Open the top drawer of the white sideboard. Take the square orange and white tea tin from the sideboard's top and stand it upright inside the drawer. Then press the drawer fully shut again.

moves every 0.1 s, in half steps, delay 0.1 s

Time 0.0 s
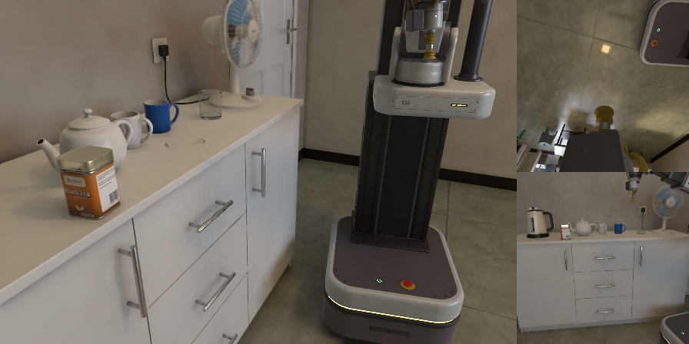C523 R580525445510599492495509599040e585485470

hold
R496504501501500502500
R489510503503500505500
R474526505505500510500
R458540507508500517500
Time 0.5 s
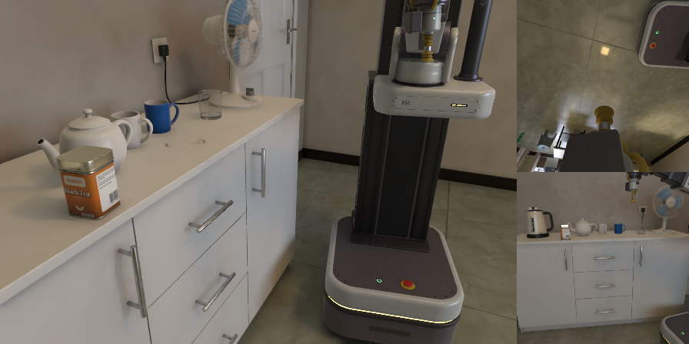C523 R578527445506600493495507600040e584487470

R441558510511502526500
R428572512514502531500
R416582515517502536500
R413584514516500538500
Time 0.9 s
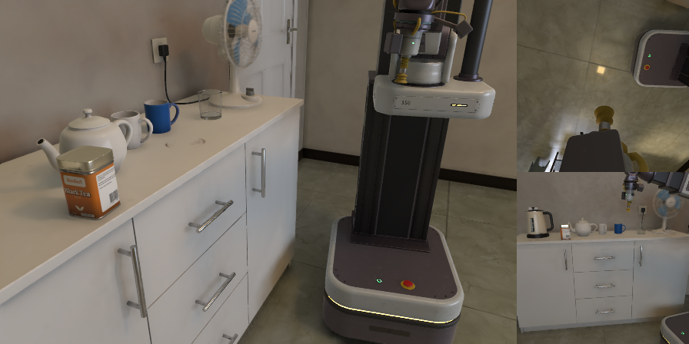C523 R565540448487599503495497600040e581498469

R413584514516500538500
R413584514516502538500
R413586514518502539500
R412586516518502539500
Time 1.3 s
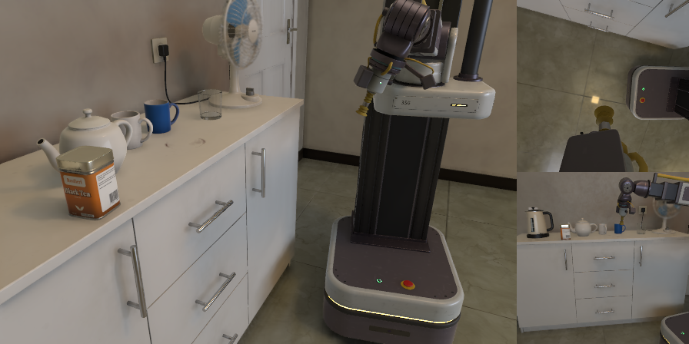C523 R547557451462592514499484599040e576515466

R413584514516502538500
R413584514516502538500
R414584515517500536500
R413586514518500537500
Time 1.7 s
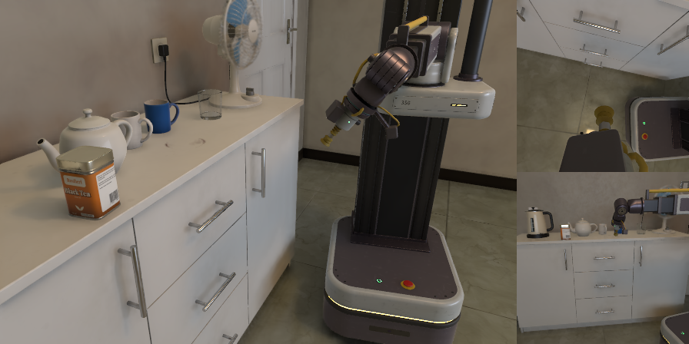C523 R528576454439575526506472596040e570535464

R412586516518502539500
R413586514516502538500
R409580517516502538500
R406576521517500536500
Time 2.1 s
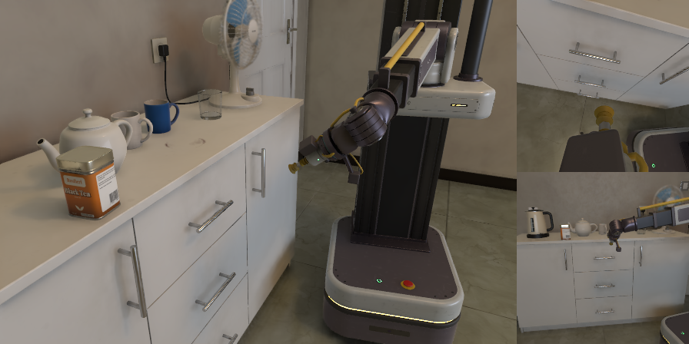C523 R513590457424556533514464592040e562558462

R403568524517500536500
R398560528517502536500
R394550534516502538500
R391540537518502539500
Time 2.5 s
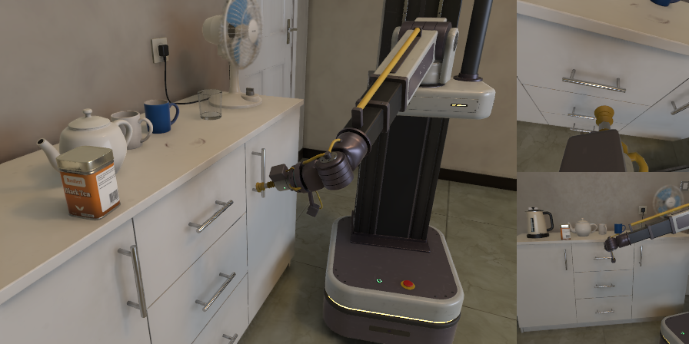C523 R493603463414532539525459588040e548578463

R390530543518502539500
R391520543517502536460
R403512540514500529500
R419504535508500521500
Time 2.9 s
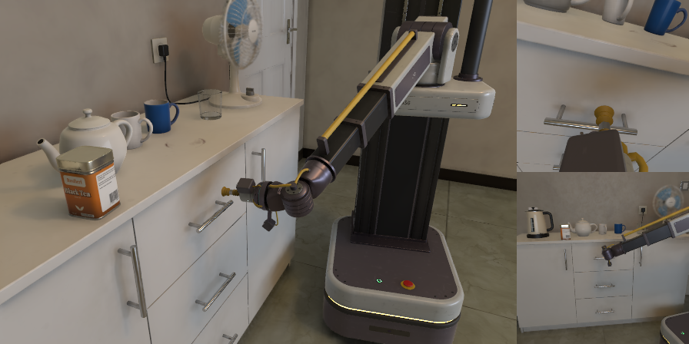C523 R472608471410506542536456582040e531594468

R440500528505500512500
R458500521
R471500512
R481500509
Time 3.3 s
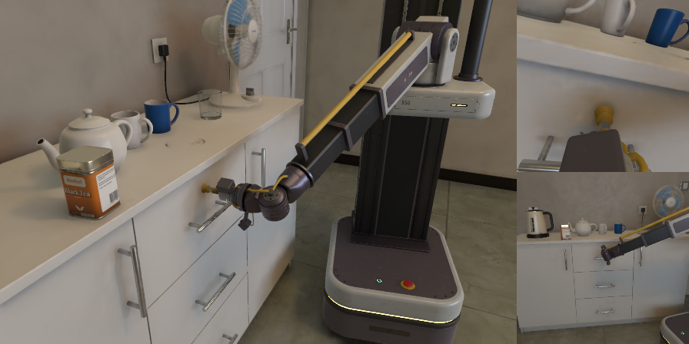C523 R462608476409500542538456581000e522597471

R486500506
hold
hold
R493500502
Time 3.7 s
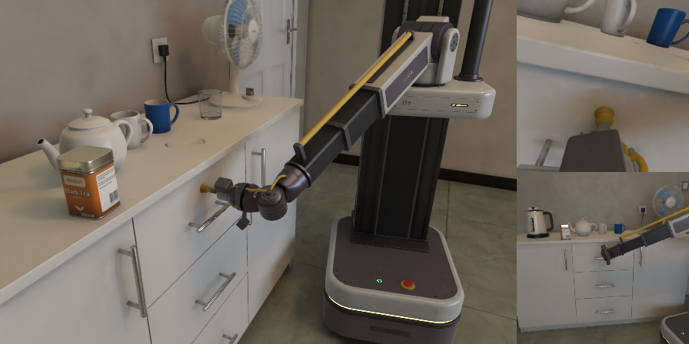C523 R462608476409500542538456581000e522597471

R500500500
R507500496
R514500494
R522500490
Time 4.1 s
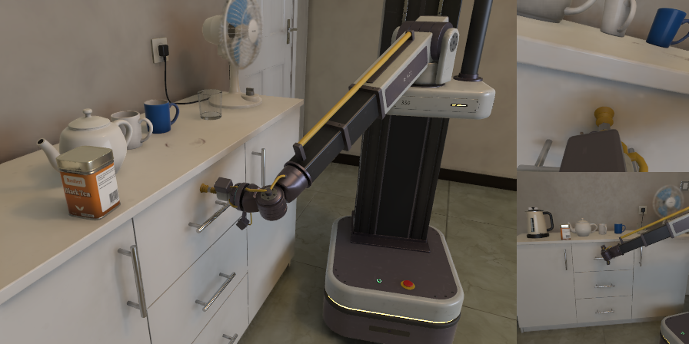C523 R462608476409500542538456581000e522597471

R526500489
R534500485
R537498482
R540498478
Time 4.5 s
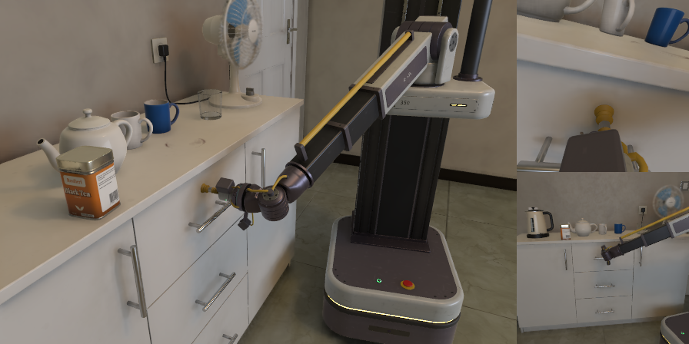C523 R465608474409500542538456581000e525597470

R531498486
hold
R501500504
R494500505
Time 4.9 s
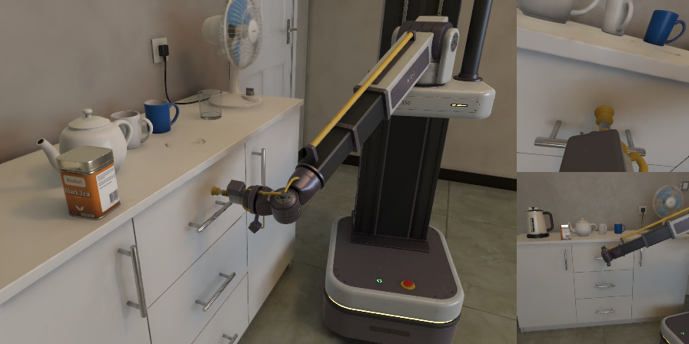C523 R470608472409500542538456582000e529597468

R494500505
hold
hold
hold
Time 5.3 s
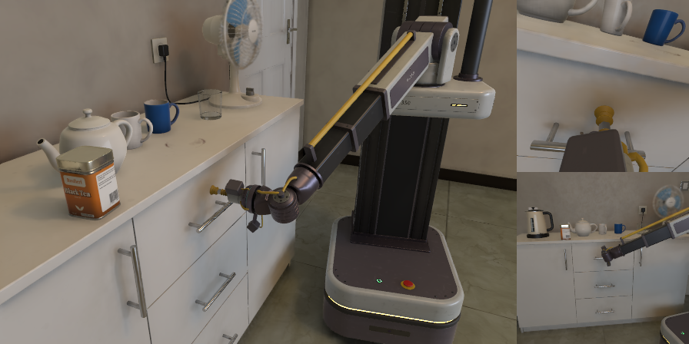C523 R469608473409500542538456581000e528597469

R503500497
hold
hold
hold
R500500500501498496540
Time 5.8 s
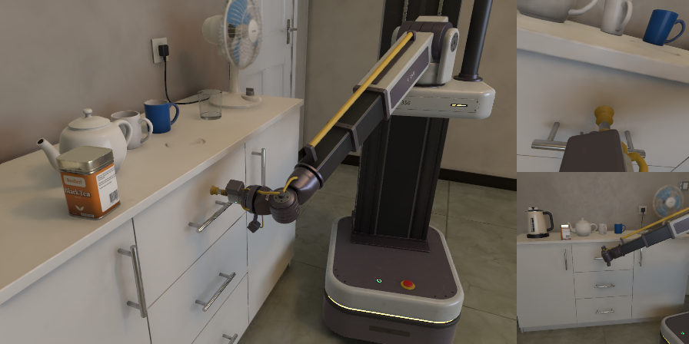C523 R469608472409500542538456581000e528597468

R501500498502496494500
R500502500505494489500
R500504500506492485500
R500506500508492481500
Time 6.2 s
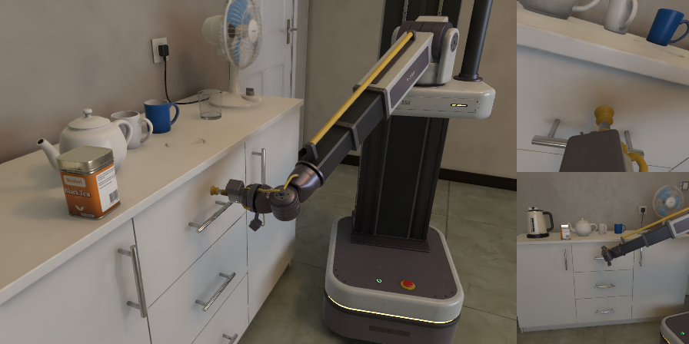C523 R469608472408505539532451581040e529595470

R501506498508490481500
R501506498508490479500
R500506500508488479500
R500506500509488478500
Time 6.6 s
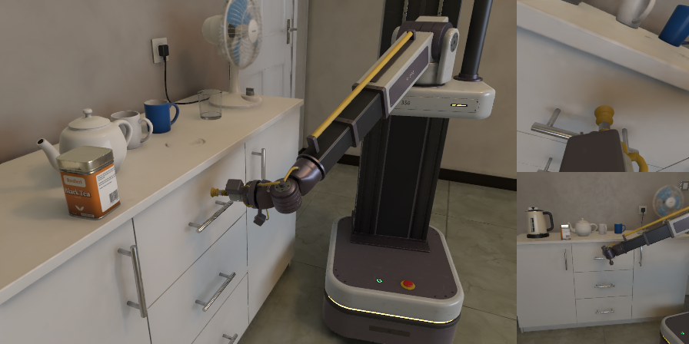C523 R469609472407517532517443580040e530591472

R498506499509488478500
R498506499509488476500
R498506499509488476500
R498508499510486474500
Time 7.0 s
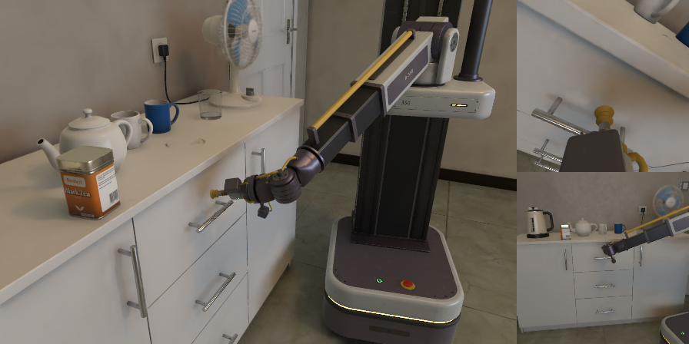C523 R469610472408529527503437578040e530587475

R498508499510484472500
R498508501511484470500
R498508501513484470500
R498510501513484468500
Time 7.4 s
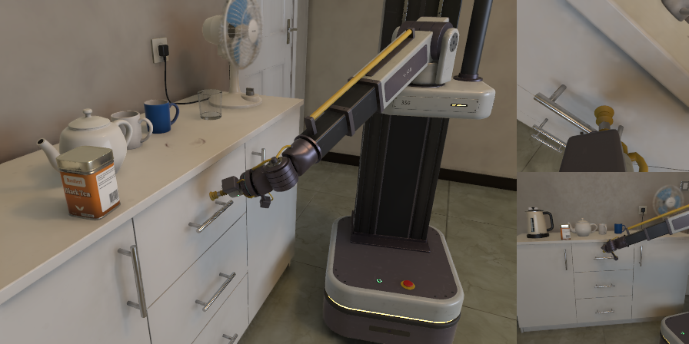C523 R469612472414547520480433571040e528581478

R496510501514482467500
R496508501513482464500
R496508501515482465500
R498510501515482465500
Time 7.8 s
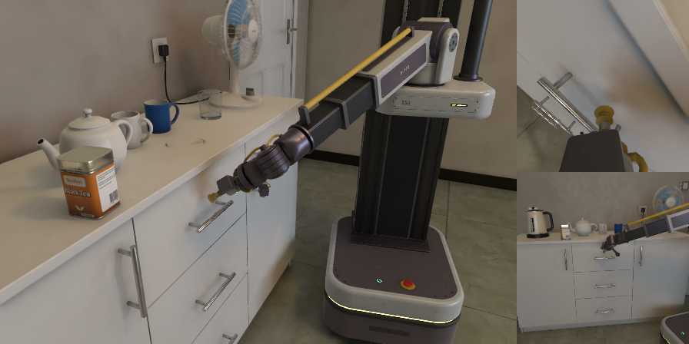C523 R468614472423562515459434563040e523576481

R495510503515480465500
R495508503515482465500
R496510501515482465500
R496508501514482467500
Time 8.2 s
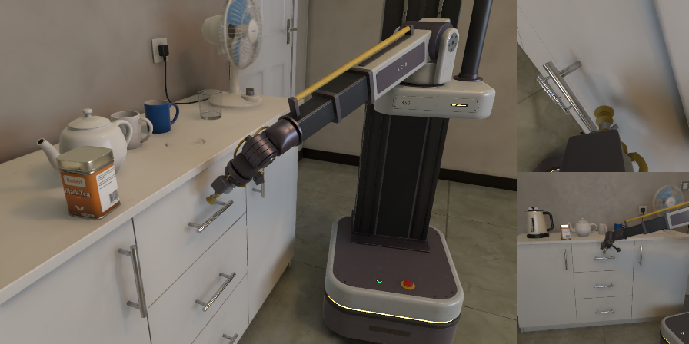C523 R467616473438578513437441550040e515571481

R495508503511482468500
R497508503511484470500
R498508501513484470500
R498506501512486472500
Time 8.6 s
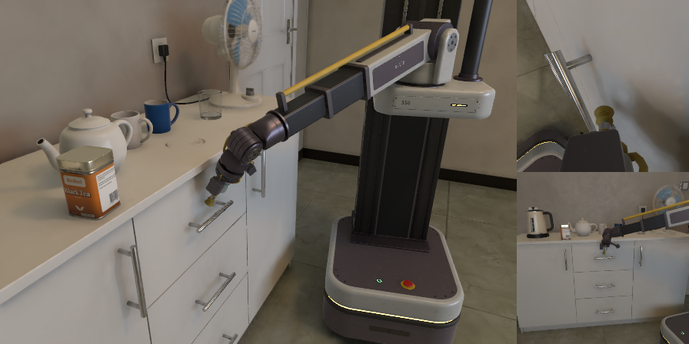C523 R466618473457589514418455536040e507568481

R496508501509488476500
R495516503507492483500
R495524503505494489500
R496530501
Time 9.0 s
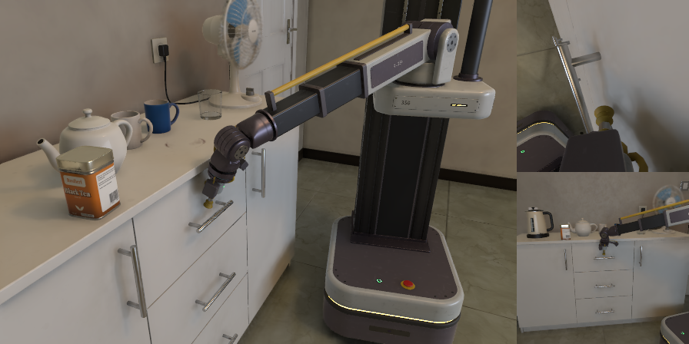C523 R466620473465592516412462530040e502569480

R498530501
R498528501
R500528500
R500528500
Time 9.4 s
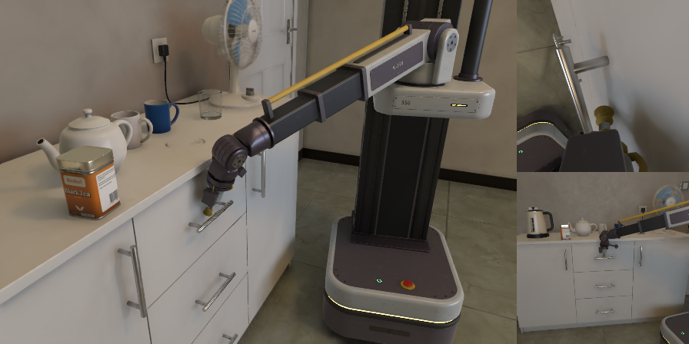C523 R465626474466593516412462529040e501574480

R504526499
R510516495
R519508491
R524502488
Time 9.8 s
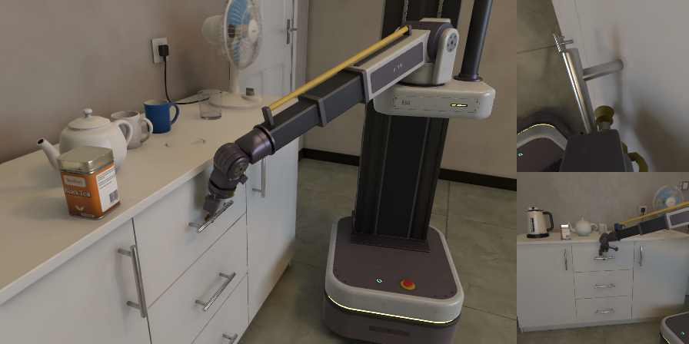C523 R466629473466592516412462529040e502577480

R536504485
R548504479
R500498500
R491498504
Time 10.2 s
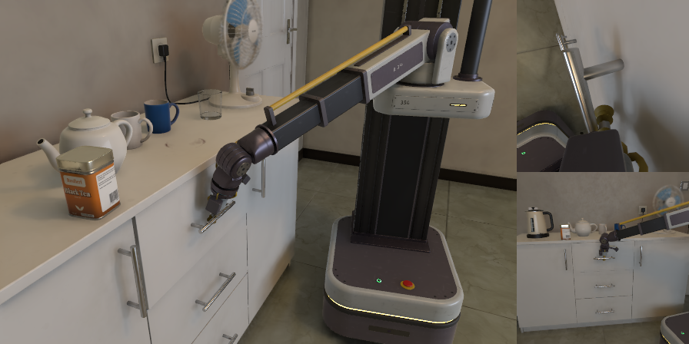C523 R468629472467593515411464530040e503577479

R486498504
R500500500
R496500505
R493500508
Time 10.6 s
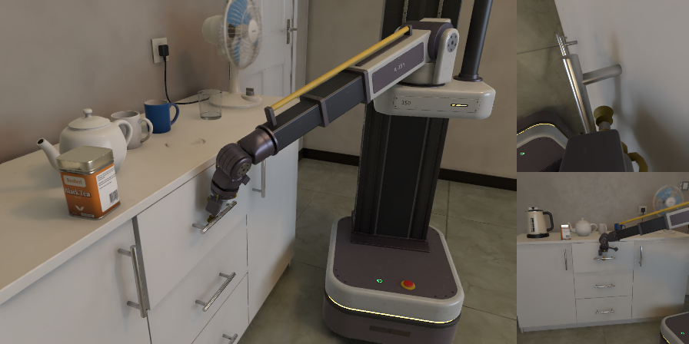C523 R467629472466593516412463529040e503577479

R500500506
R506502502
R512504495
R515504492
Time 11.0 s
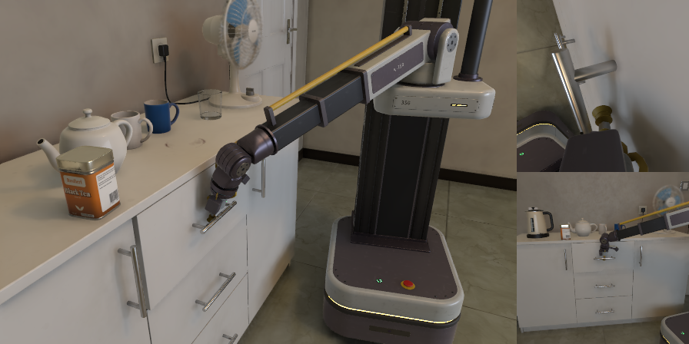C523 R468630473466593516412462530040e503577479

R515502492
R519502491
R524504490
R531504488
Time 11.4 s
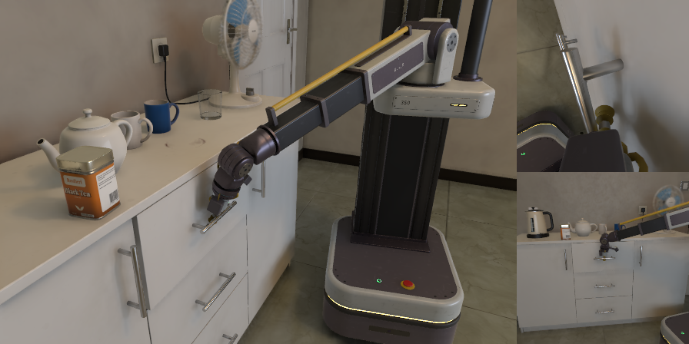C523 R468630472466593516412463530040e504577479

R538504484
R500500500
R493498502
R489498503
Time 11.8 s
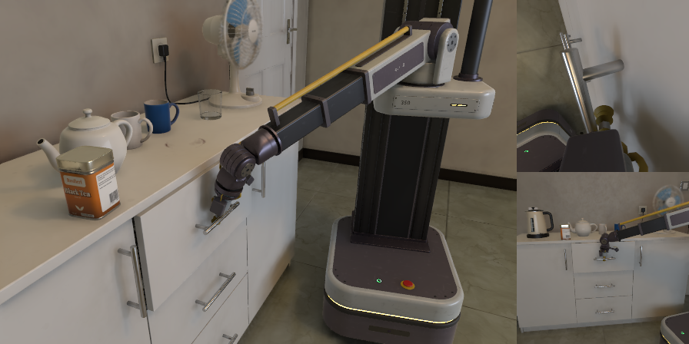C523 R469630471467593515412463529040e504577478

R499500502
R493500508
R493500508
R501502504
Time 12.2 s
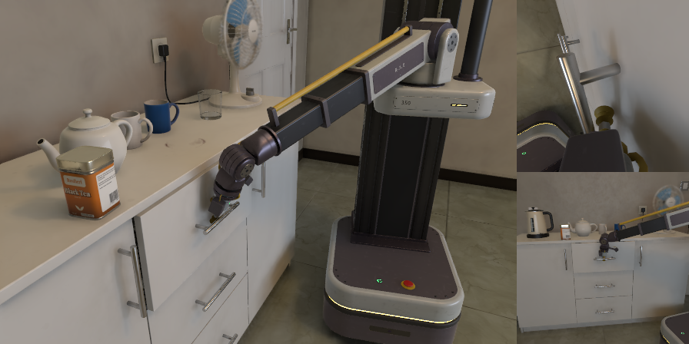C523 R469630472466593516412463530040e504577478

R507504498
R510506495
R510504493
R510502495
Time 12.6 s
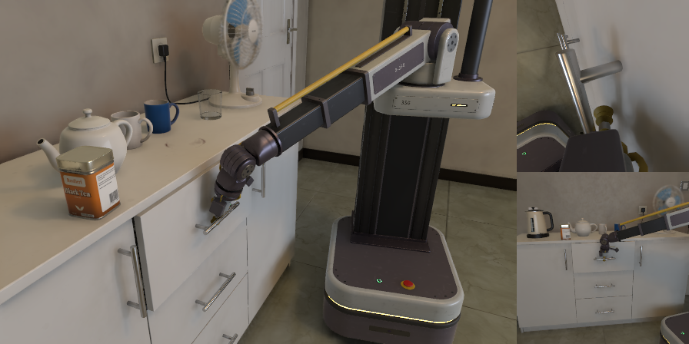C523 R470630471466593516412462529040e505578478

R512502493
R512502493
R515502492
R517502491
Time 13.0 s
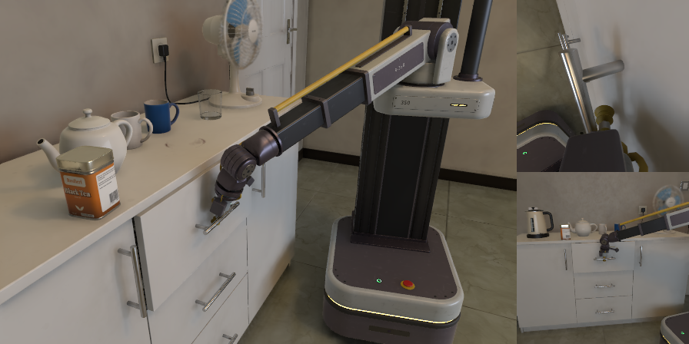C523 R470630471466593516412463530040e505578478

R520502489
R522502488
R525502486
R527502487
R527502485
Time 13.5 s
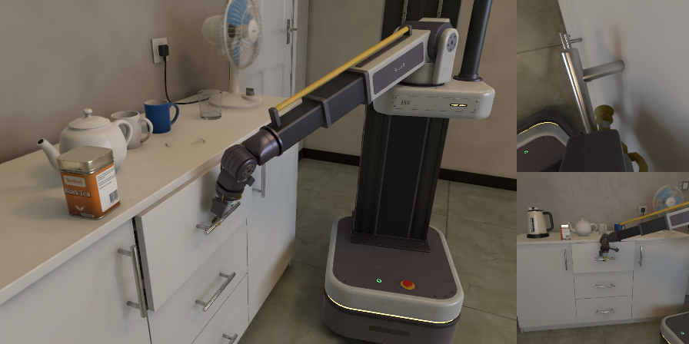C523 R471630471467593516412463530040e507577478

R527502485
R527502485
R529502486
R532502484
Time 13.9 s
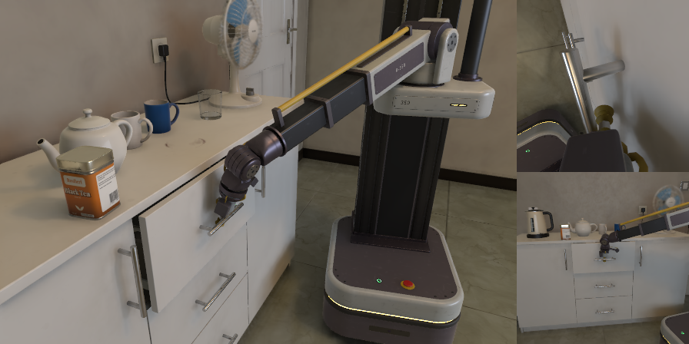C523 R474630470467593515412464529040e509577477

R534502483
R539502482
R544502479
R549502477
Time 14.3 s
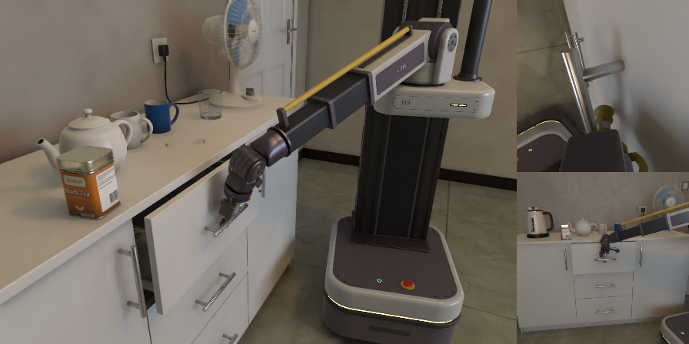C523 R477630468467593515412464530040e512577476

R556502473
R561502470
R568502468
R572502467
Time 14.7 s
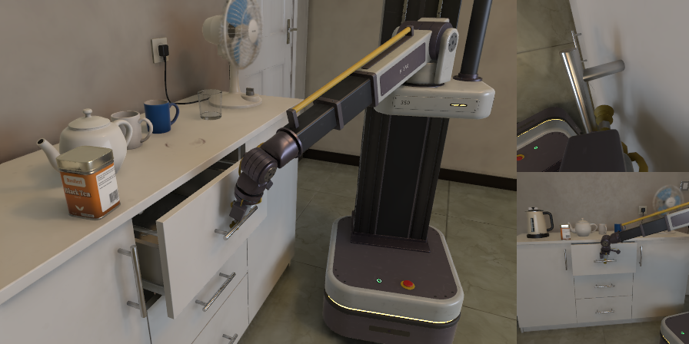C523 R485630464467593515412464530040e520577472

R577502464
R582502462
R587502459
R589502459
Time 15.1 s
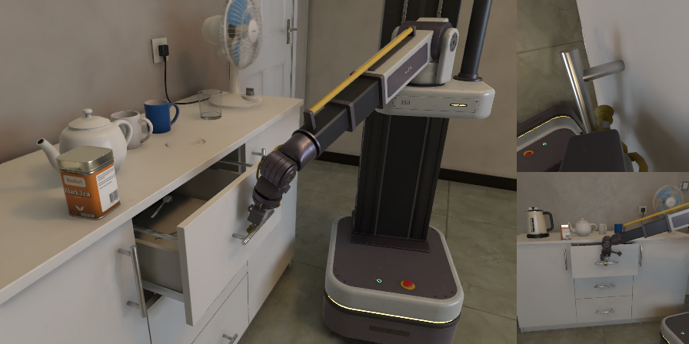C523 R497630459467593515412464530040e531577468

R587502459
R589502459
R590502457
R590502457
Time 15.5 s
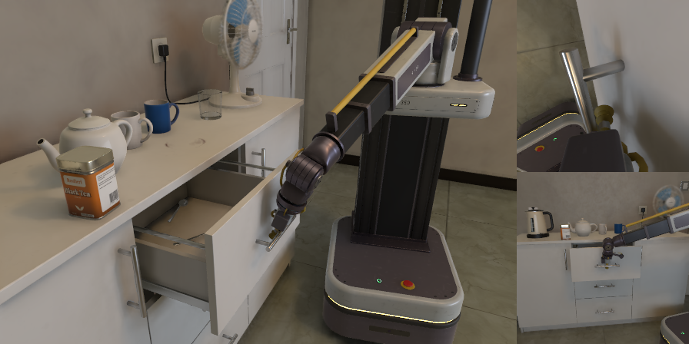C523 R511630453467593516412463530040e543577463

R589502459
R587502459
R584502462
R577502464
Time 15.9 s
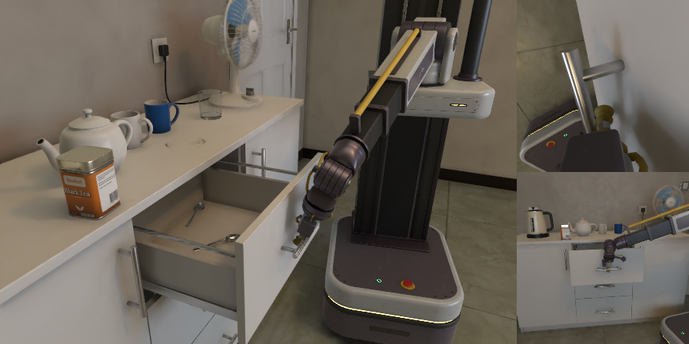C523 R525630446467593516412463529040e555577458

R568502468
R556502473
R544502479
R534502483
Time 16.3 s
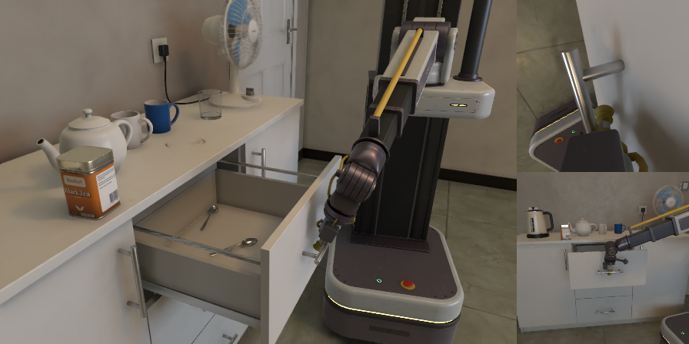C523 R534630442467593516412463529040e562577454

hold
hold
hold
R507502496
R500500500
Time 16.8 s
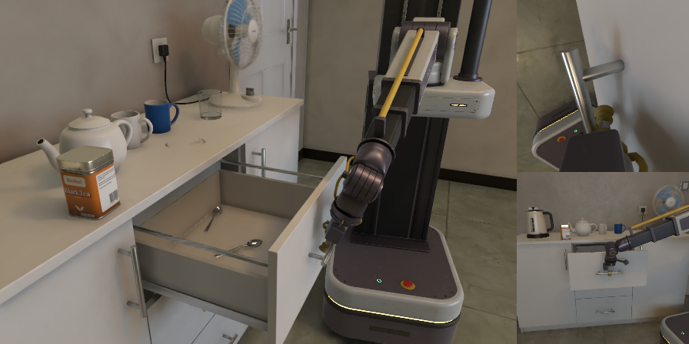C523 R536630441467593516412464530040e563577454

R494498505
R490498505
R490496505
R493498504
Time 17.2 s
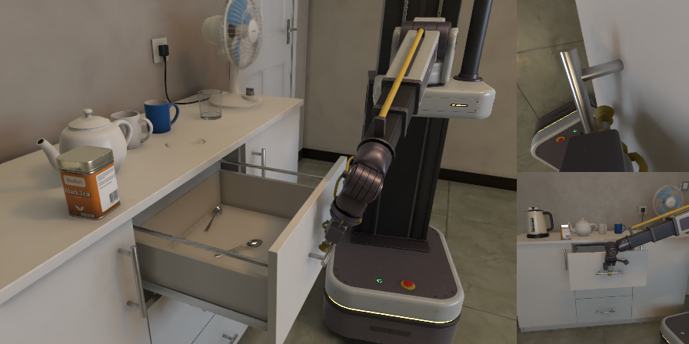C523 R535630441466593516412463529040e563576454

R497500503
R497500503
hold
R498496501
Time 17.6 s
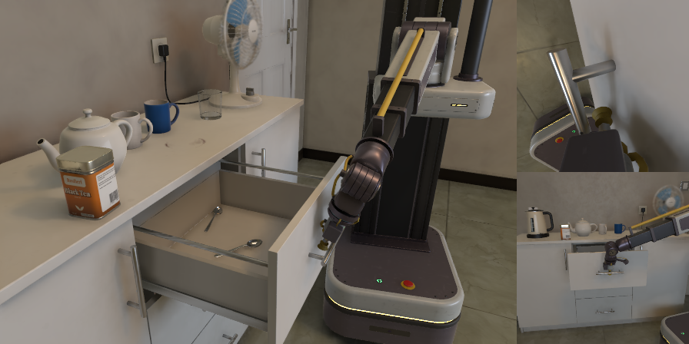C523 R534630442466593516412462530040e562576455

R498488501
R498472501
R498456501
R502440499498500499500
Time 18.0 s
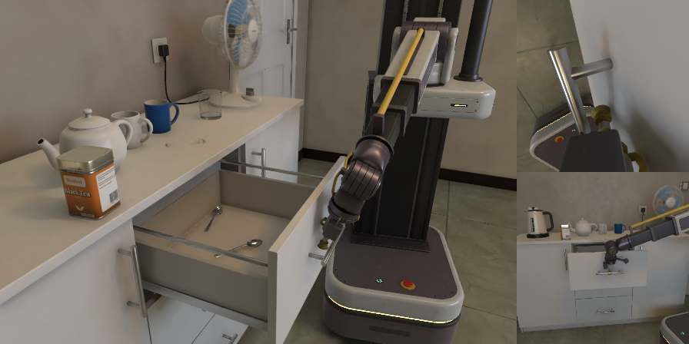C523 R535625442466593516412463529040e562573455

R510432495499500498500
R520420489497500495500
R525404485498500493500
R520390481496500493500
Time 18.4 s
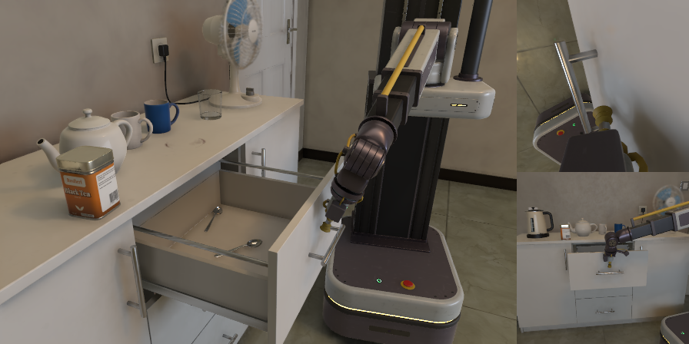C523 R537612441468593515411465530040e564559455

R509384478496500493500
R491382474496500493500
R474384474498500493500
R455390474498500493500
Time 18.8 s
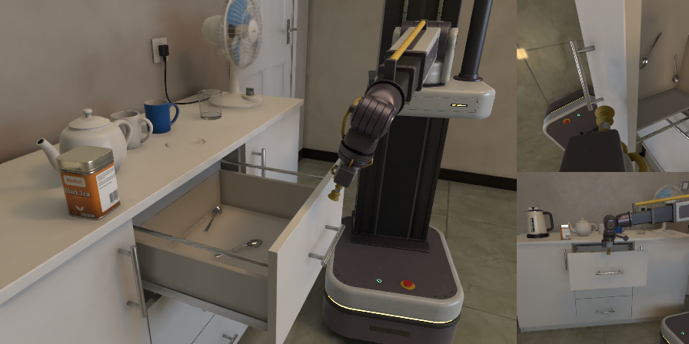C523 R537589436473595512410470531040e561539452

R440398476498500493500
R425408478496500493500
R414416479496500493500
R404424480496500493500
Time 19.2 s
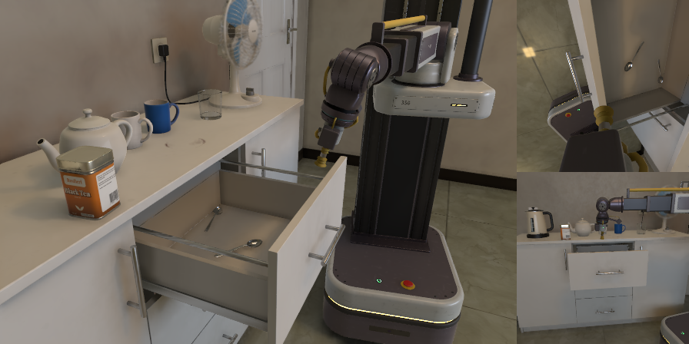C523 R523568431478597510408476531040e547522447

R397434480498500493500
R392444483498500493500
R388452484496500493500
R385458487496500493500
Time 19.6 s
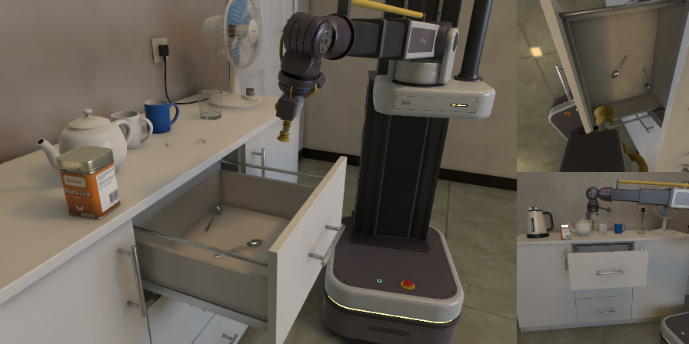C523 R505557428482598508407481532040e525511444

R385464487496500493500
R381466486498500493500
R381468486498500493500
R381470486498500493500
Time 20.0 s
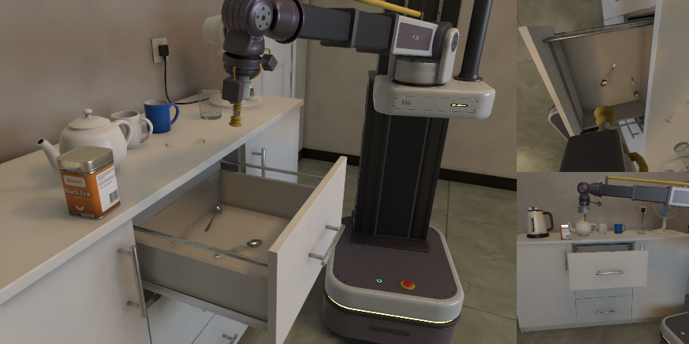C523 R482550426488599506406487532040e502504441

R381474486496500493500
R380478484496500493500
R378484481496500493500
R381490480496500493500
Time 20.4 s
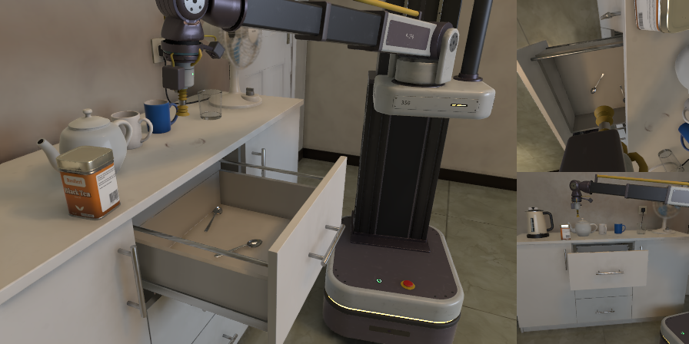C523 R458545423493600504406492532040e477500438

R380496477496500493500
R390502478498500493500
R406506479497500495500
R430506484
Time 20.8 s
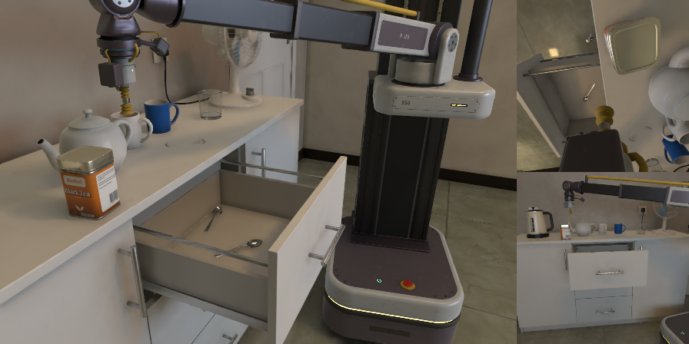C523 R436544419498600501405498532040e454499434

R451504488499500498500
R475502493
hold
hold
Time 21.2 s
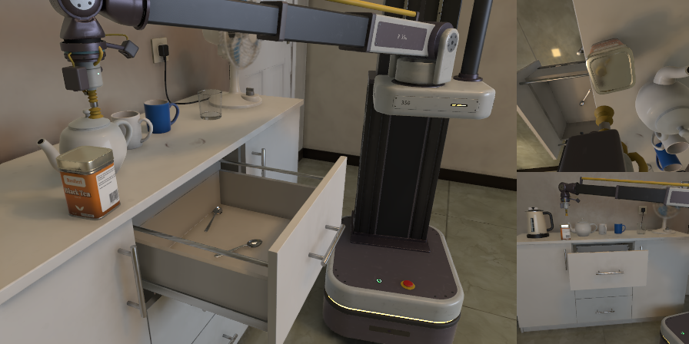C523 R427545417500600501405500532040e446500432

hold
R500500500
hold
R499500502
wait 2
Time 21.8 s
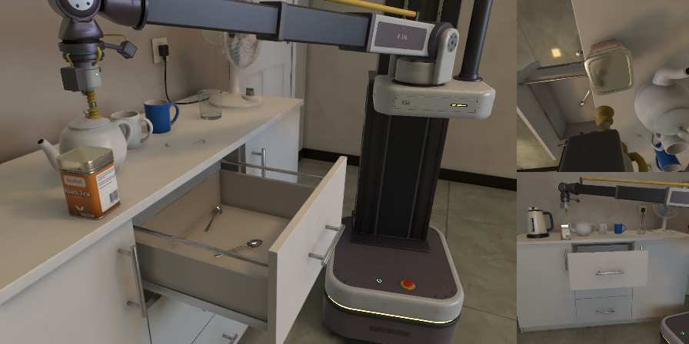C523 R427545417500600501405500532040e447500432

hold
R495506496
R489516495
R478530489
R471542485500500500460
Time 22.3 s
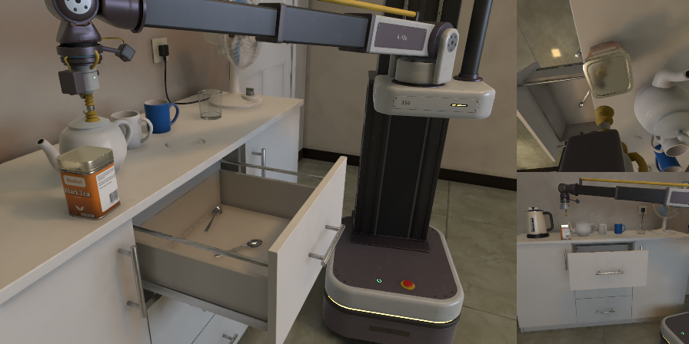C523 R425548416500600501405500532040e445502431

R473550486
R480554490
R491546495
R496536499
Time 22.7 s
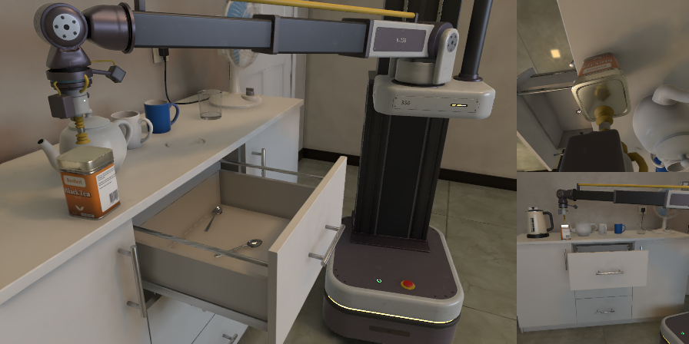C523 R421558414500600501405500532000e440511429

R500526500
R500520500
R500510500
hold
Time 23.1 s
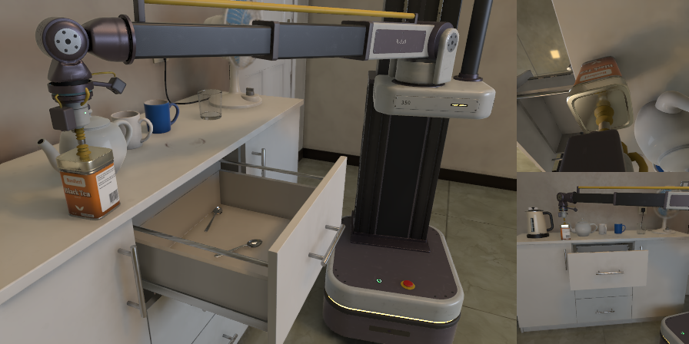C523 R421561414500600500405499532000e440514429

hold
R500502500
R500494500
R502476501
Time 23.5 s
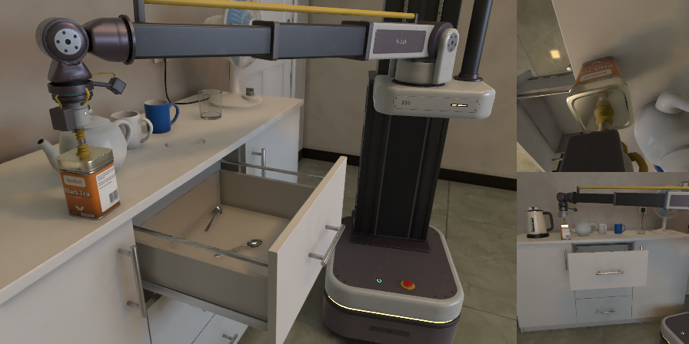C523 R420561414500600500405500532000e440514429

R506456502
R515448504
R527454508
R538466513
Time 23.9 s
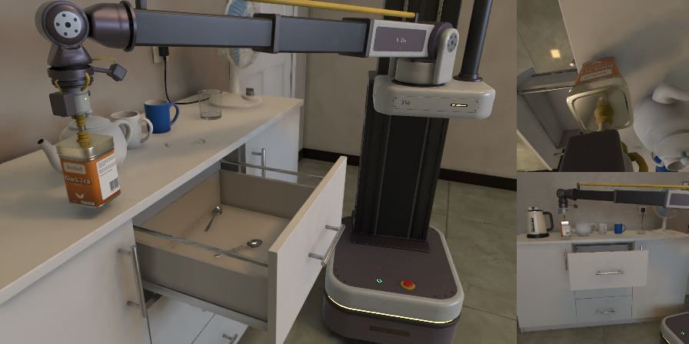C523 R424552415500600501405500532000e443507430

R544478515
R536490513
R525496507
R512496503
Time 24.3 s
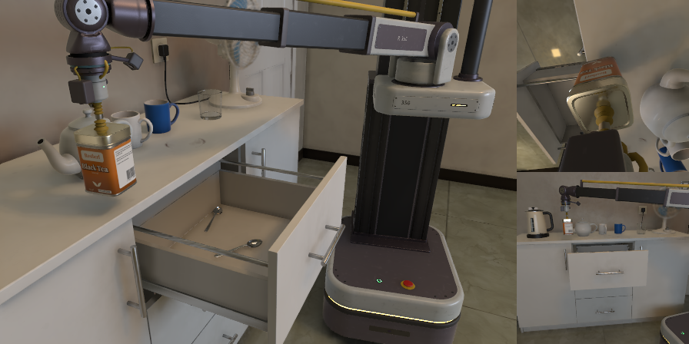C523 R430550417500600501405500532000e450504433

hold
R500498500
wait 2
R510498503
R521498506
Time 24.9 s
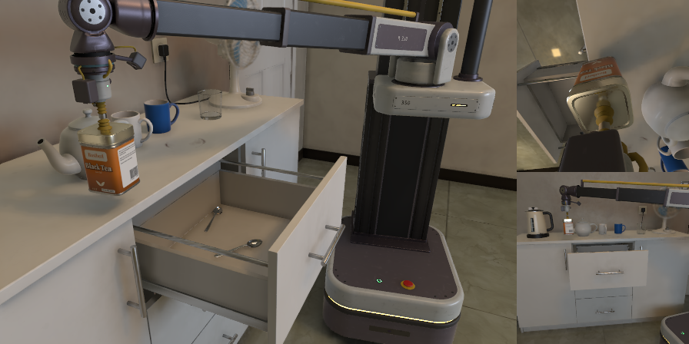C523 R430550417500600501405500532000e450504433

R540498514500502500500
R557498519
R579500527500502500500
R595502532500502500500
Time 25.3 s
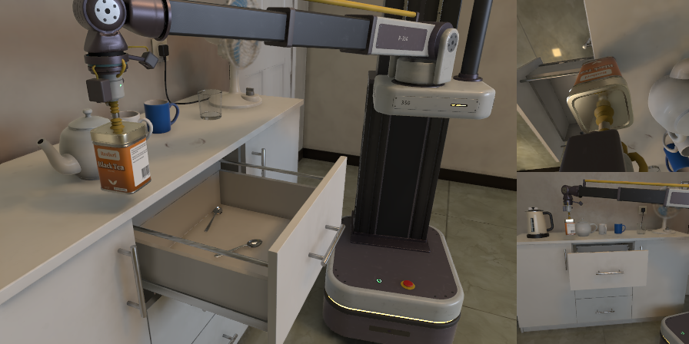C523 R439550420500600501406500533000e461505436

R604510537
R604518537500504500500
R603536534
R595550532
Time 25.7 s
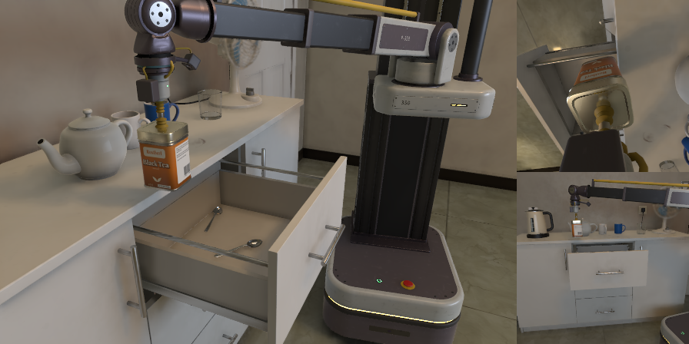C523 R459553427499600500406499535000e481508444

R581572528501502498500
R569584522501504498500
R550596515
R536604513500502500500
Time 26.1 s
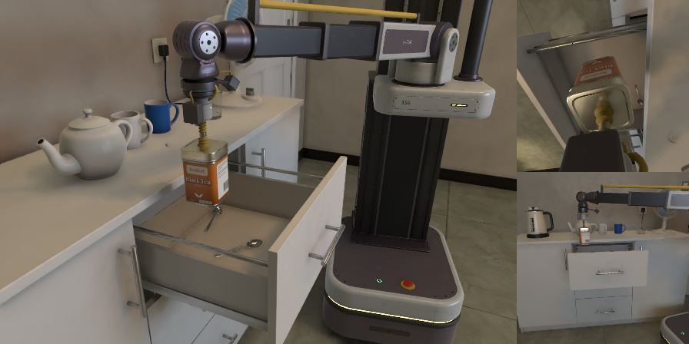C523 R475568432500600501407500537000e494523449

R519610508500502500500
R511612505500504500500
R504612501
R502610501
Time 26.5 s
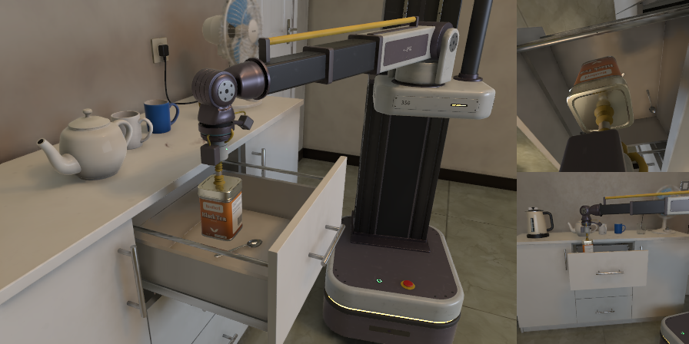C523 R479592433500600501408500539000e497542450

R500604500
R500594500
R500576500
R500558500
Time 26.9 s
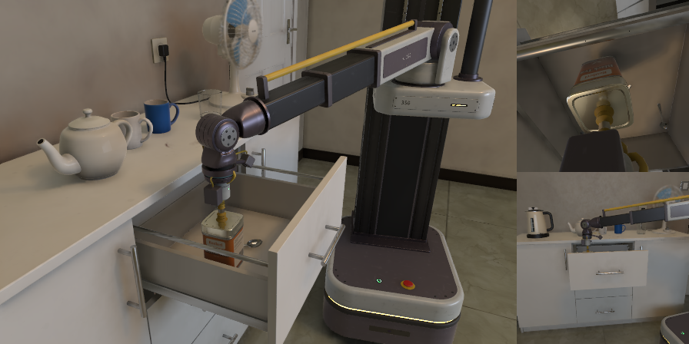C523 R479610433500600501408500539000e497559450

R500538500
R500526500
R500518500
R500514500
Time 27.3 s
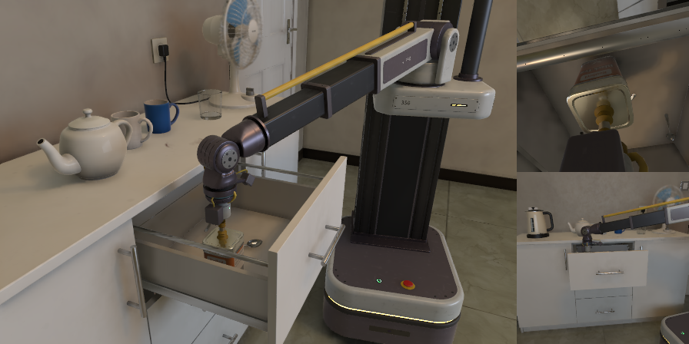C523 R479618433500600501408500539000e496565449

R500508500
hold
hold
R500506500500500500530
R500504500
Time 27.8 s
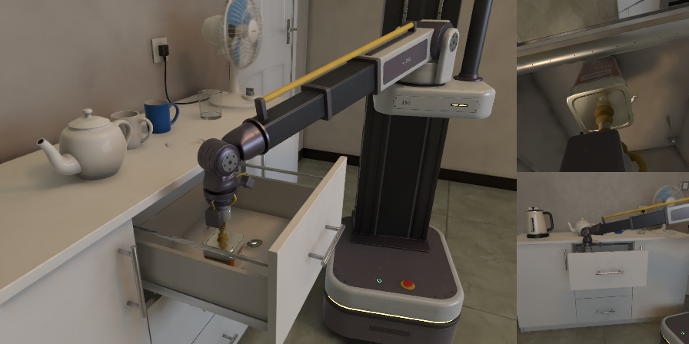C523 R479619433500600500408500539000e496565450

R500502500
R500500500
R500488500
R500480500
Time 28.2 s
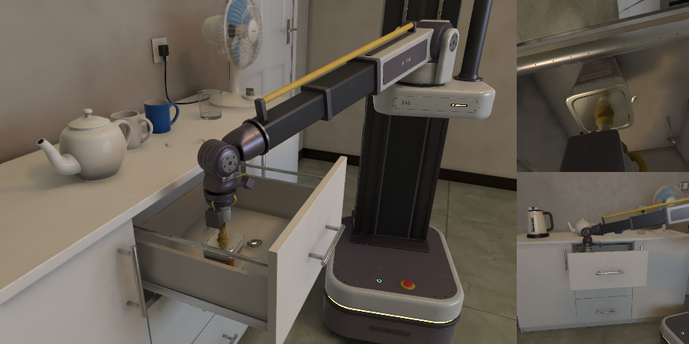C523 R479619433500600500408500539040e496565450

R502472499501500502500
R507464498503500505500
R516450494505500510500
R525436493506500516500
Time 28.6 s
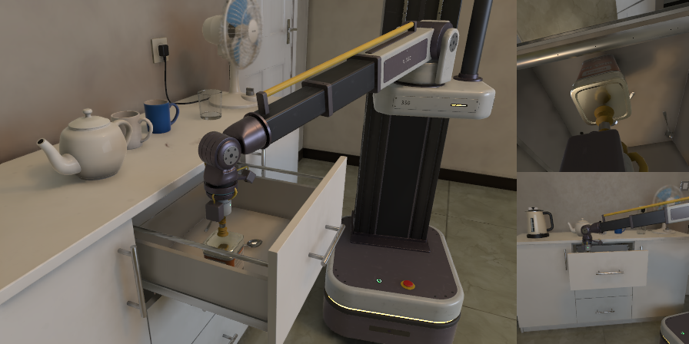C523 R479613433498600502408497539040e499559449

R541420489508500521500
R553412489510500524500
R570412487511500526500
R582422489513500527500
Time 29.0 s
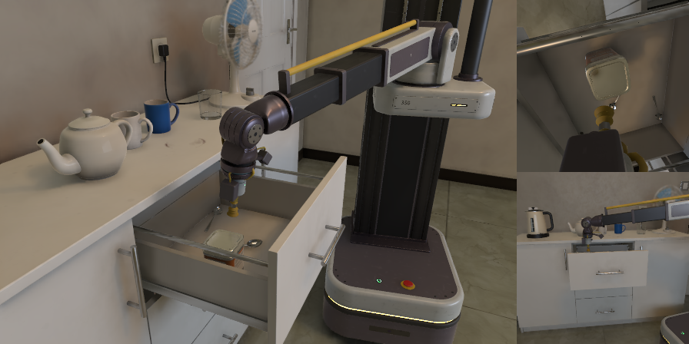C523 R488597430484598508409482538040e515545445

R593436490513500527500
R601448490513500527500
R609464492512500529500
R612478493511500526500
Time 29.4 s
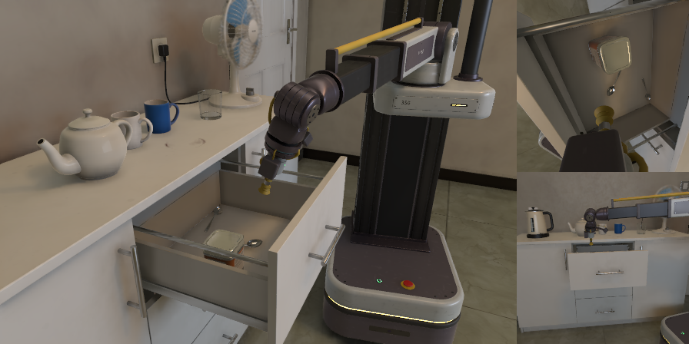C523 R507585428466593516415462536040e541538441

R614494494511500526500
R612508495511500526500
R603530497511500526500
R587552496512500524500
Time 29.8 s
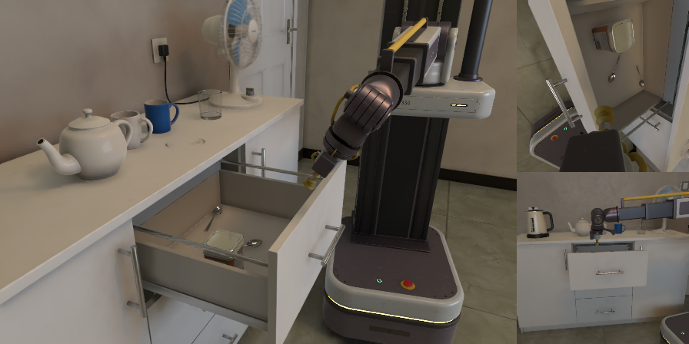C523 R529584427449583523423444532040e567543438

R561578497512502524500
R540596499512500524500
R512602501512500524500
R492594506510500522500
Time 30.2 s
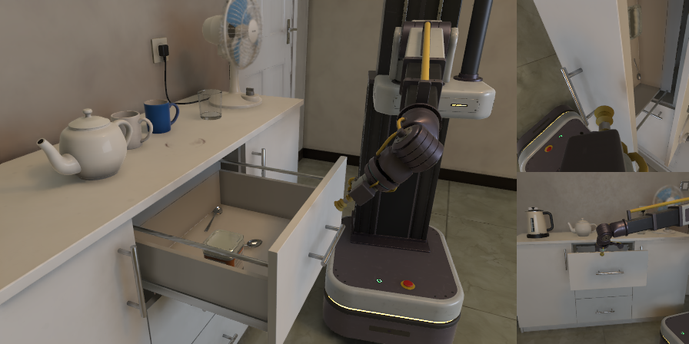C523 R540600427436571529434430527040e579563435

R471572512506500514500
R461546518502500507500
R461522518
R471510512
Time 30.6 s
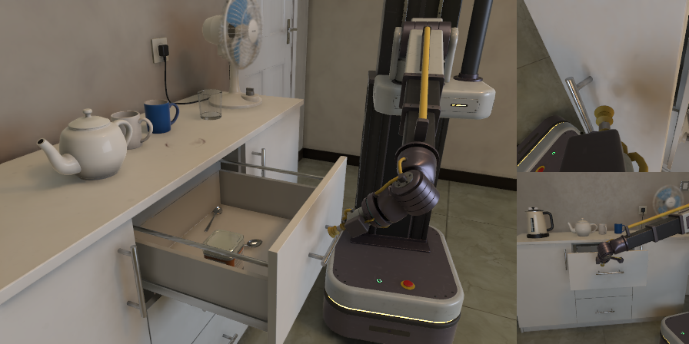C523 R535612429430564532441423524040e576574436

R485502508
R495500503
hold
hold
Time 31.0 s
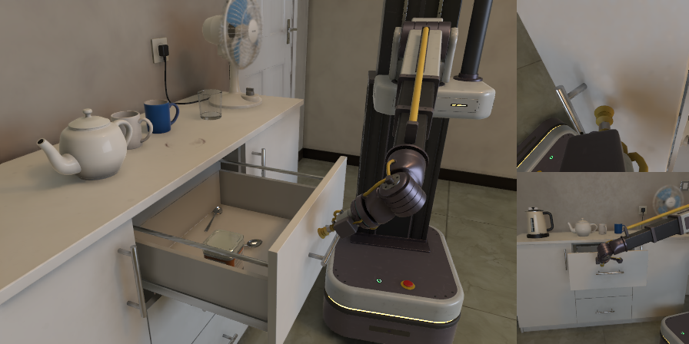C523 R532613430430564532441423524040e574574437

R493500504
R483500508
R478500510
R478500510
R481500509
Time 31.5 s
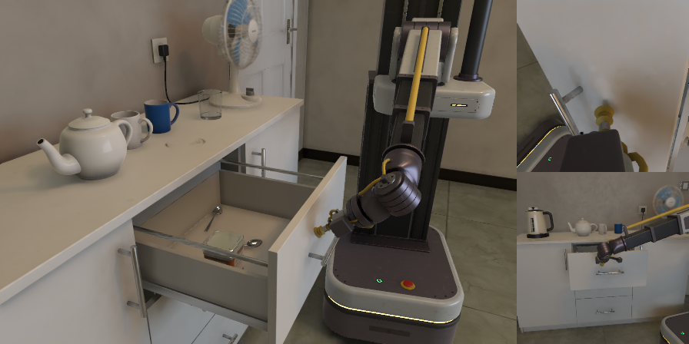C523 R529613432430564532440423524040e571574438

R483498508
R483500508
R483500508
R481498509
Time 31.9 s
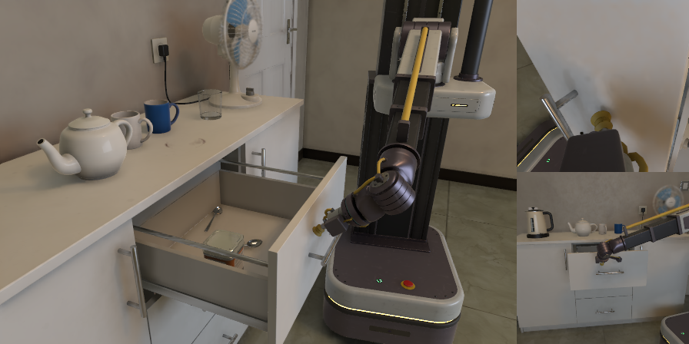C523 R528613432430564532440423524040e570574439

R476498512
R473498513
R471498514
R471498514
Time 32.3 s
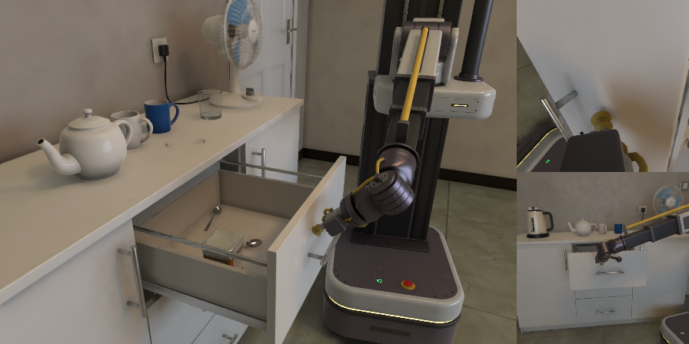C523 R526613433430564532441423524040e569574439

R471498514
R471498514
R471498514
R471498514
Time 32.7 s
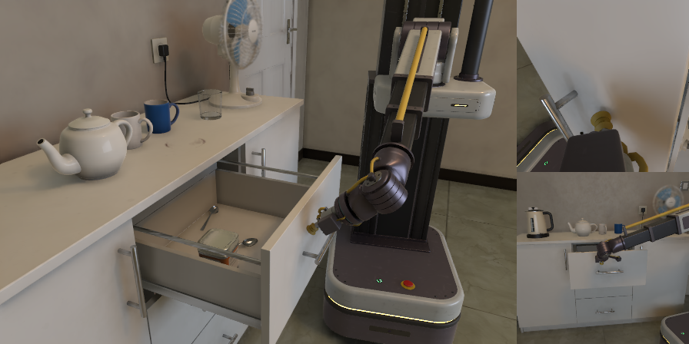C523 R524613434430564532441423524040e567574440

R466498515
R463498518
R459498519502500501500
R454498522
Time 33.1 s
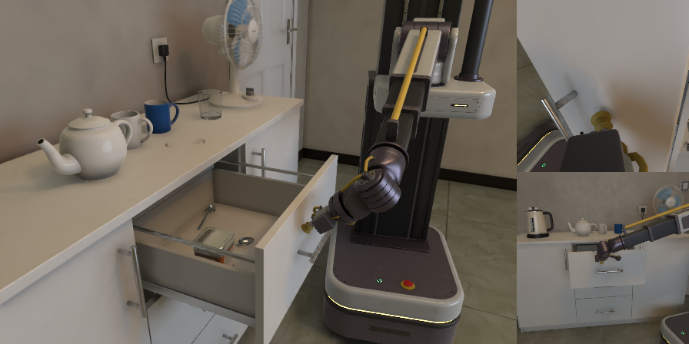C523 R521613435430564532441423524040e564575442

R449498525
R442498527499502502500
R437498530
R430498532
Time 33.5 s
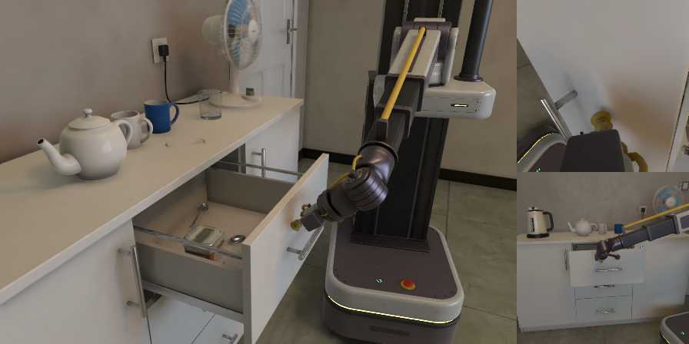C523 R514613439429563533442422524040e558575444

R425498534502500501500
R418498537501500502500
R413498539
R409498542501500502500
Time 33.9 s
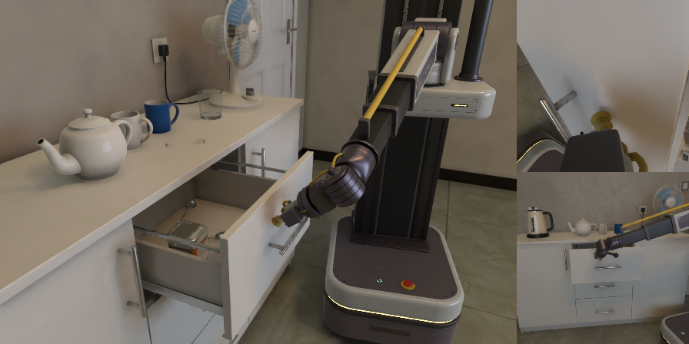C523 R501613444428561533443421523040e548576449

R406498543
R404498543501500502500
R404498543
R404498543501500502500
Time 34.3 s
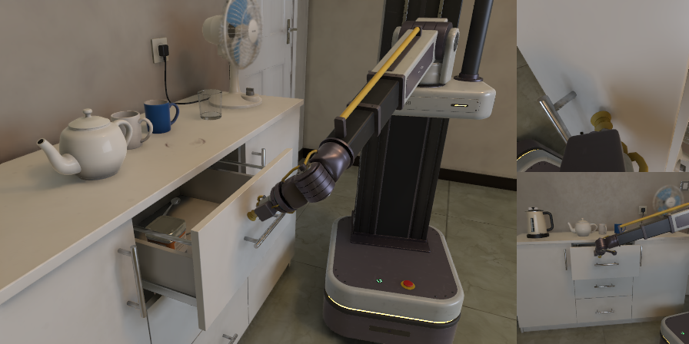C523 R488613450427560533444420522040e536576454

R406498543
R409498540501500502500
R413498539
R421498535501500502500
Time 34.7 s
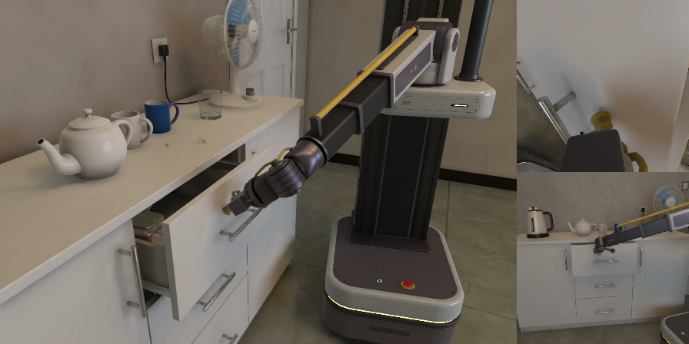C523 R474613457426559534445419522040e524577459

R428498533
R438498528
R443498525
R450498523
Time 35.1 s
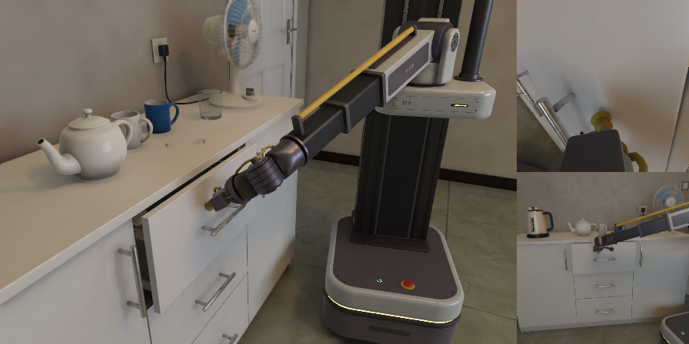C523 R464613462426558534446418521040e516578462

R455498520
R461498518
R464498515
R468498516
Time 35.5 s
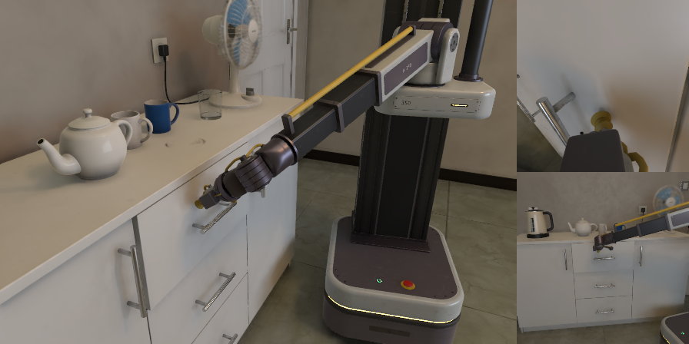C523 R459613464426557534446418521040e511578464

R471498514
R473498513
R469498514
R467498513
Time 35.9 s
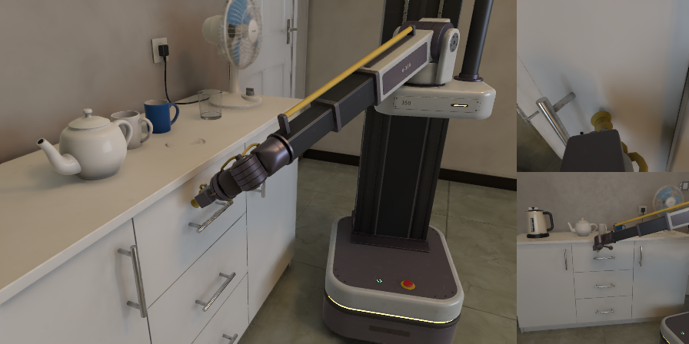C523 R457613465426558534446418521040e510578465

R464498517
R461498518
R458498521
R458498521
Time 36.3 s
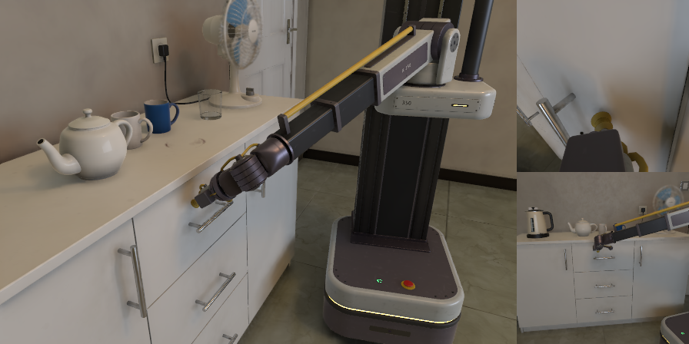C523 R457613465425557534447418521040e510578465

R458498521
hold
R458498521
R458498521
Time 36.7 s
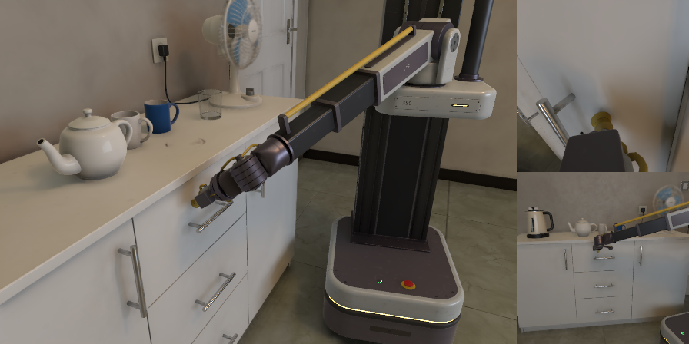C523 R457613465425557534447418521040e510578465

R463498520
R468498516
R483498509
R501498502
R523492492
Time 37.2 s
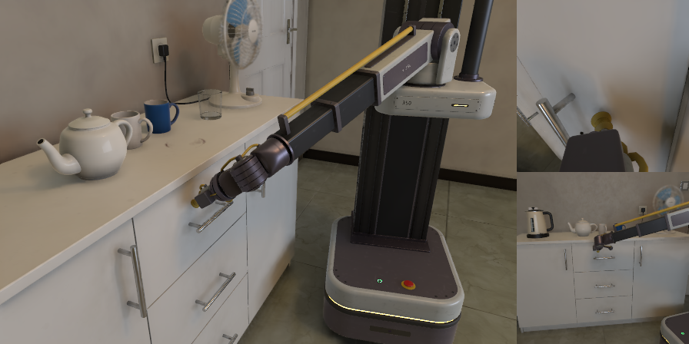C523 R457613465425557535447418521040e511578465

R545482480
R566470467
R579458457
R579454457500500500500
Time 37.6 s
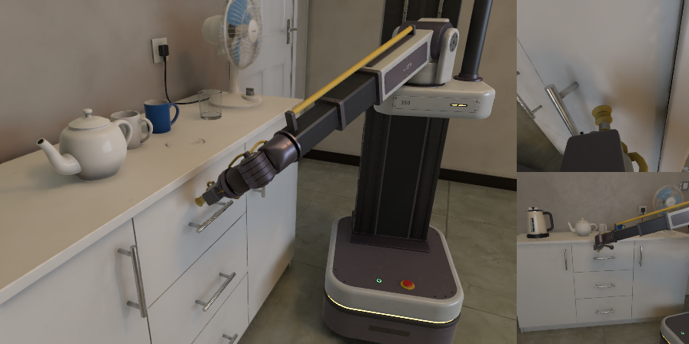C523 R465609462426558535446418521040e520573462

R569460464
R551472475
R531480486
R516488494
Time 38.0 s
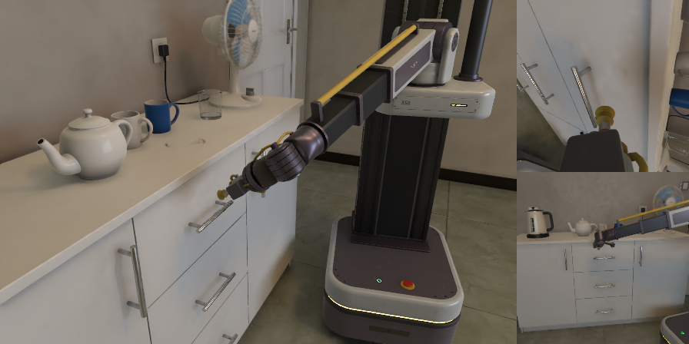C523 R478602455426557535447418521040e530567456

hold
R499498504
R498500501
hold
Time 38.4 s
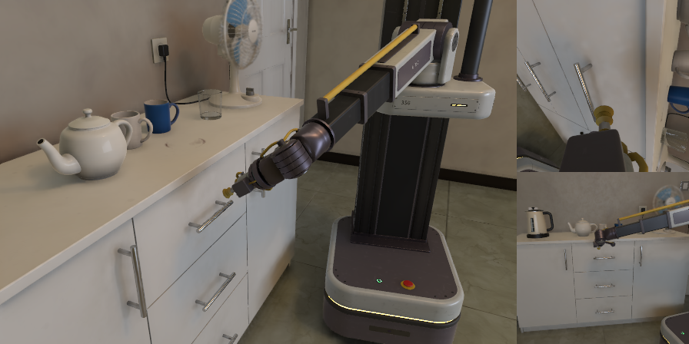C523 R479601455426558535446418521040e531567457

hold
hold
hold
hold
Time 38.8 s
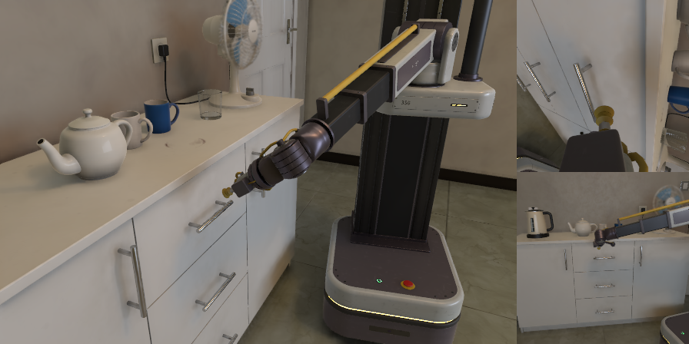C523 R479601455426558535446418521040e531567456

hold
hold
hold
hold
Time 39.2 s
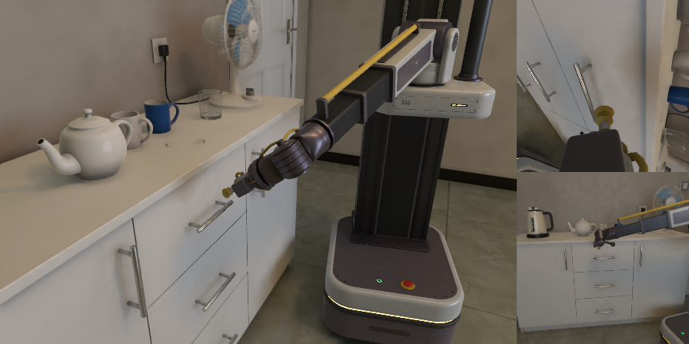C523 R479601455426558535446418521040e530567456

done
